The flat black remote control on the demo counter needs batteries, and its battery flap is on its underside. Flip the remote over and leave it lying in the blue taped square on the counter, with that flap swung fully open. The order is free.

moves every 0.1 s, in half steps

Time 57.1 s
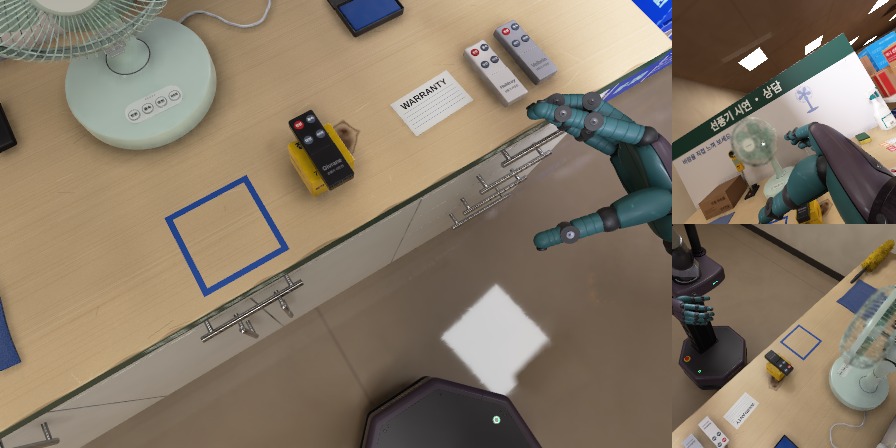C572 R547594294401516501494460591096t515488623i521606624m504606625r487607622l472604602e580531220

R500500498
Rm500498500
Ri498500500m500481499r500489501l500498501
Ri496500500m500456485r500458494l502476507
Ri495500500m502445462r502436467l506446496
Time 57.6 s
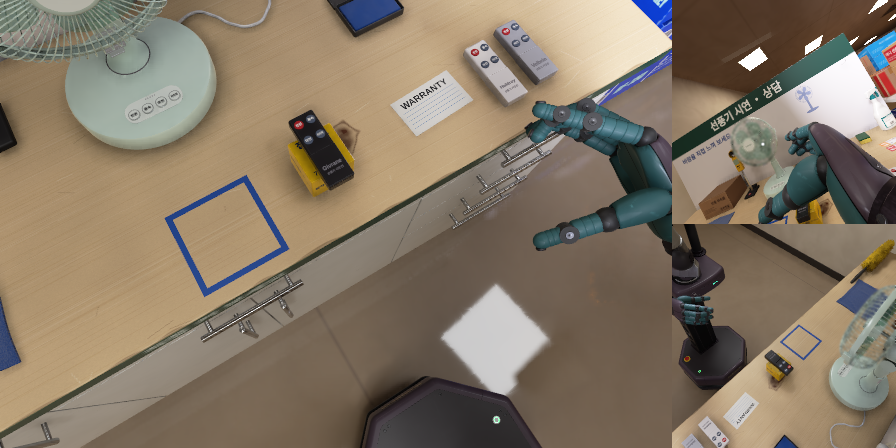C572 R547594294401516501494460591086t515488623i518605624m504573618r487578620l473590608e580531220

R502498498m502458456r503449447l507439468
Ri498500500m502482468r502476456l504462454
Rl502488463
Rm500499494l500500483
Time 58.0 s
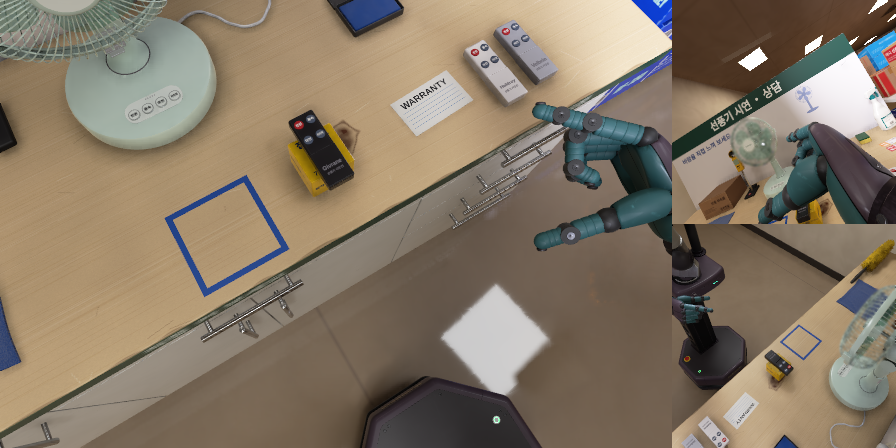C572 R547594294401516501494460591072t515488623i516605624m506544578r490539570l478539563e580531219

Rm500500496r500501495l501500494
R500504498r500501496
R500518498e500518502
R500538498e500536504
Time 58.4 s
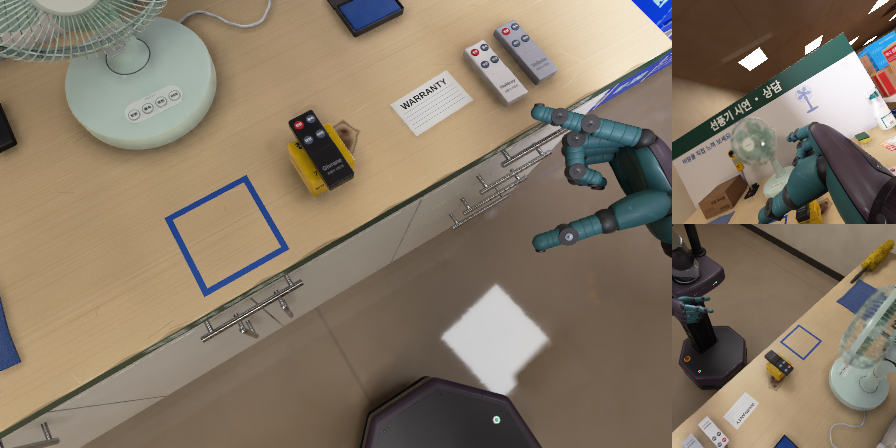C572 R547596294401516501494460591072t515488623i516605624m506544575r490540567l479539559e580531220

R500556500e502552506
R500562500e502558508
R502560500e502558504
R502554498e500556500
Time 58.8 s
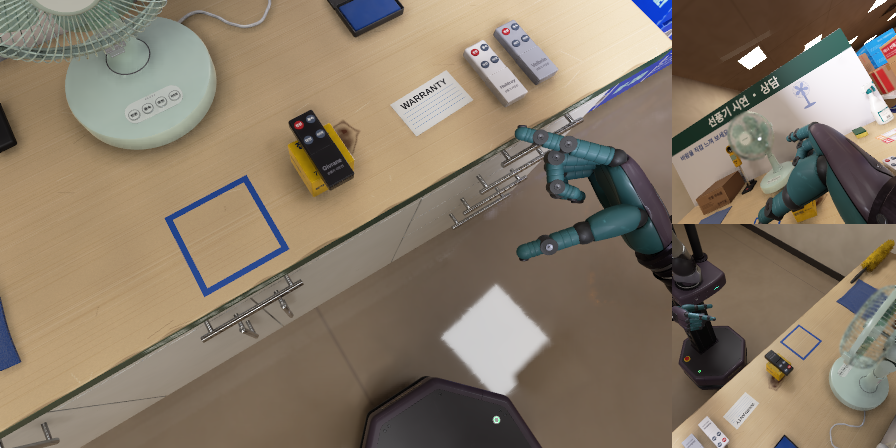C572 R547606294401516501494460591072t515488623i516605624m506544575r490540567l479539559e581540221

R502544498e498552490
Re495536488
R500512498
hold
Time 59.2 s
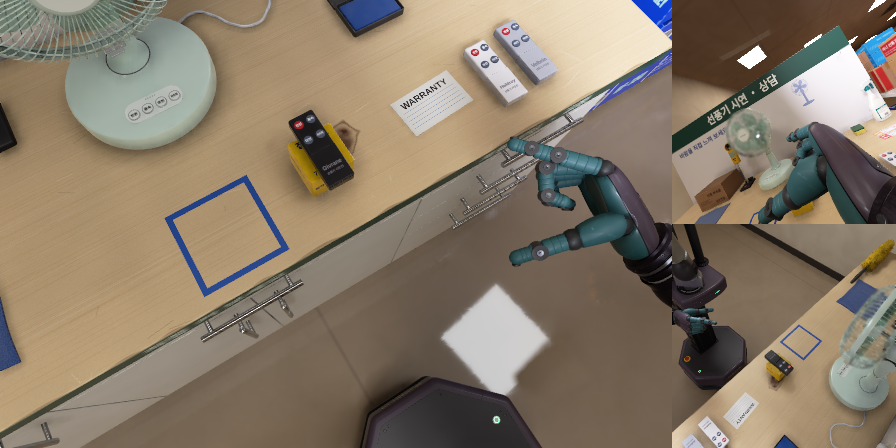C572 R547610294401516501494460591072t515488623i516605624m506544575r490540567l479539559e580547220

hold
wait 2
Re484500507
Re470502511
Re461502516
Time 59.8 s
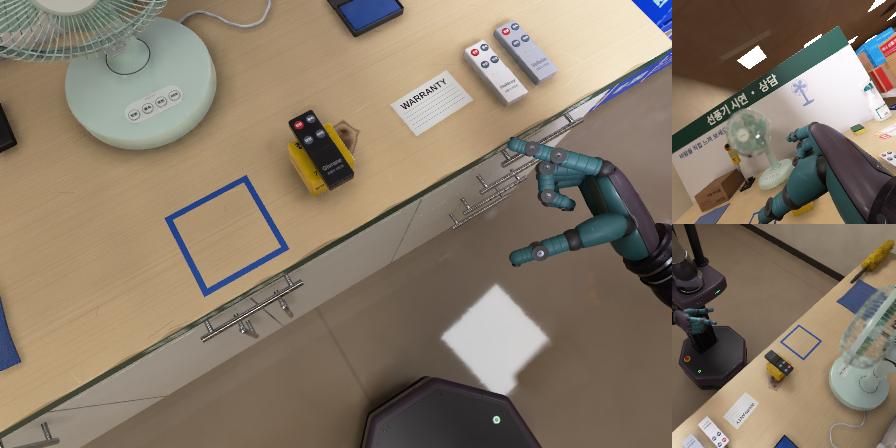C572 R547610294401516501494460591072t515488623i516605624m506544575r490540567l479539559e578547220

Re459504516
Re457504518
Re457506518
Re455508518
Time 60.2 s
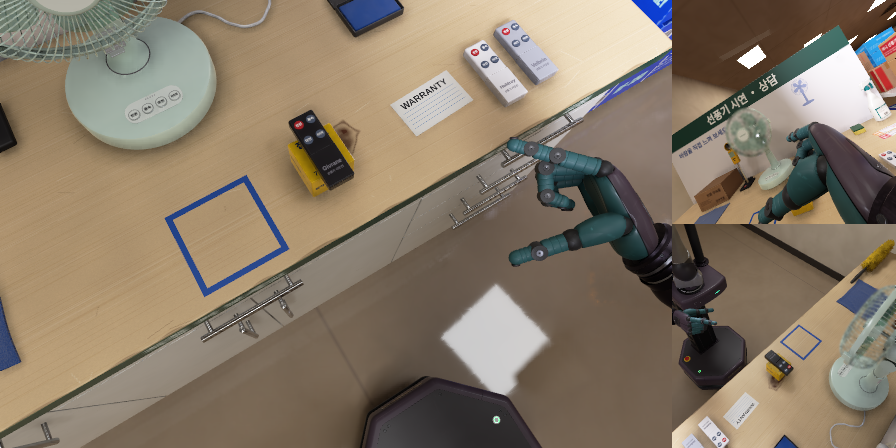C572 R547610294401516501494460591072t515488623i516605624m506544575r490540567l479539559e572548223

Re453510520
Re451512522
Re447514524
Re445516525
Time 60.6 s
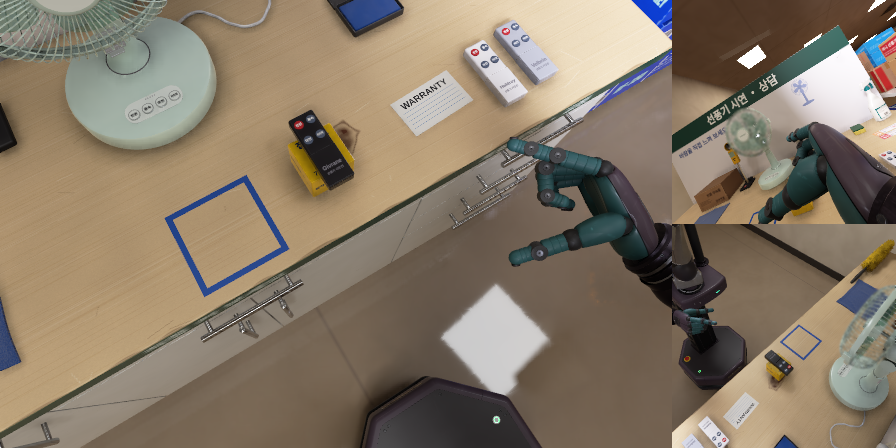C572 R547610294401516501494460591072t515488623i516605624m506544575r490540567l479539559e564549226

Re441520527
R500500498498500500500t500508502i500493502e443520521
R496502498490502496500t500512501i500489501e458510502
R490506500480504493500t500511501i500488501
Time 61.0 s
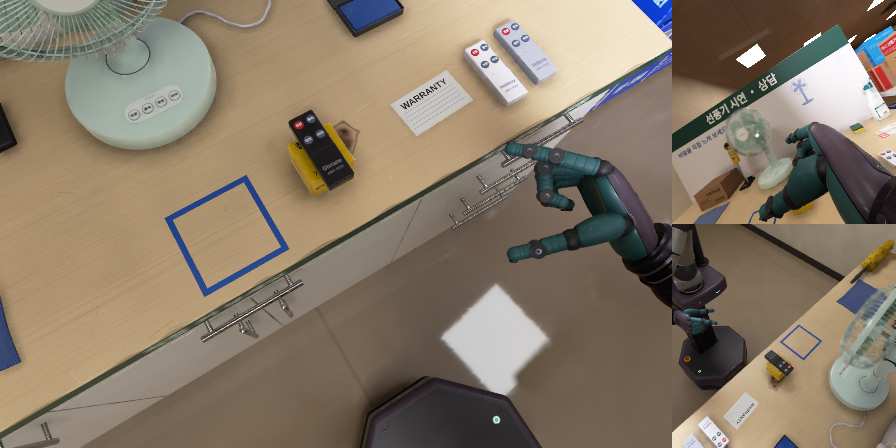C572 R547611294401517501494462592062t515494625i516599626m506544575r490540567l479539559e555552230

R484510501467506487500t500505501i500495501m500500499r500500499
R478518503457510484500t500501500i500499500
R470526503447518478500t500506500i500493500
R464534504439526475500t500520500i500479500m500500498r500500497l500501498
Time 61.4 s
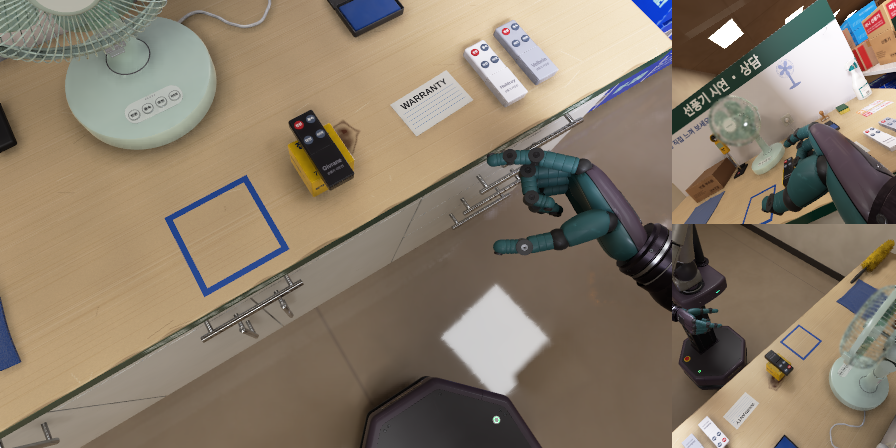C572 R543614295403525501497483599052t515501625i516591626m506544574r490540566l479539559e554548219

R460540502435534473500t500499500i500501500m500499500r500500499l500500499
R458546500435542473500t500497499i500505499m500500501r500500501l500500501
R456554500441550475500t500492499i500510499
R454558502449556474500m500500501
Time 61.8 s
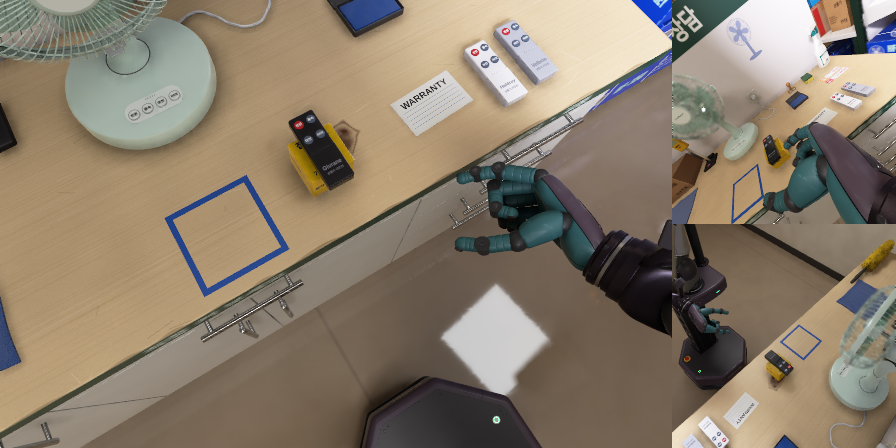C572 R536622295409540508517519597048t515504625i515590625m506544574r490540566l479539559e566543197

R456556502463556478500
R458552502475554479500
R464550498481550481500
R474546497487542485500
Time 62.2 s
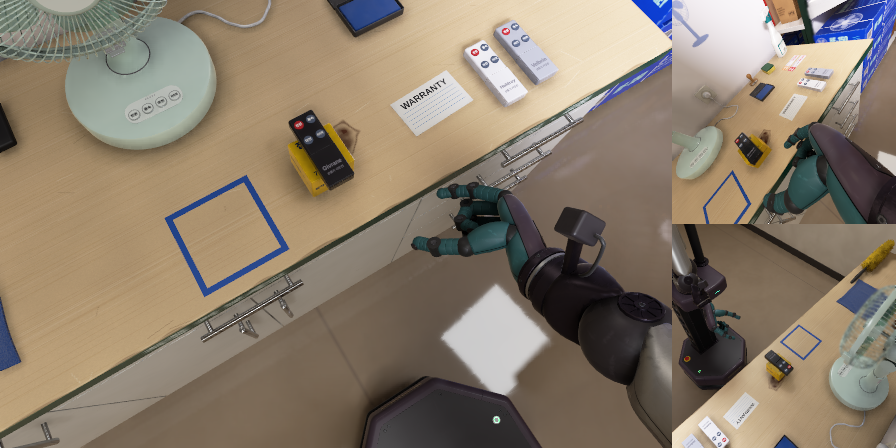C572 R529631296419553526547533582049t515503624i515590625m506543575r490540566l479539560e575543192

R480532499498532490500
R482520503504524496500e472500511
R484516501506518498500
R484518503506518498500
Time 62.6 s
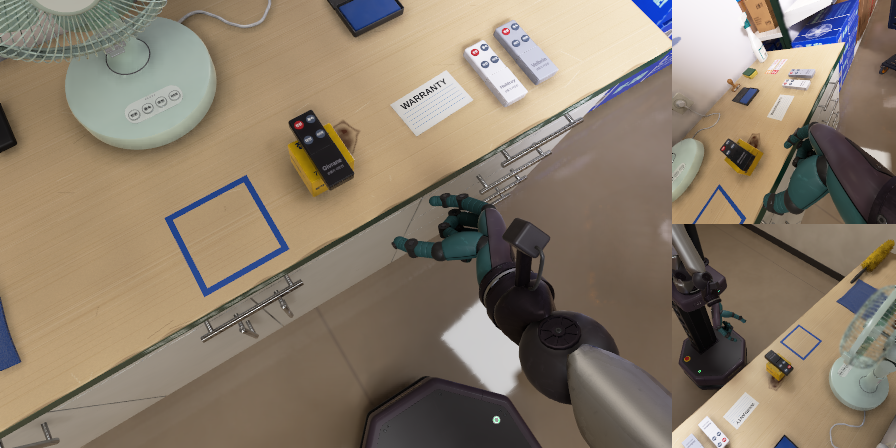C572 R526636297427557537561531573049t515503624i515590625m506543575r490540566l479539560e572543193

R482522501506518498500
R484520501504518498500
R486520499504516498500
R488520499504518496500
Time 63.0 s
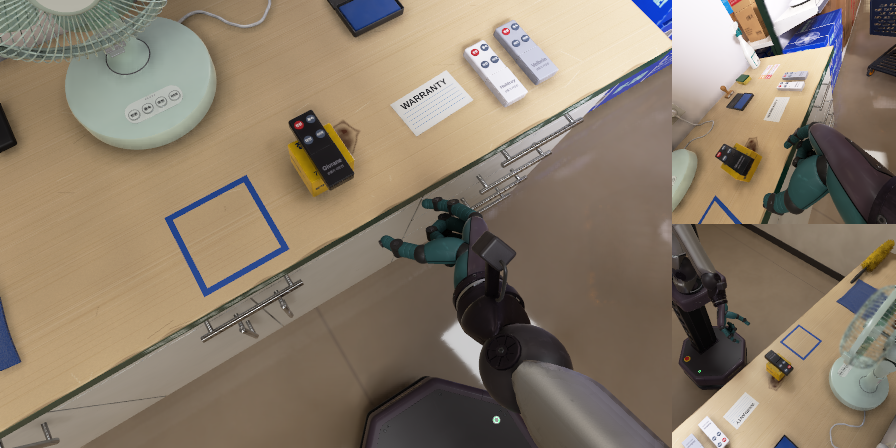C572 R523639297431557546568528567049t515503624i515590625m506543575r490540566l479539560e565543196

R482530501514524495500
R472546503528534497500
R464558506542538498500
R460560508554534504500
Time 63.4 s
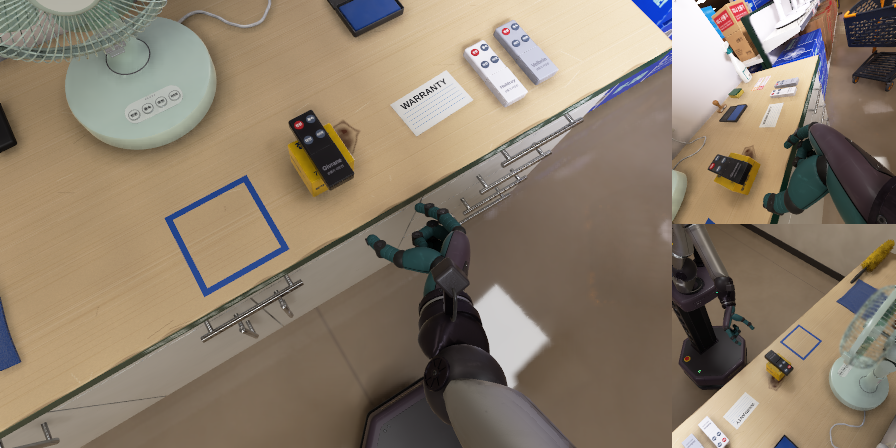C572 R520646298442552563580519558049t515503624i515590625m506543575r490540566l479539560e549546201

R464556510562526507500
R472548511563516513500
R480538511557508515500e342620539
R486528511549502516500
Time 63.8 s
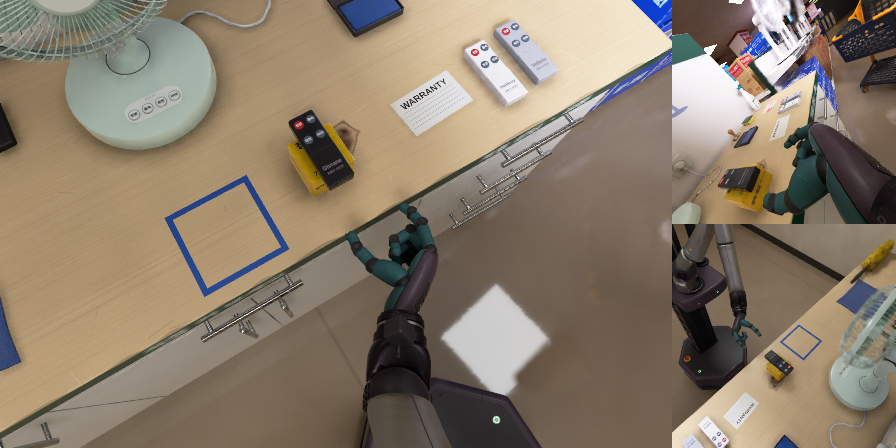C572 R515653301450524583586504551049t515503624i515590625m506543575r490540566l479539560e518563209

R492520506537500512500
R496512504522498509500
hold
R504500500504500502500
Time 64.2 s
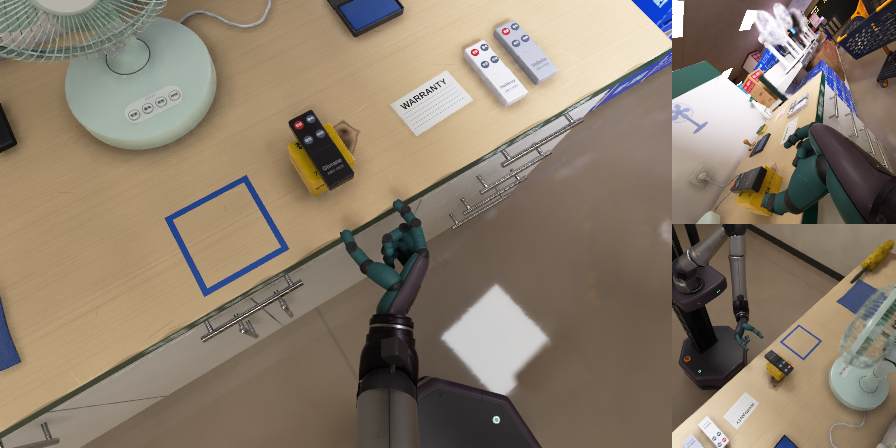C572 R513655302448507585585500552049t515503624i515590625m506543575r490540566l479539560e507574212

hold
hold
R493500512t500502500i500497500
R483502527t500505500i500495500
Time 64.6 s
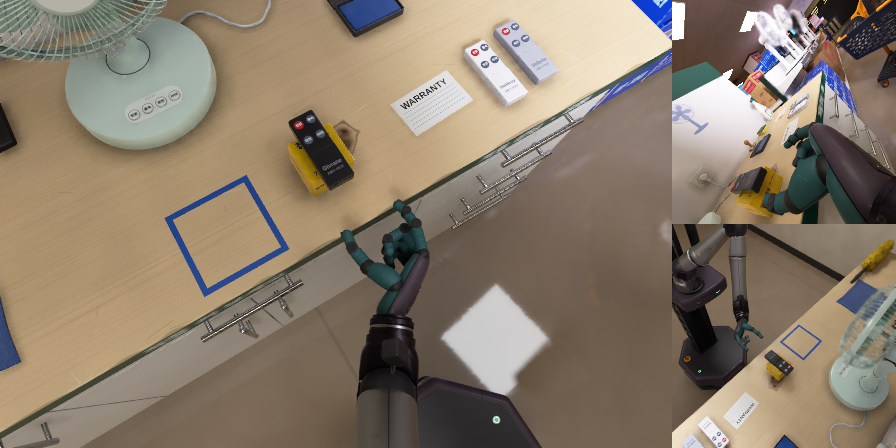C572 R513655303448507585586500552049t515503624i515590625m506543575r490540566l479539560e507574212

R474506541502500502500i500495500
R468508548504500502500t500501500i500499500
R464510552506502504500t500509500i500491500m500500499r500500499l500500499
R462508554506502504500t500502500i500499500m501500500l501500500
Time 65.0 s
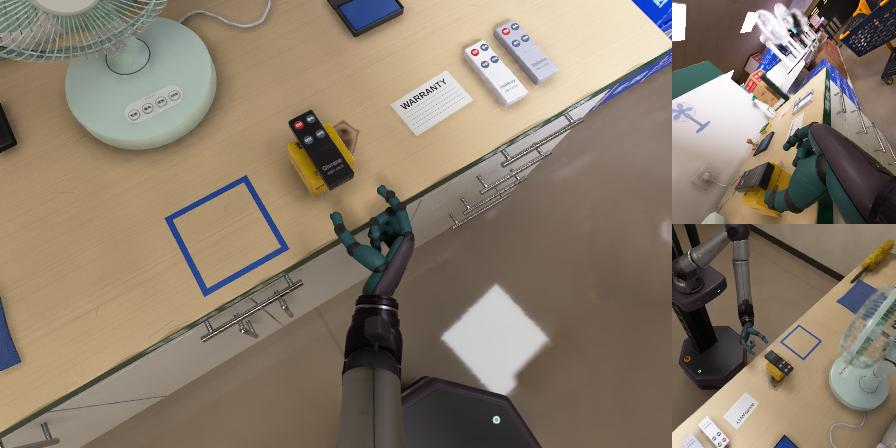C572 R508657310449505586586500551041t515508624i515585625m506543574r490540566l479539560e505578216

R466506552506500504500t500508500i500492500m500500499l500500499
R470504547506500504500t500498500i500503500m500500501l500500501
R476502541m499500500
R480500535
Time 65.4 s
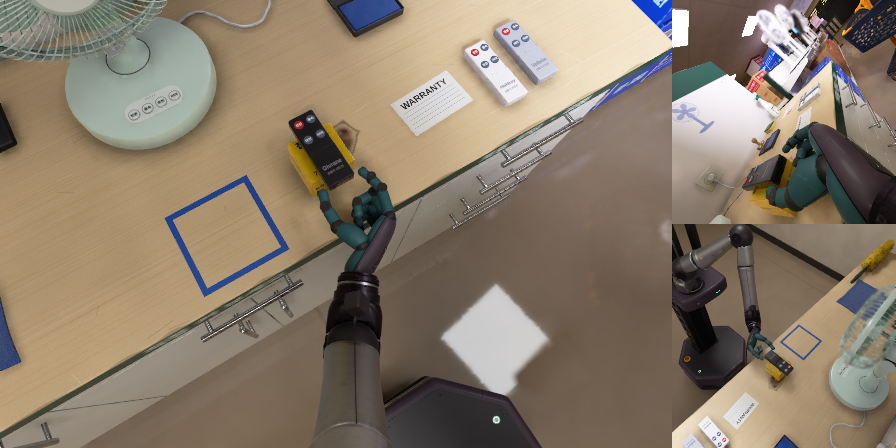C572 R502658318449501586586500551037t515511625i515582626m506543574r490540566l478539560e503583220

R485500529
R489498521m501500500l501500500
R495498512
hold
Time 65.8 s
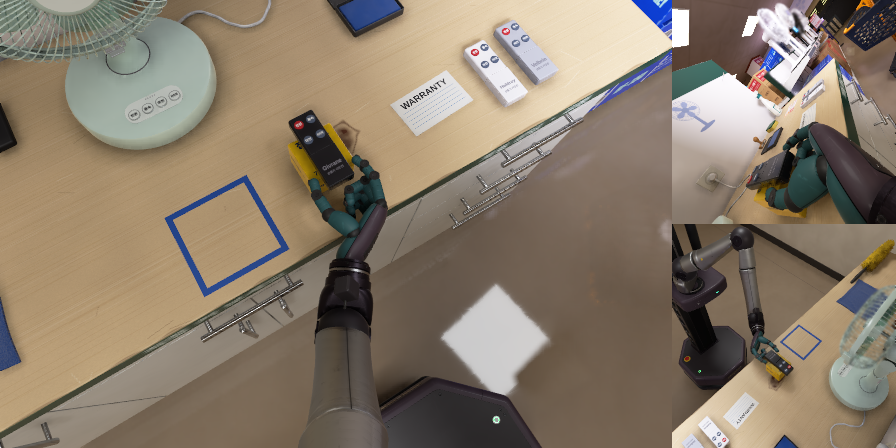C572 R500658323449500586586500551039t515510624i515584625m506543574r490540566l479539560e503584222

R502500502
hold
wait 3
R504496498
hold
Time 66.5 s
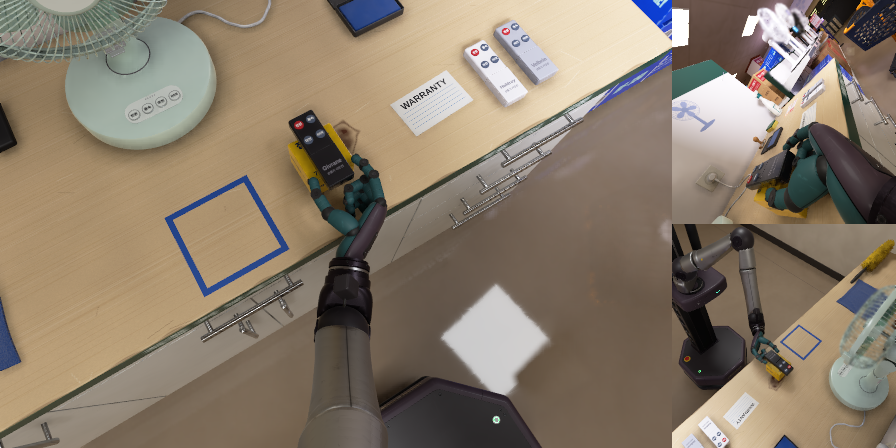C572 R500658323449501586586500551039t515509624i515584625m507544574r490540566l479539560e503584222

hold
R504498500
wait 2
Rt500505500i500495500
hold
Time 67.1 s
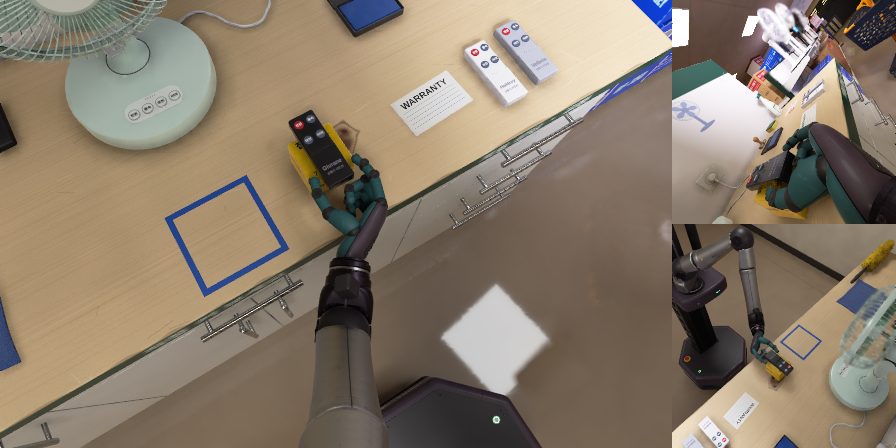C572 R500657323449501586586500551036t515512625i515582626m507544574r490540566l479539560e503584222

Ri500495500
Rt500504500i500495500
Ri500495500
Rt500503500i500495500
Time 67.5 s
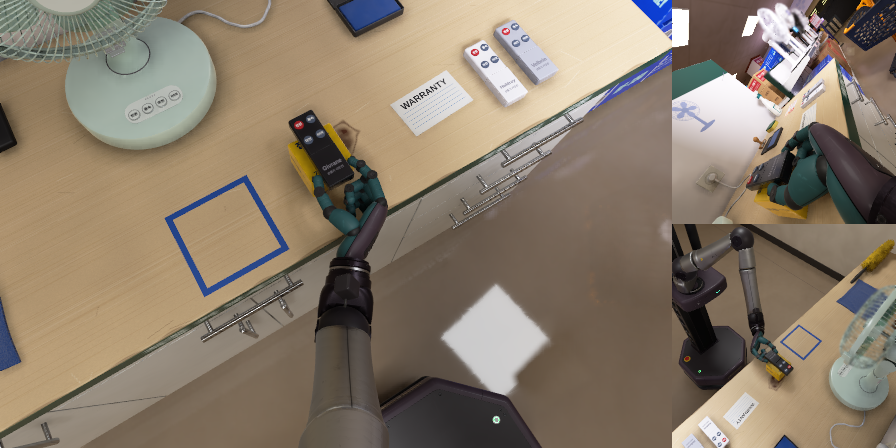C572 R500657323449501586586500551029t515516625i515575626m507544574r490540566l479539560e503584222

Rt500504500i500495500
Rt500504500i500495500
Ri500496499
Rt500512498i501487497m500500498r500500498l500500498
Rt501522495i502479494m500500497r500500497
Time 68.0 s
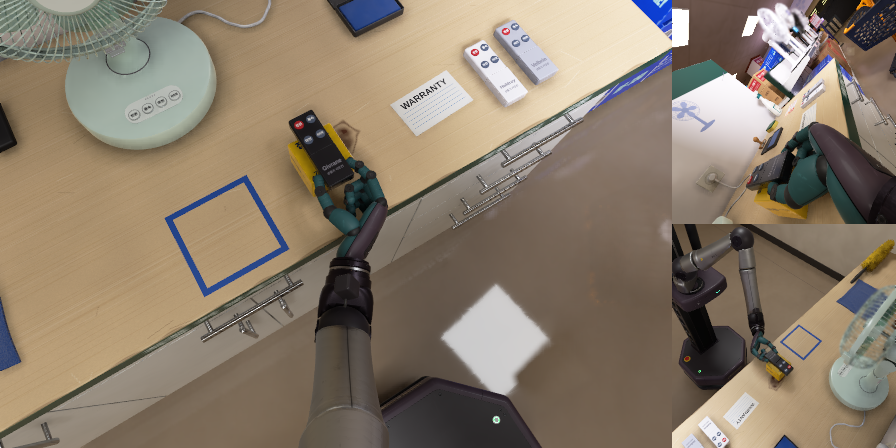C572 R500657323449501586586500551026t515517625i515572625m507543574r490540565l479539560e503584222

Rt502525494i503477494m500500497l501500497
Rt502526493i503476493m500500497r500500497
Rt502525494m500500497r500500497l501501497
Ri503475493m500500497
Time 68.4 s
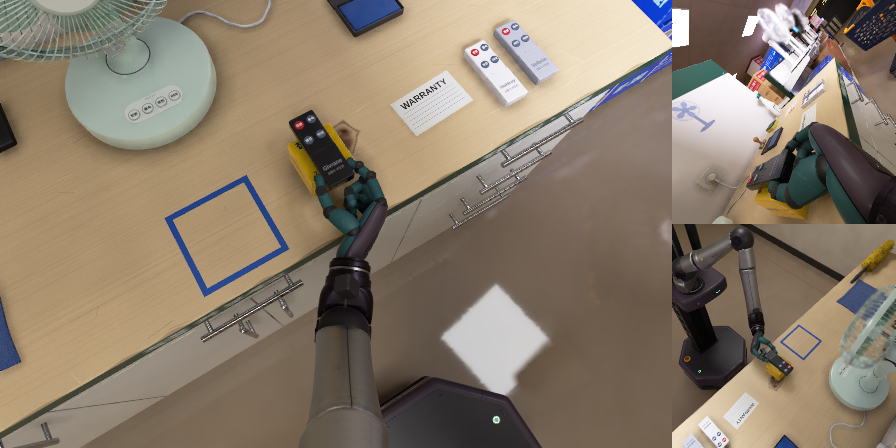C572 R500657323449501586586500551024t515519624i515572625m507544569r490540561l479540556e503584222

Rm500500497r500500497l500500498
Rm500500497l500500498
Rm500500497r500501497l500500498
R502498498
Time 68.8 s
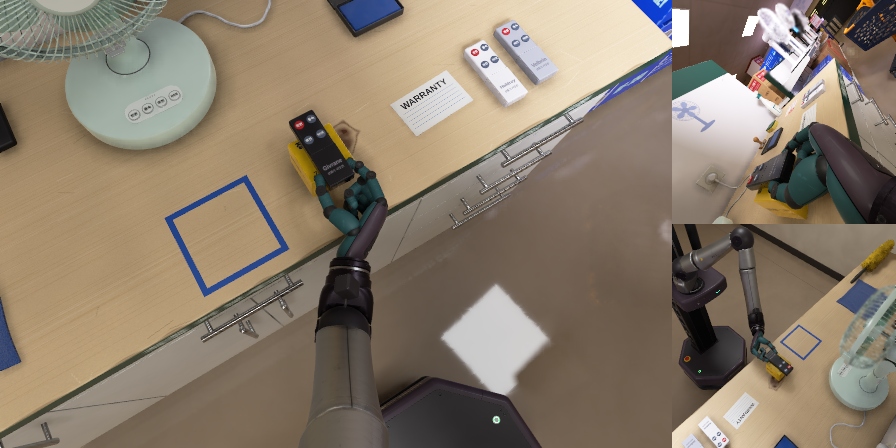C572 R500657323449501586586500551024t515519624i514572625m507544566r490540558l479540553e503584222

R502488496m500500497l500501498e500496490
R502476494502500500500
R500470492508500490500m500501498r500501499
R498470490513500479500
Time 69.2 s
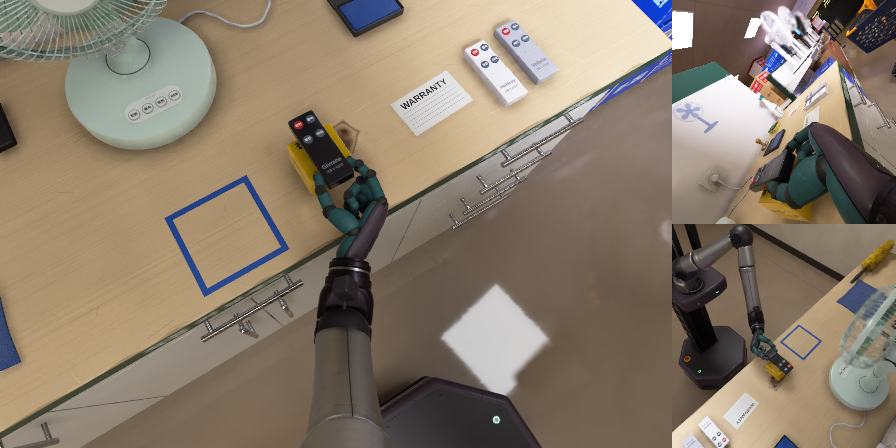C572 R500654322449500586586496551024t515519624i514572625m507544563r490541557l478541552e503583220

R493474488520500465500t501525494r499501499l500501499
R491474486526500455500
R487476485530500447500
R483476481533500442500r500501499
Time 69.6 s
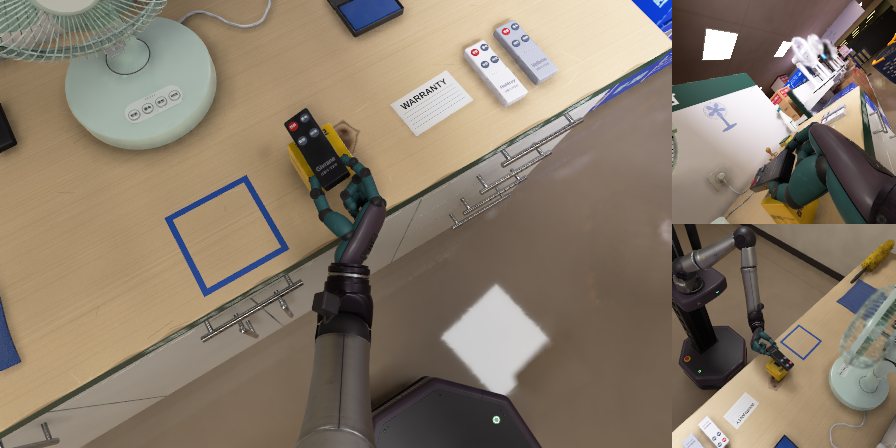C572 R498650320449502586581467549024t514519624i514572625m507545563r490542556l478542551e499586217

R479478479533498440500
R477480477535498440500e462558468
R475482475533498440500e464560466
R475484473533498440500
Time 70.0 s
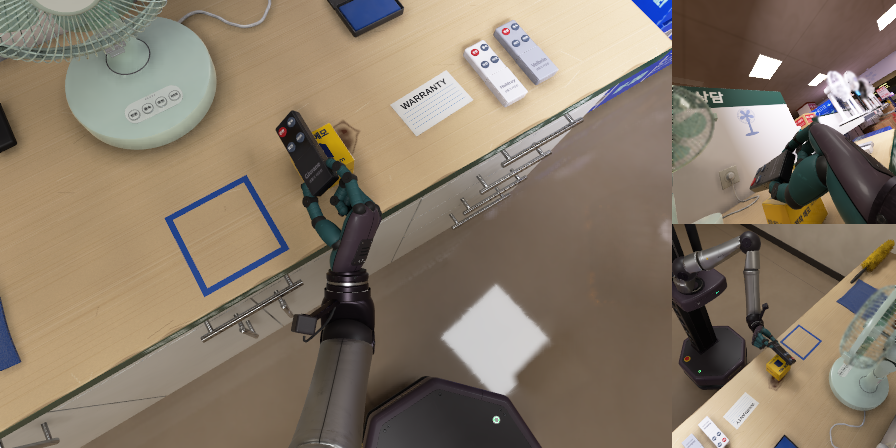C572 R493647316449504586563434540024t514519624i514572625m507545563r490543556l478542551e493595212

R471486471533498442500
R471488469535498442500
R469490469535496442500
R467492470535496440500
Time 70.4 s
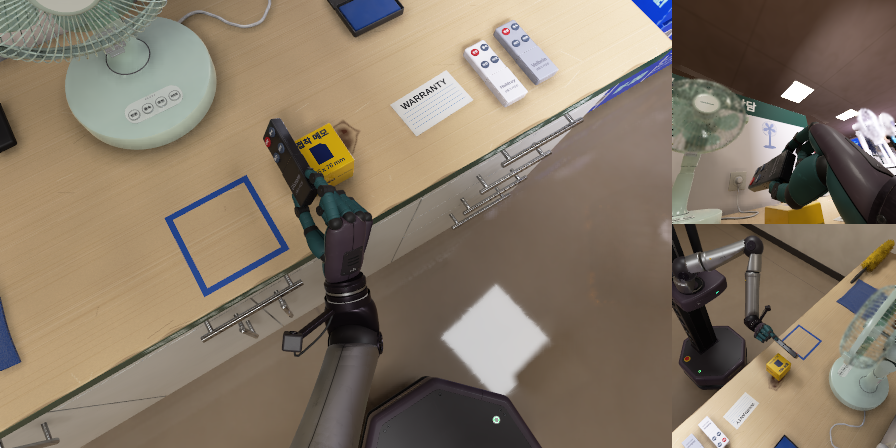C572 R488646311449504586536410526024t514519624i514572625m507545563r490543556l478542551e489604207

R465496470533496440500
R465498470533496440500e482560463
R465500470533496440500
R464502468533496440500
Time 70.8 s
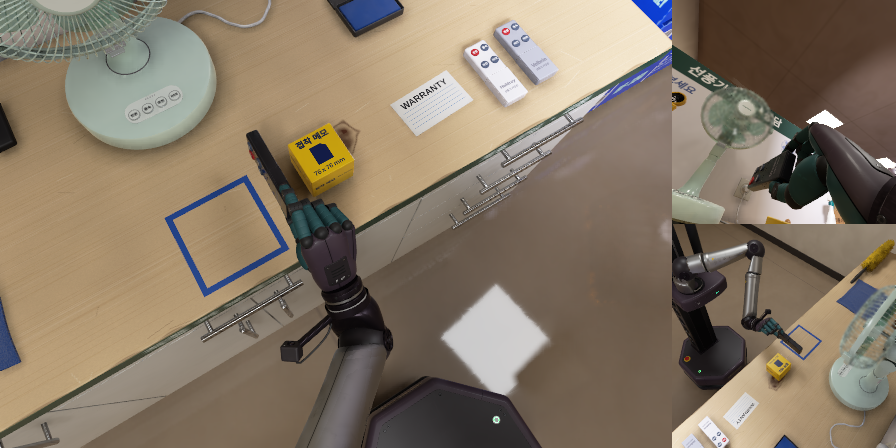C572 R482646307449506586502400508024t514519624i514572625m507545563r490543556l478542551e486613201

R464504468533496440500
R467506470533494440500
R467508472533494440500
R467512472533494440500e496562464
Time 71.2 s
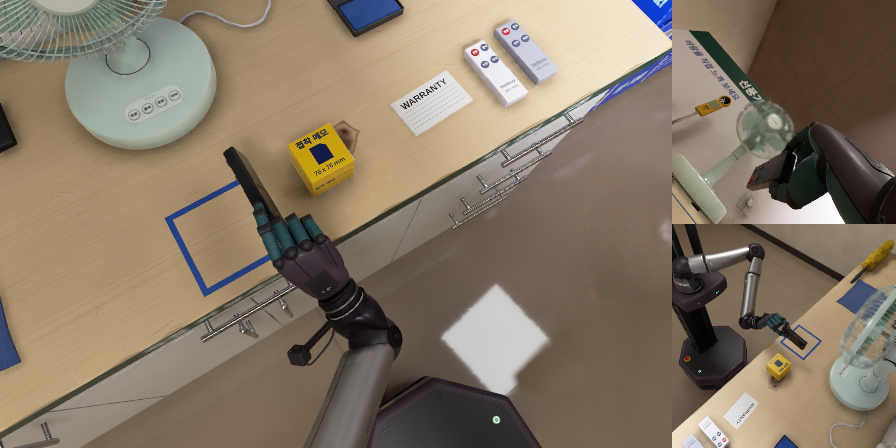C572 R475647302449508586468406490024t514519624i514572625m507545563r490543556l478542551e484621195

R467514472535494440500e496566460
R469516473535494440500
R471518475533494442500
R473522477533494442500
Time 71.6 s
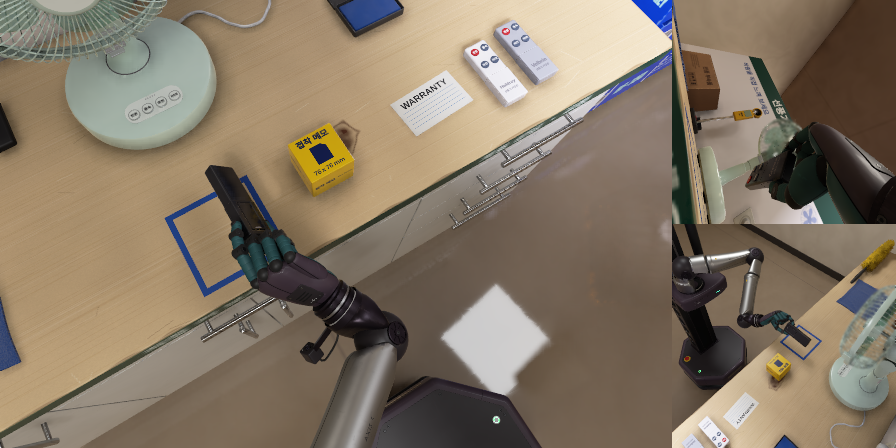C572 R470650298449509586439426472024t514519624i514572625m507545563r490543556l478542551e484631188

R473524479533494440500
R475524481533492440500e507560470
R477526483533492440500e511566475
R481528485531492440500
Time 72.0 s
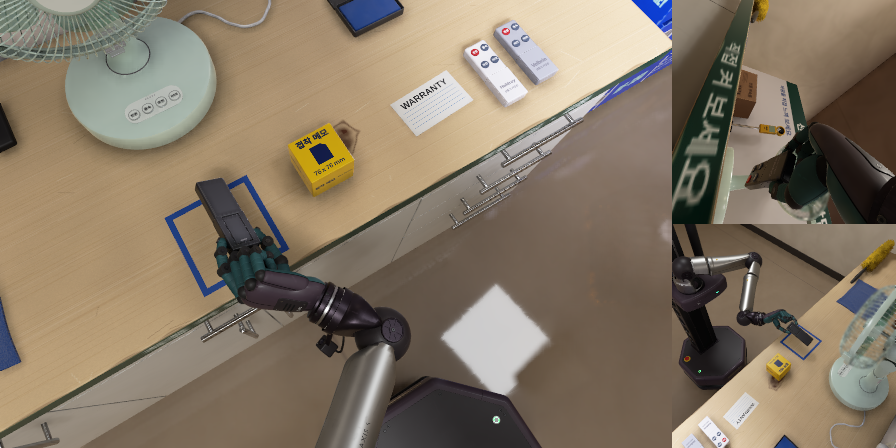C572 R465655295449510585420457458024t514519624i514572625m507545563r490543556l478542551e485641183

R485530489529494445500
R490530492528494449500
R492528494526494457500
R496524498520494463500e506524496
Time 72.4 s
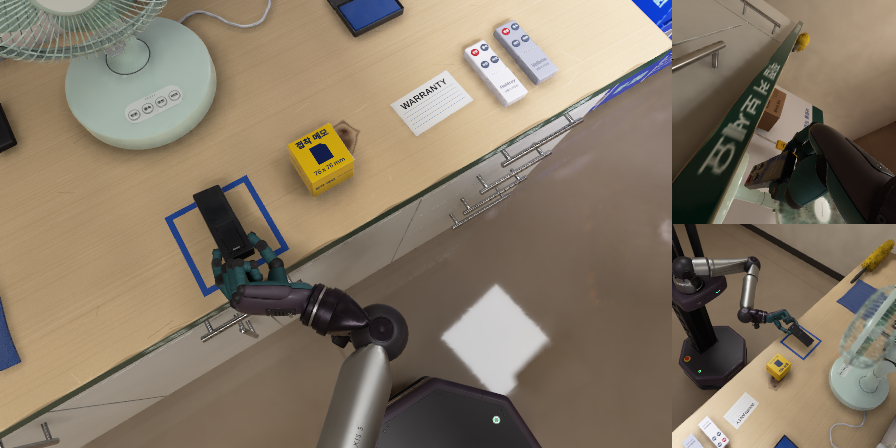C572 R463660293449511585414489451024t514519624i514572625m507545563r490543556l478542551e487650181

R498524498515496473500e502506498
R498522500509498484500e498492500
R500516500e498492500
Re498494500
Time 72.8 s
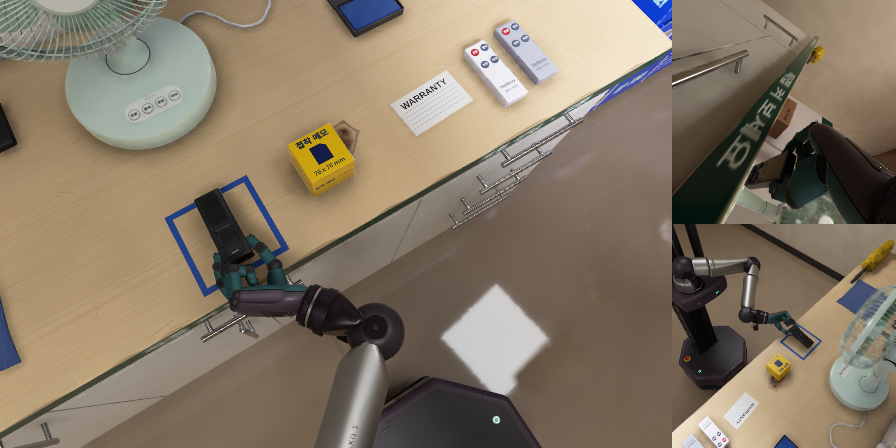C572 R462663293449512585414500449024t514519624i514572625m507545563r490543556l478542551e487650180

R502502500
hold
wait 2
R502514498
R502528498500498500500
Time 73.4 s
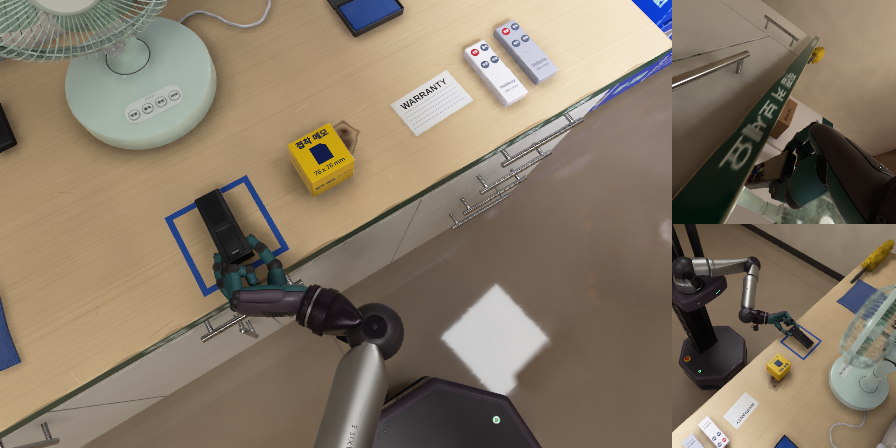C572 R462664293449512585414500449024t514519624i514572625m507545563r490543556l478542551e487650181

R502538498
R502536498e500500504
R502530498e496486504
R502522498500500500500e494478504
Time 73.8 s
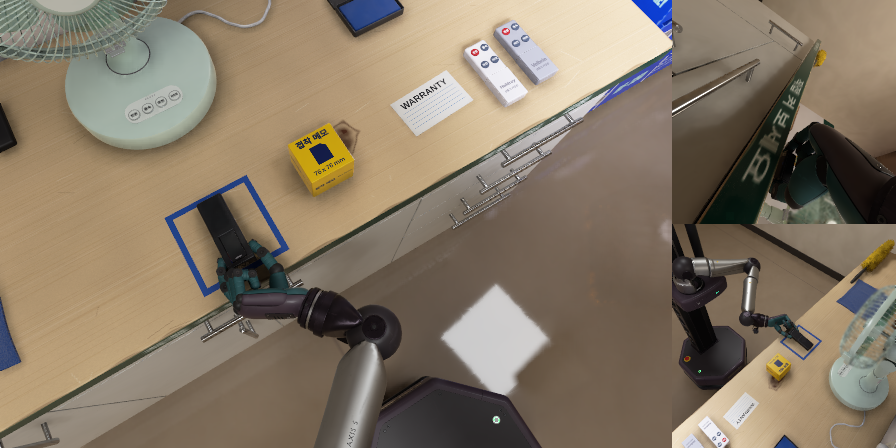C572 R462670293449512585414500448024t514519624i514572625m507545563r490543556l478542551e487651181

R502514500
R502508500
R502504500
hold
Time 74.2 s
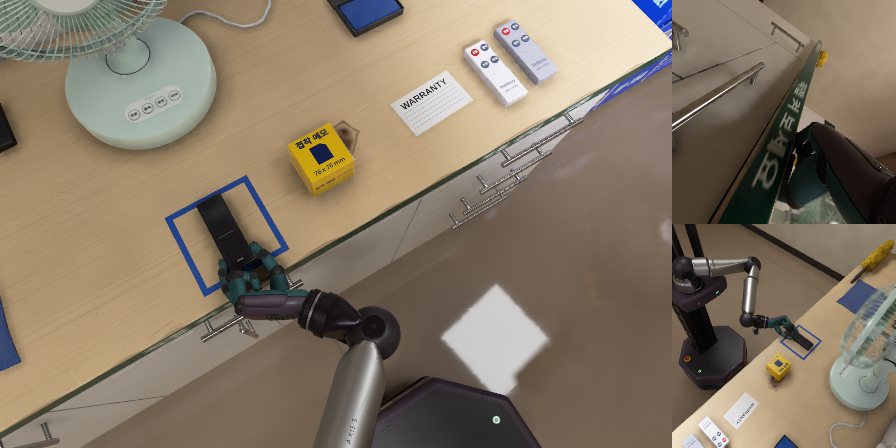C572 R462672293449512585414500448024t514519624i514572625m507545563r490543556l478542551e487649182

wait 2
Rt501519496i503481496
Rt500506499i501493499
Rt500499500i500501500
Rt500497500i500503500
Rt500495500i500505500
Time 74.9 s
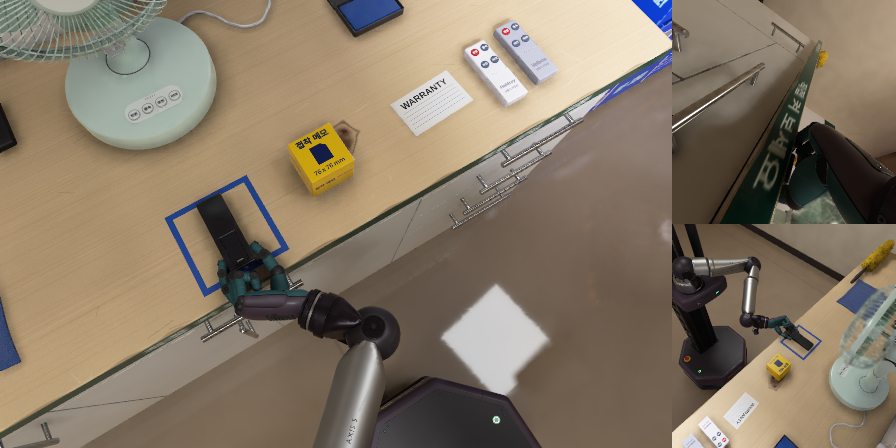C572 R462673293449512585414500448028t514517624i514574625m507545563r490543556l478542551e487649182

Rt501484500i501517500m500499505r500500503l500499504
Rt501476499i501522500m500498507r500499504l500499503
Rt501481500i501518500m500498508r500498507l501498506
Ri500511500m499500506r500499504l500500503
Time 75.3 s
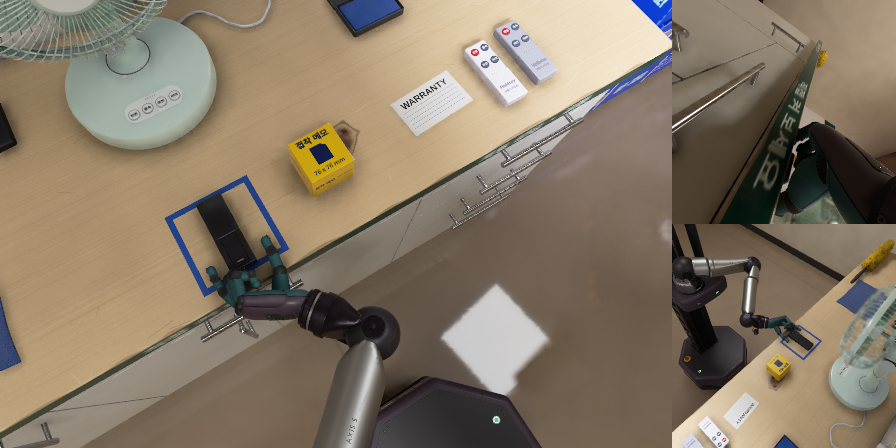C572 R462673293449512585414500448059t515495624i515596626m507543569r490541560l478540554e487649182

Rt500498500m499501504r500500504l500501503
Rm500501503r500500502l500500502
Rr500500502
R502496500r500500502
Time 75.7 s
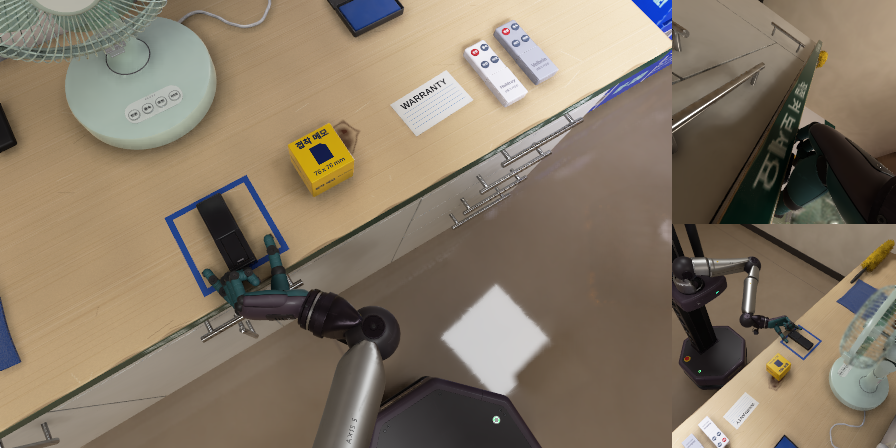C572 R462672293449512585414500448064t515493624i515600625m506543574r490541564l478540558e487649182

R502488500496502502500r500500502l501500501
R500478500492504504500l501500501
R498468500480508507500r500499501
R494460504468514511500l500499501
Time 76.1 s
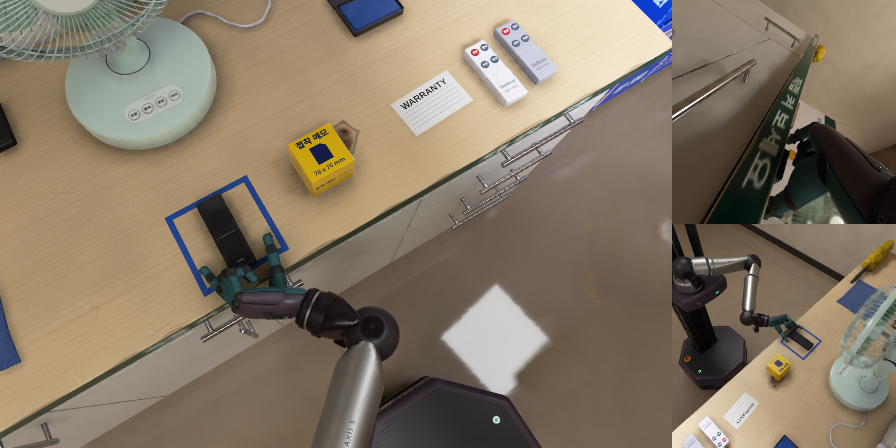C572 R461669293451517586413495451064t515493624i515600625m507543574r490540566l479540559e486646181

R492452506455520518500
R490446510443526523500
R489442513435528525500
R487442517431530527500e506366500
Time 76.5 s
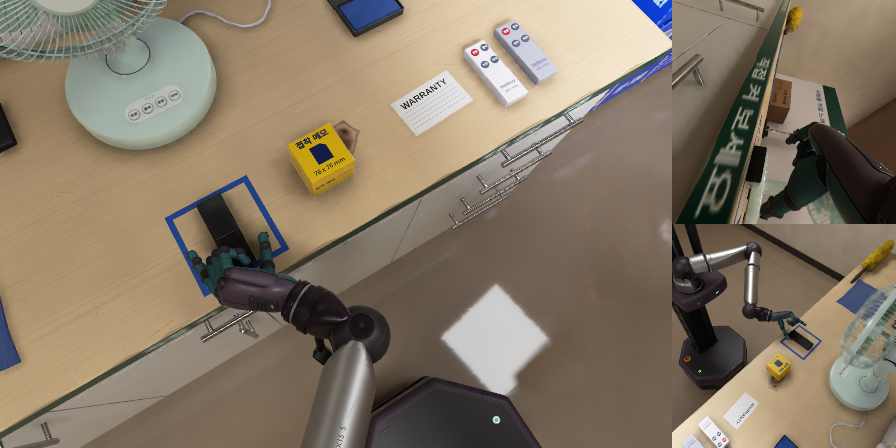C572 R460662295459538583410471469064t515493624i515600625m507543574r490540566l478539560e485628181

R487444521429532527500
R489448523429532529500
R491454522427532529500
R491462522427532529500
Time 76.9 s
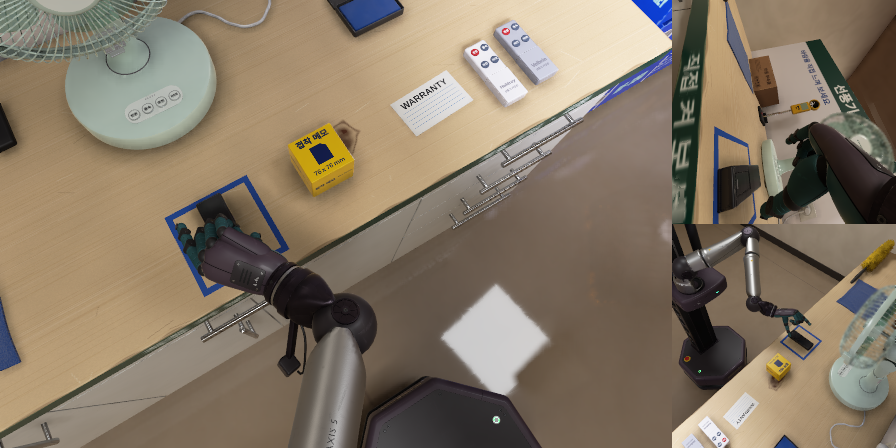C572 R458655298465563569414450502064t515493624i515600625m507543574r490540566l478539560e488606183

R493468524427532527500e542382538
R495476524429532527500
R497484526429532527500
R499492526427532529500
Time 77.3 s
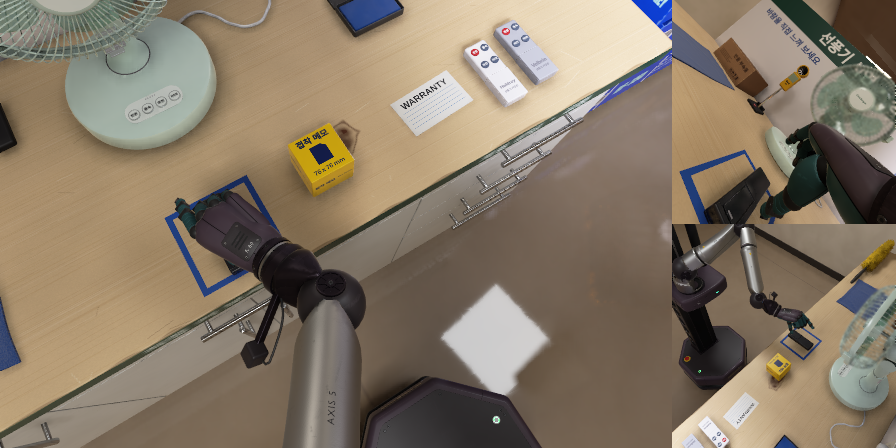C572 R456653302464581545426445539064t515493624i515600625m507543574r490540566l478539560e495588191

R501500526427532529500
R503506524429532527500e549438570
R505514522433530525500e541454568
R507518518439528525500e535468564
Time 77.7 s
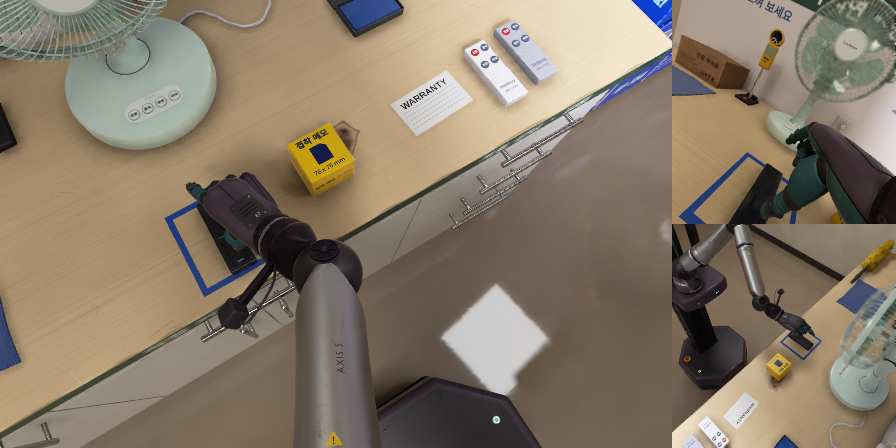C572 R456655305456588518444457571064t515493624i515600625m507543574r490540566l478539560e503576203

R507522516447524522500e529478559
R509522512455522518500e522488551
R506522508465516514500
R504520504474512509500
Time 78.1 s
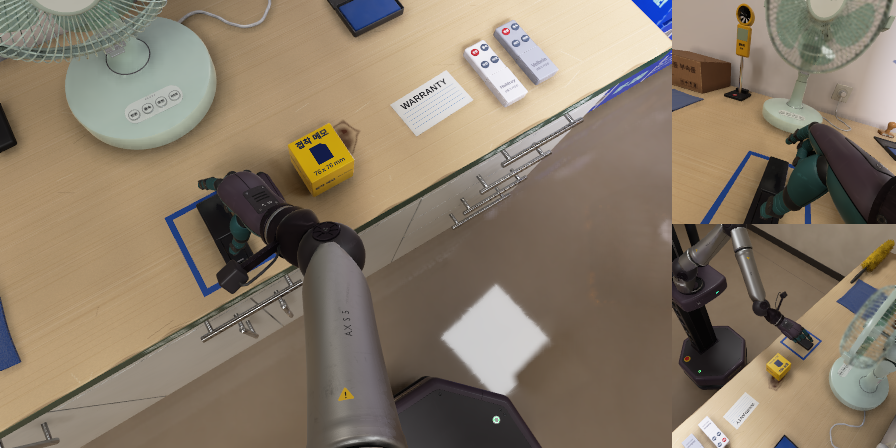C572 R456659306448585502457472586064t515493624i515600625m507543574r490540566l478539560e507573211

hold
hold
hold
hold
Ri505508498
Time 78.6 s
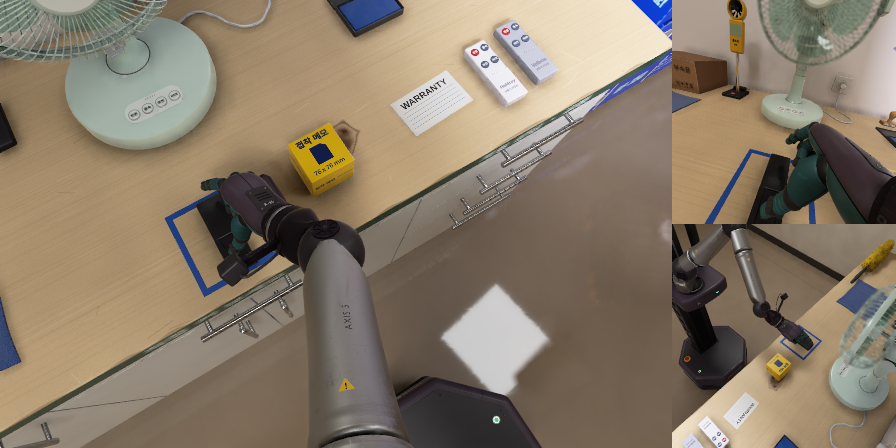C572 R456660306447585499459475588064t515493624i515600625m507543574r490540566l478539560e508573213

Ri506509497
Ri506508498
Ri503504498
Ri502504498
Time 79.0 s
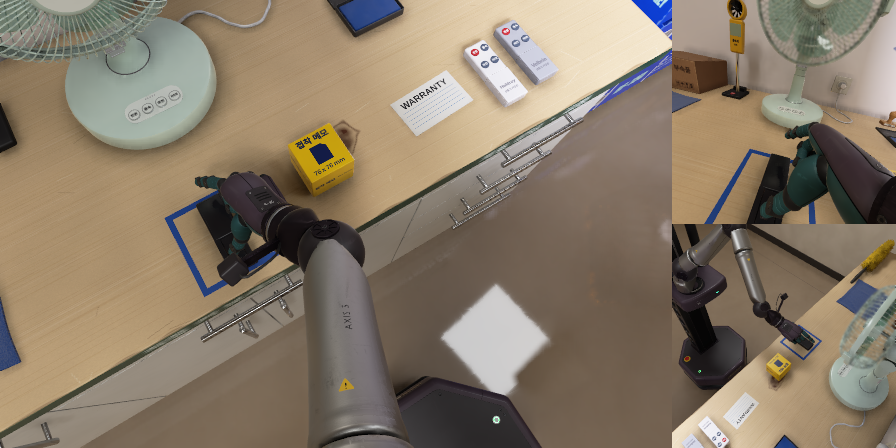C572 R456660306447585499459475588068t515493624i521609623m507543574r490540566l478539560e508573213

Ri501507497
Ri501509496
Ri501508496
hold
Ri500503498
hold
Ri500504498
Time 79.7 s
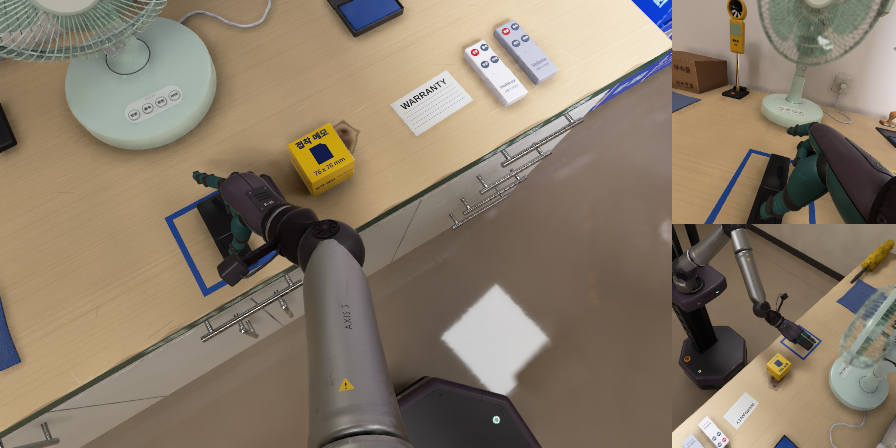C572 R456660306447585499459475588072t515493624i522617619m507543574r490540566l478539560e508573213

hold
hold
R506510496i500501500
R510518494498500502500
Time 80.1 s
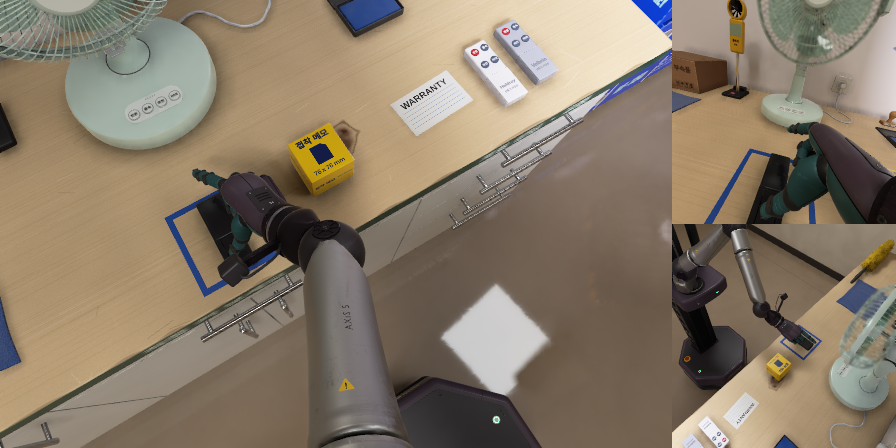C572 R456661306447584499459475588074t515493624i523620617m507543574r490540566l478539560e508573213

R510522494
R508516498
R504512498
R502508498
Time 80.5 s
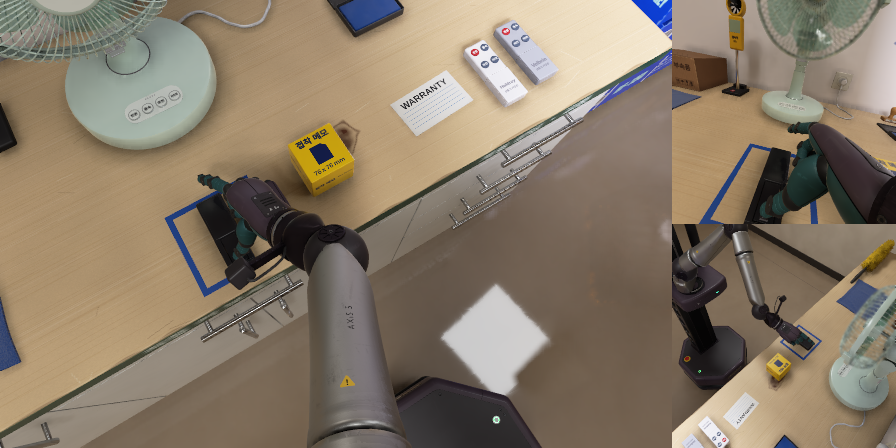C572 R457664305446584499459475588073t515493624i523620617m507543574r490540566l478539560e507575214

R502506498
hold
hold
Rt499500500
hold
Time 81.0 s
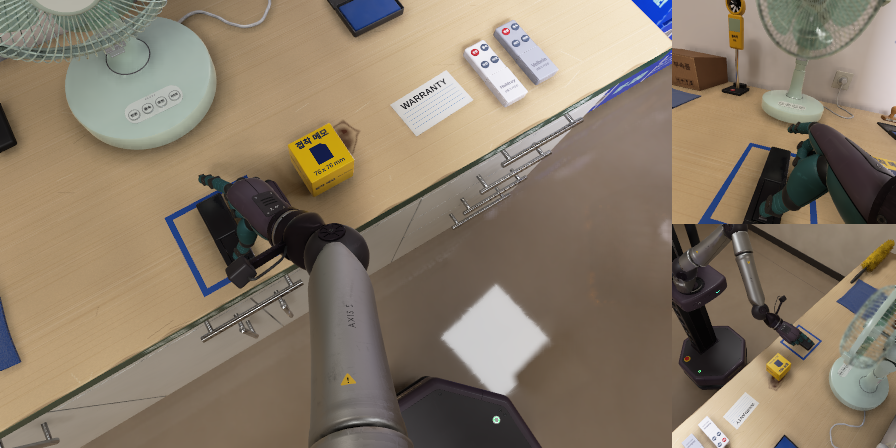C572 R458664305446584498459476588073t516494625i523620617m507543574r490540566l478539560e507575215

hold
R502502496
R506500492
R508498490
R507498488
R507500488
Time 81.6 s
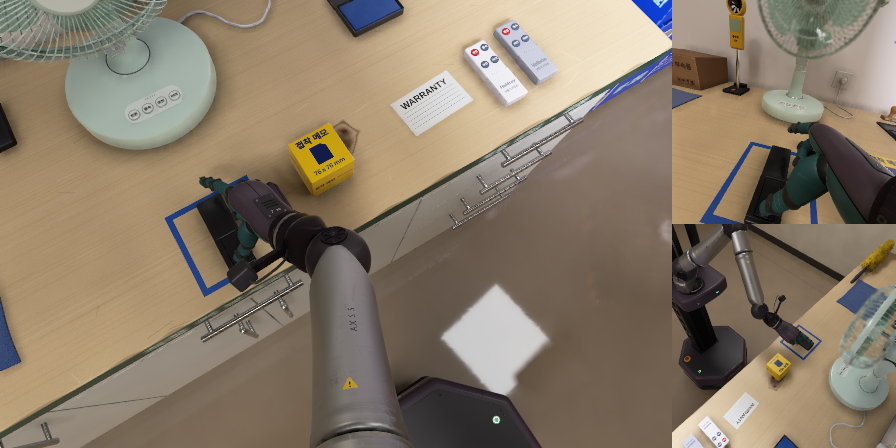C572 R458664304446584498459476588072t516495625i523620617m507543574r490540566l478539560e507574214

R508500490
R508502494
R506502496
R504508498498500498500
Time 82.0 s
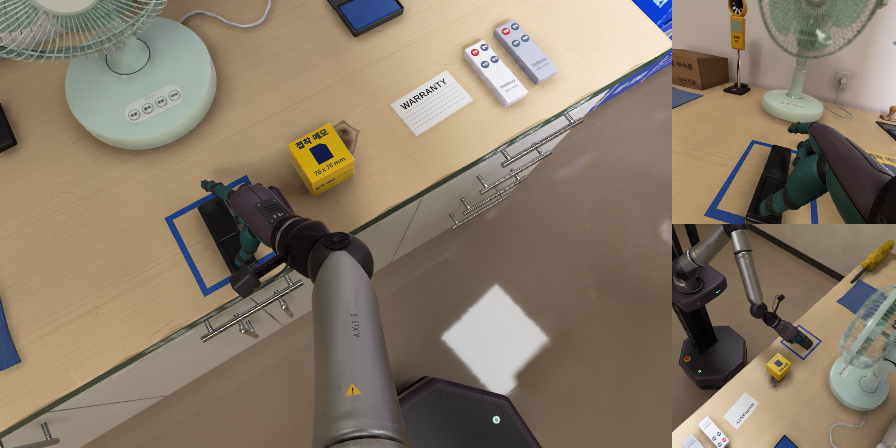C572 R459664303446584498459476588072t516495625i523620617m507543574r490540566l478539560e507574213

R502514502494500494500
R498518504490500492500
R496522506488500493500e499510516
R496522504488500493500
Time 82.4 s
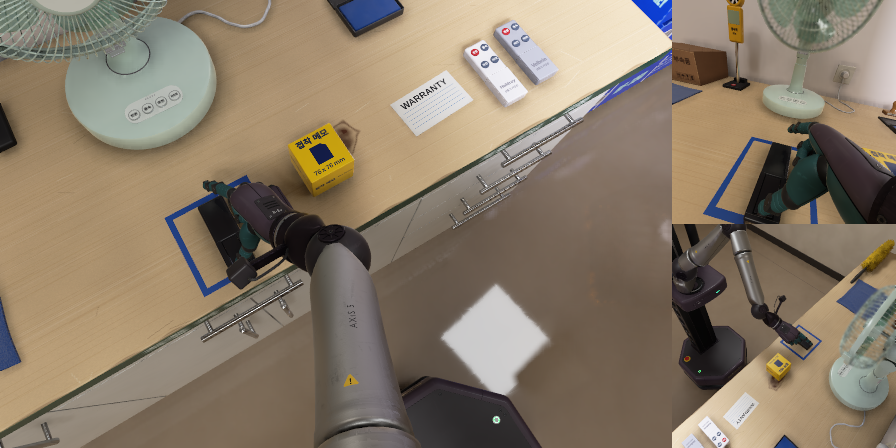C572 R459665304449586494459482589073t518494625i523620617m507543574r490540566l478539560e508573215

R496520504492500494500t498500500
R498516500496500496500
hold
hold
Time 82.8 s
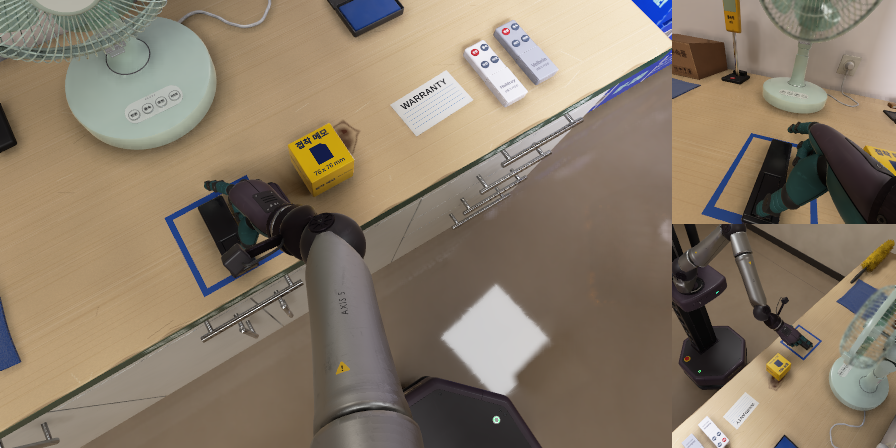C572 R459667305451587489458488590074t520493625i523620617m507543574r490540566l478539560e509574217

hold
R498510496t497501500
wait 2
R502506494510500506500
R506502492519502511500
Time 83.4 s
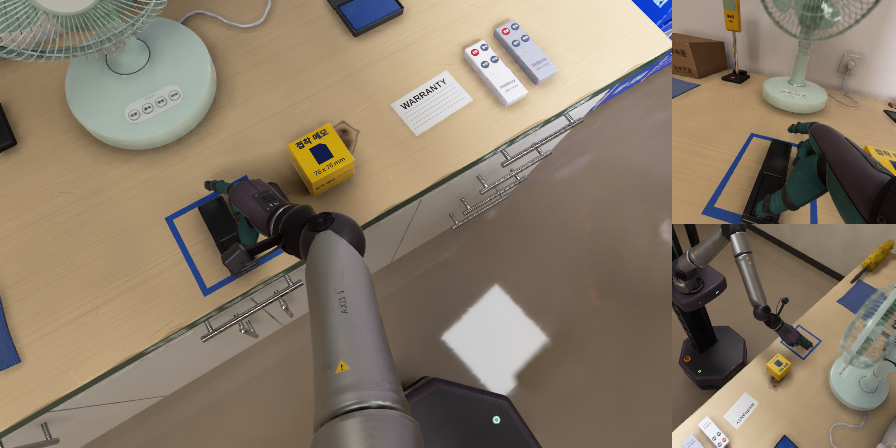C572 R459667305451587489458487590075t521492624i523620617m507543574r490540566l478539560e509574217

R508498490527502515500t498501500
R508496490529502517500
R508494490531502517500
R506494490531502517500
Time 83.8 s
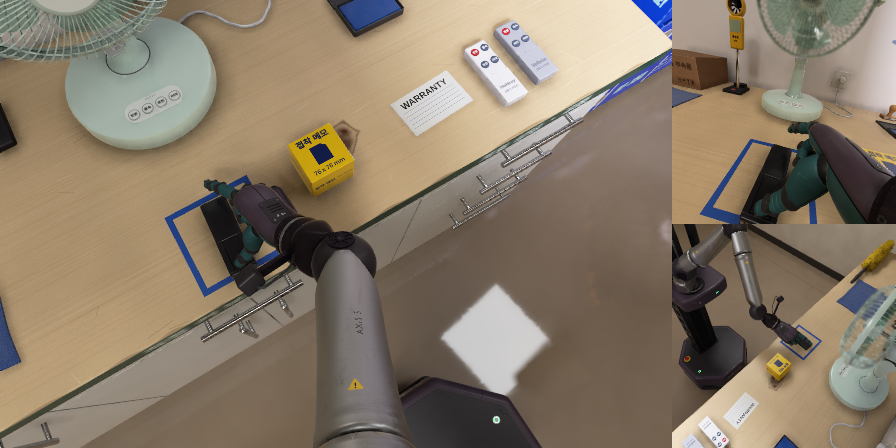C572 R459665304444583500460473587074t523492624i523620617m507543574r490540566l478539560e506575213

R506494490531500517500
R506494490531500517500t497500500e461542470
R508494490531500519500
R508496490531502519500
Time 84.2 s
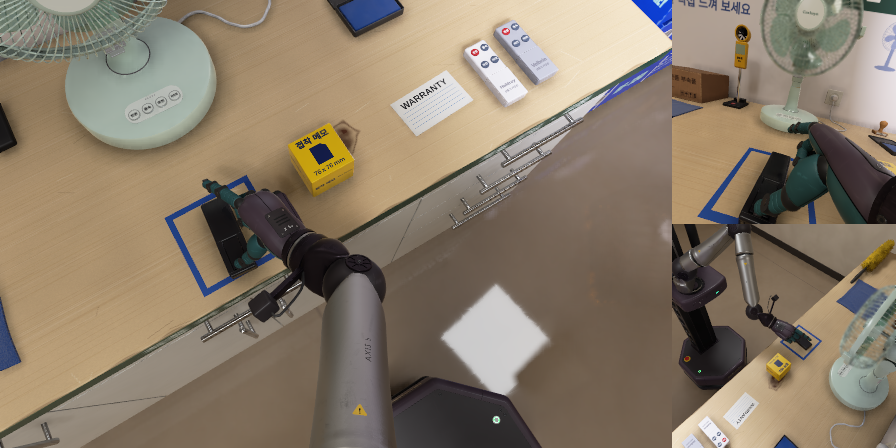C572 R460662303437577512463457582074t524493624i523620617m507543574r490540566l478539560e502579209

R508496490531502519500
R507496488531502519500
R509496486535502520500t498500500
R509496484539500522500
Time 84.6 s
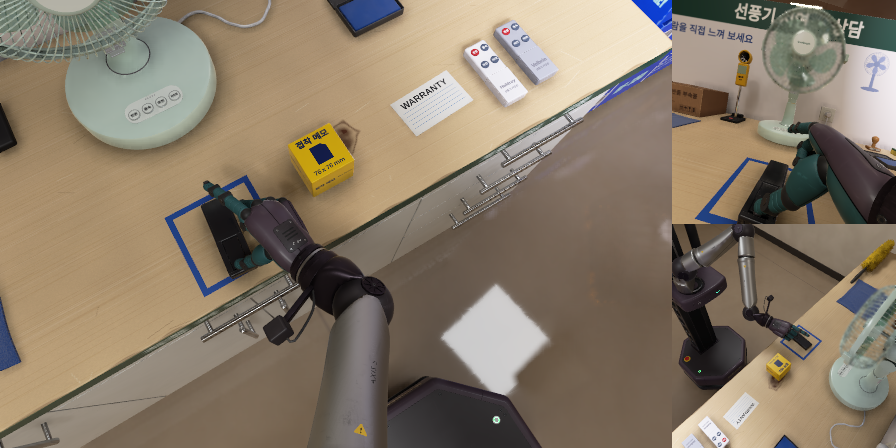C572 R461660301430568524468441574074t524493624i523620617m507543574r490540566l478539560e498585206

R511496481543500524500e459574490
R513496481545500526500
R513496479545502528500
R515498479545502528500
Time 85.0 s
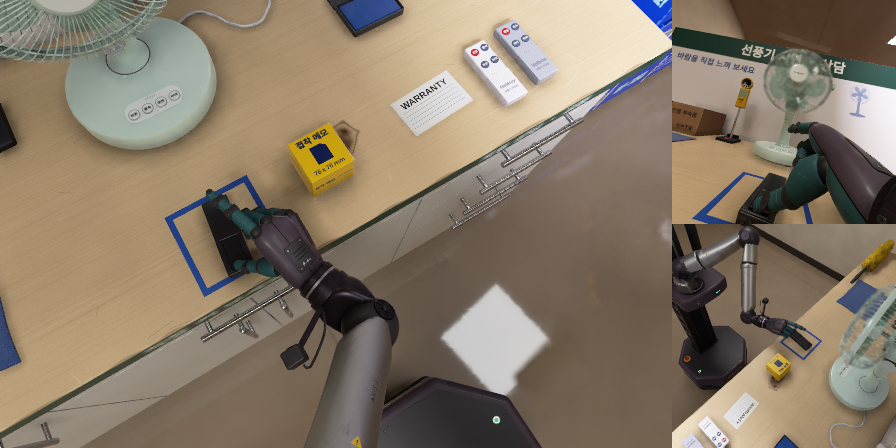C572 R462658299422551538477422558072t525495625i523620617m507543574r490540566l478539560e492595205

R515498479545502528500t498498500
R515500479545500528500t498498500
R515502477545500528500e479580519
R517502477545500528500e481580519
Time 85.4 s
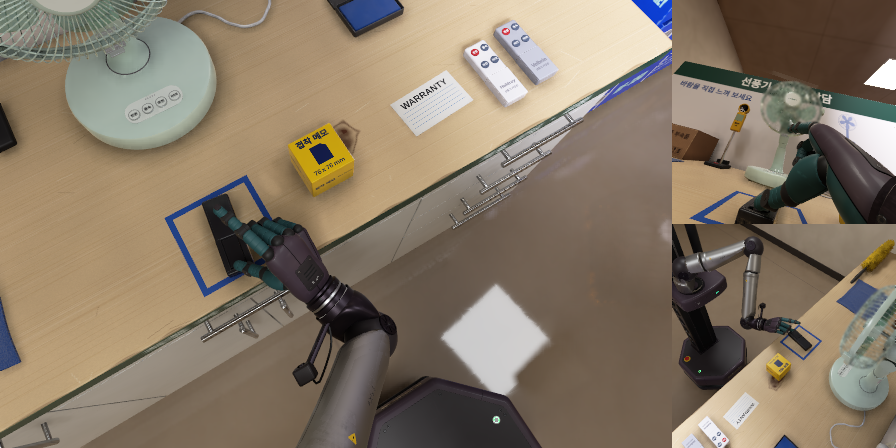C572 R464657296417528548490408537070t525497625i523620617m507543574r490540566l478539560e488607207

R517504477543500526500e485582519
R517506477543500526500t498497499e487590513
R517508477543500526500t498498499e488598505
R515510477543500526500e490602496
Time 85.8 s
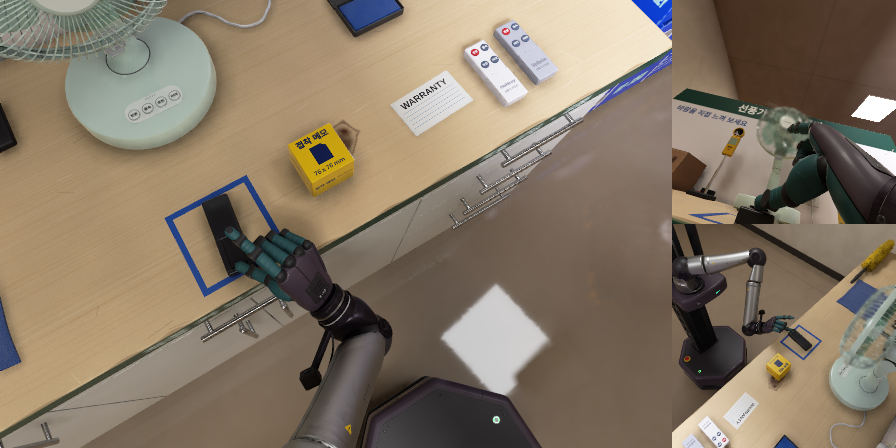C572 R466656292415504552504401513069t525498625i523620617m507543574r490540566l478539560e486620209

R513510479539500524500t498497500
R513510483531500521500t498497500e497588488
R510506490521500515500e499564488
Rt498497499
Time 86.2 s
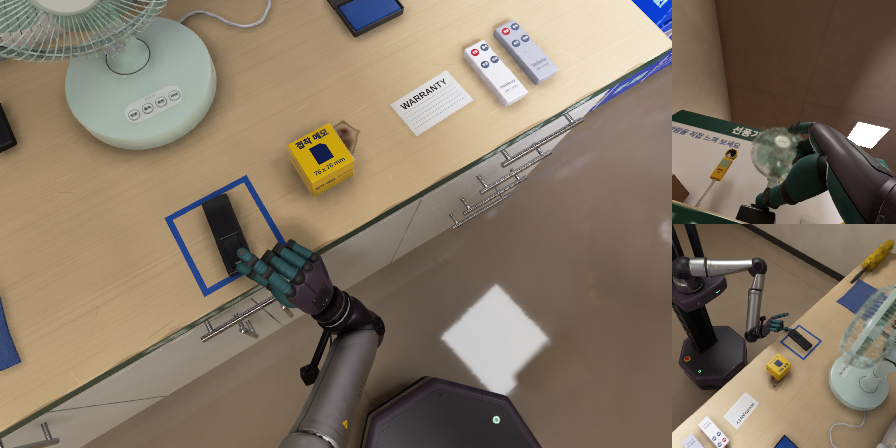C572 R468657289415484551515401495067t524500626i523620617m507543574r490540566l478539560e485634208

hold
Rt498497499
Rt498498500
hold
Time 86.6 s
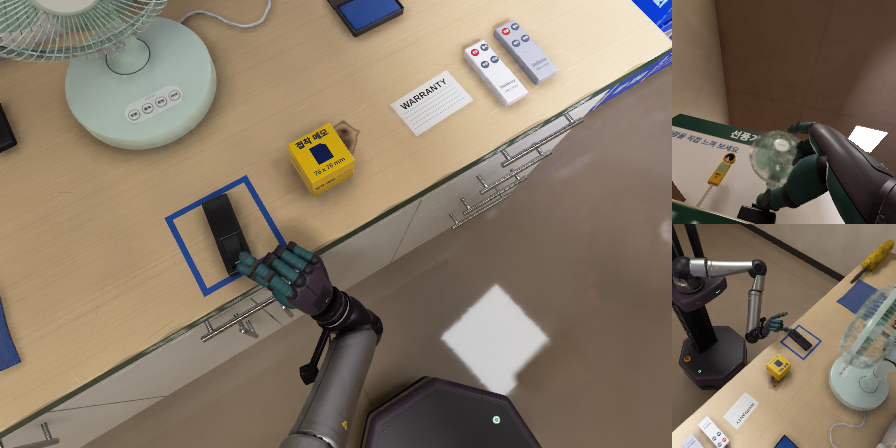C572 R468657289416482551517402493067t523500626i523620617m507543574r490540566l478539560e485636207

R500500498500506500500e497500484
R498498492500518500500e494502458
R496494490500522500500e494502446
R496486492500518500500t498498499e496506450
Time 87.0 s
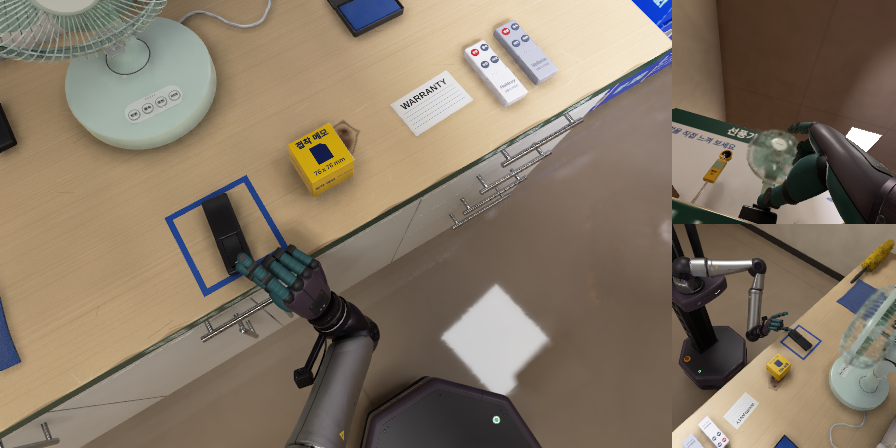C572 R468657288419482556516402492067t522500626i523620617m507543574r490540566l478539560e485636203

R494478496t499499500e496498460
R494472502496504498500t499500500e499498468
R492472504488500495500e499484468
R494474504480500491500
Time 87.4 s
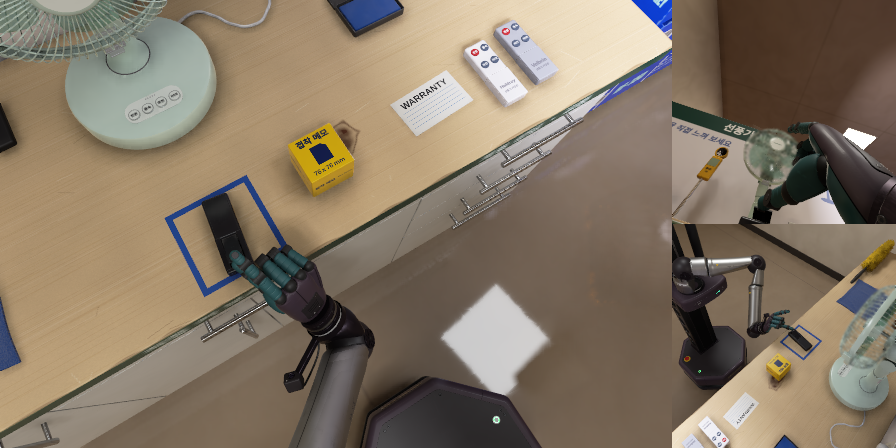C572 R466653289421485560514401494069t520498626i523620617m507543574r490540566l478539560e484635197

R496486504471500487500
R500498504465500484500
R498506510461500482500
R495512516459500482500
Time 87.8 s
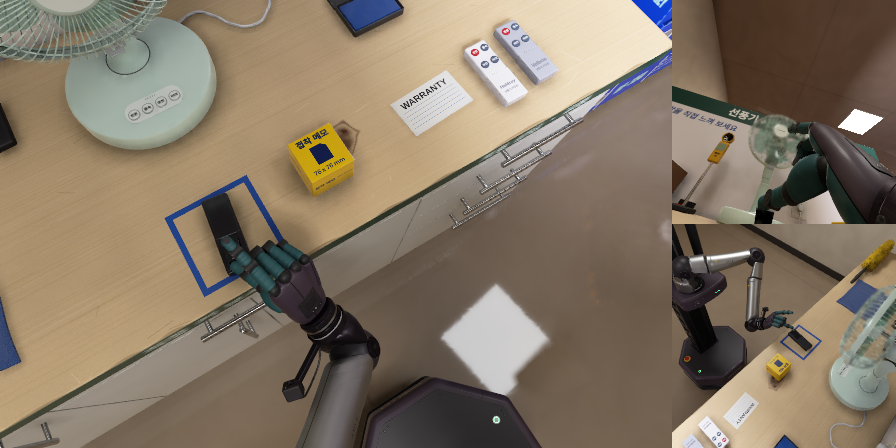C572 R465653290421502561506401512069t520498626i523620617m507543574r490540566l478539560e484627192

R489508529457502480500e506424496
R484500539457500480500
R482488545455500480500
R484480543455500478500
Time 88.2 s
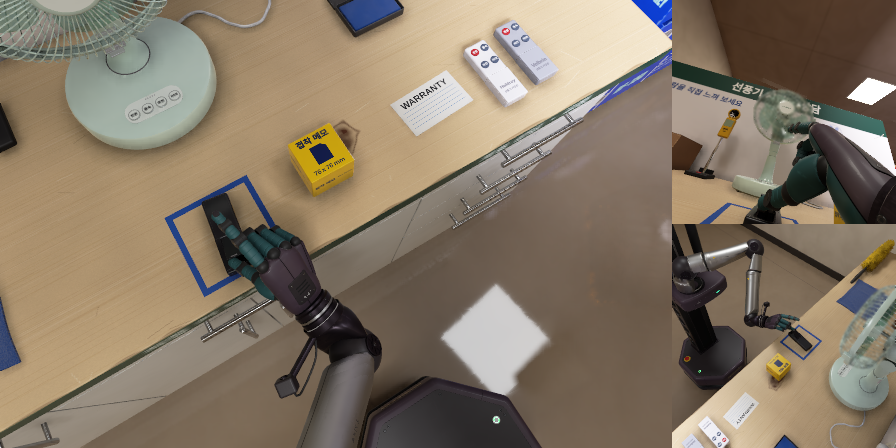C572 R462655295422525557496407535069t520498626i523620617m507543574r490540566l478539560e485615193

R486476541457500478500
R486478539459500480500
R488482539465502484500
R488484537473502487500
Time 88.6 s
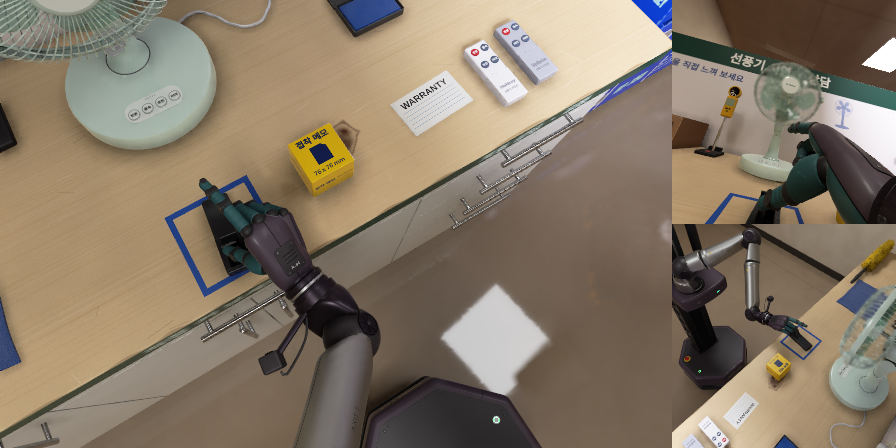C572 R460652302426546548486419556069t520498626i523620617m507543574r490540566l478539560e489601194

R489486533
R489490531e505492516
R489494529498500498500e499506516
R491500526
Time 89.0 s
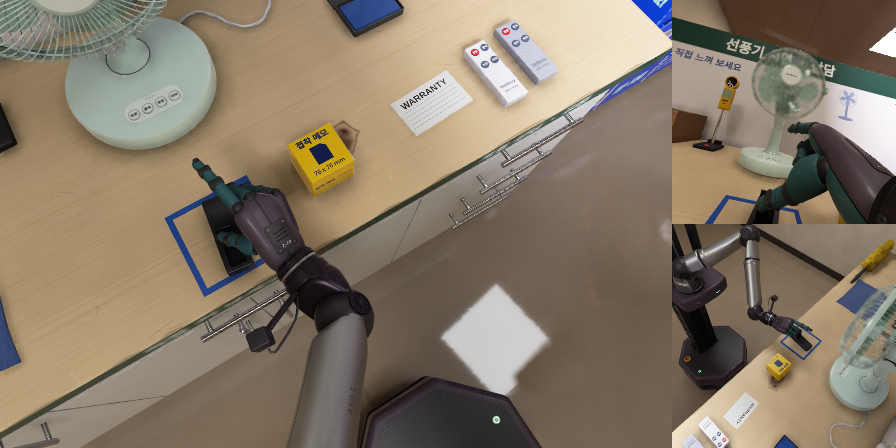C572 R457651307428552546483423562069t520498626i523620617m507543574r490540566l478539560e490597197

R493502522
R495500518
R497500512
Rt499500500
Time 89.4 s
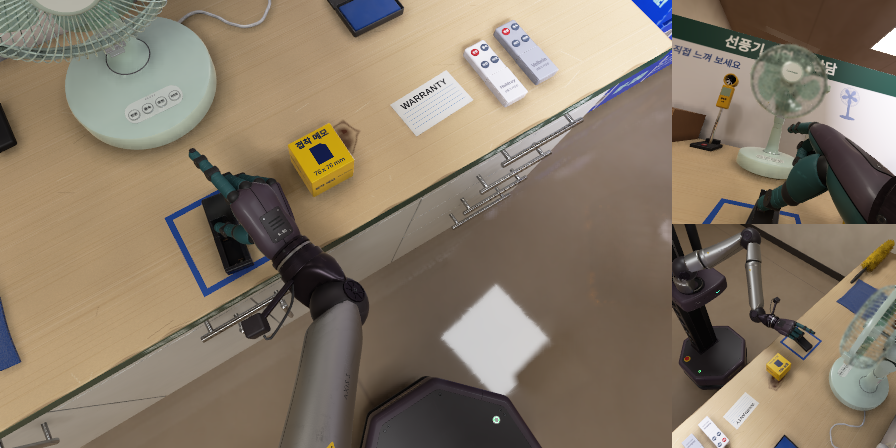C572 R456651310428552545483423562069t521498626i523620617m507543574r490540566l478539560e490598200

hold
R502498500
Rt498499500
hold
R504498498
R507494488
R513488475
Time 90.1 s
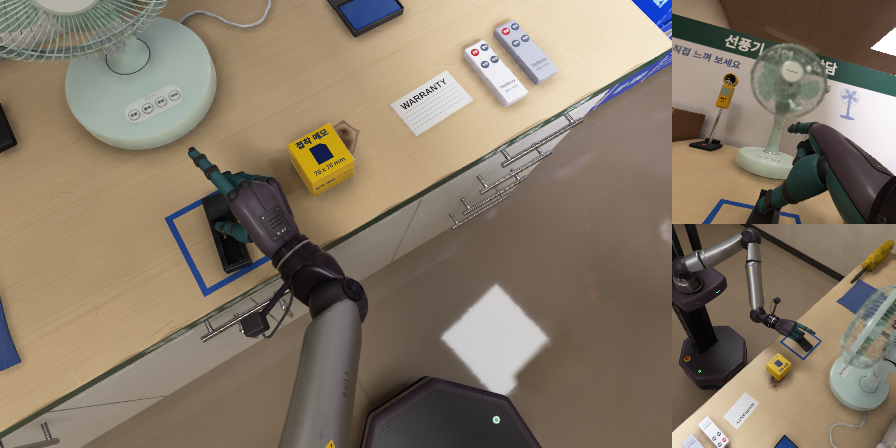C572 R456651310428553545483423562070t519497626i523620617m507543574r490540566l478539560e490598200

R520476459
R526464447e516462451
R531448433t499499500e525448437
R535434424e537434426
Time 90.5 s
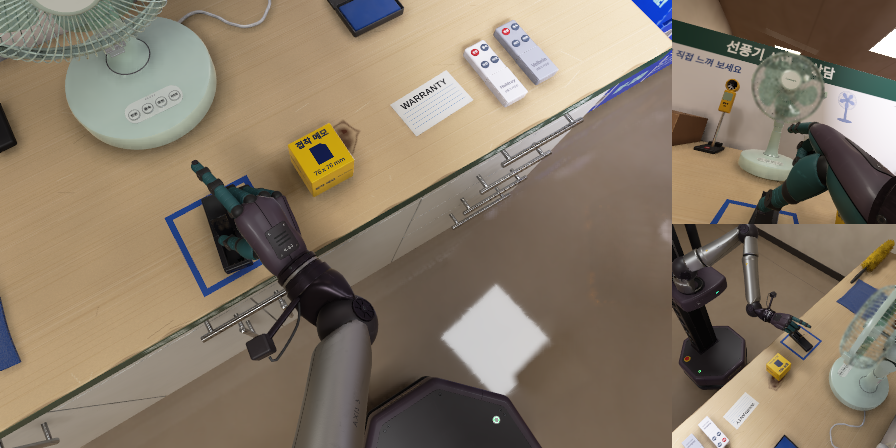C572 R459647303428552546483423562070t519497626i523620617m507543574r490540566l478539560e492592193

R536422418e550422420
R536418420e562416419
R535420426e569420425
R531426435e571426433
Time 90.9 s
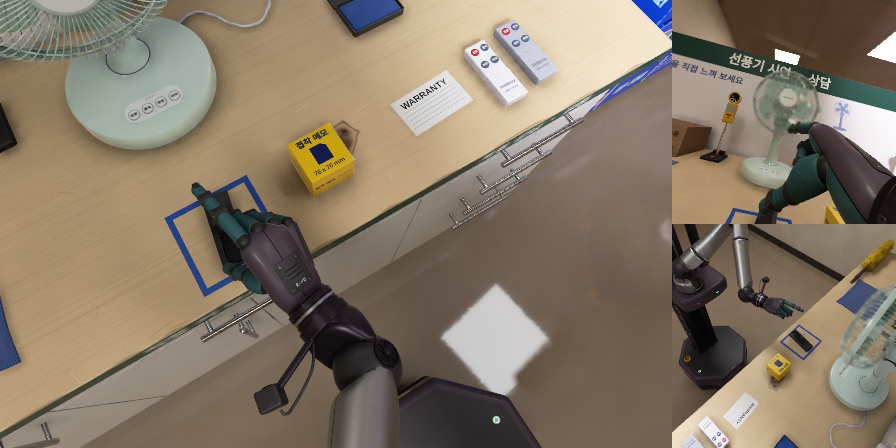C572 R465634289428552546483423562071t518496626i523620617m507543574r490540566l478539560e501579180

R525436445e567438443
R520448455e560450453
R515466471e541468470
R509482486e521484483
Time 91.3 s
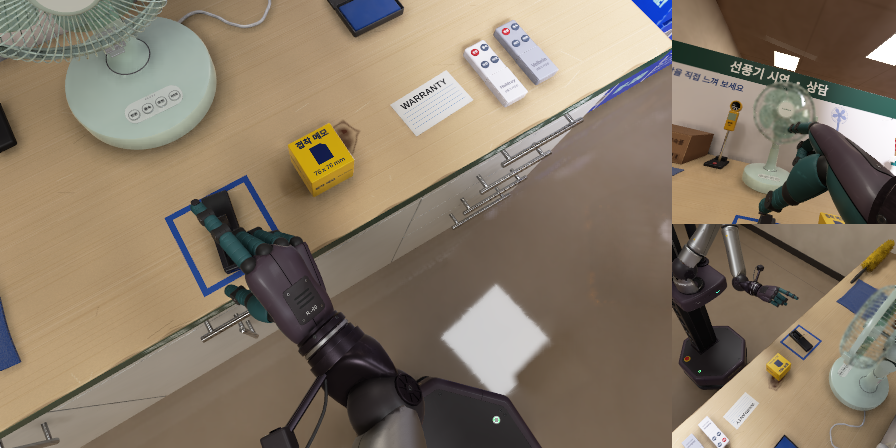C572 R468625281428552546483423562071t518496626i523620617m507543574r490540566l478539560e511570171

hold
hold
hold
hold
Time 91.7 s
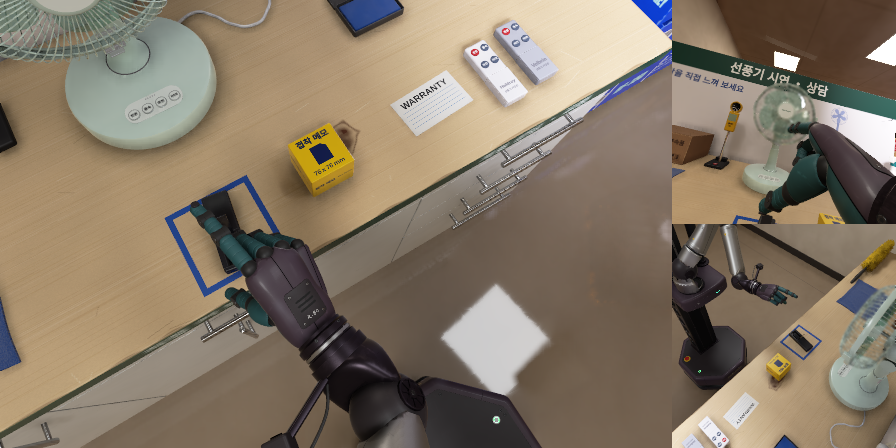C572 R468624281428553546483423562071t518496626i523620617m507543574r490540566l478539560e512570171

hold
hold
hold
hold
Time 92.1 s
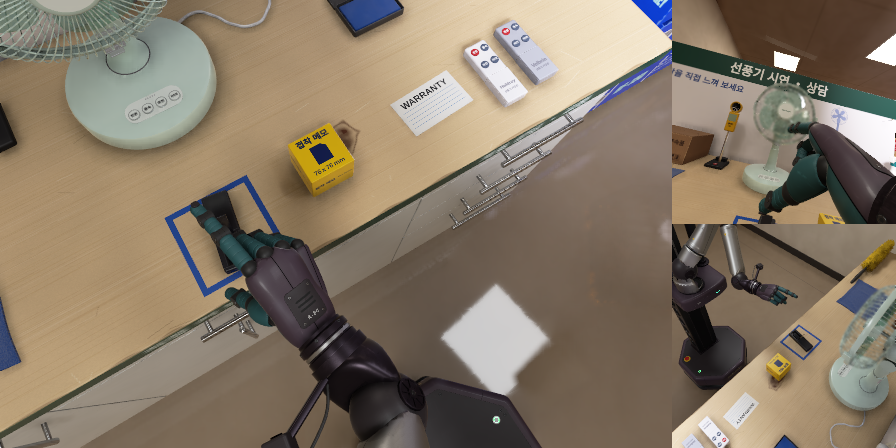C572 R468624281428552546483423562071t518496626i523620617m507543574r490540566l478539560e512570171

done
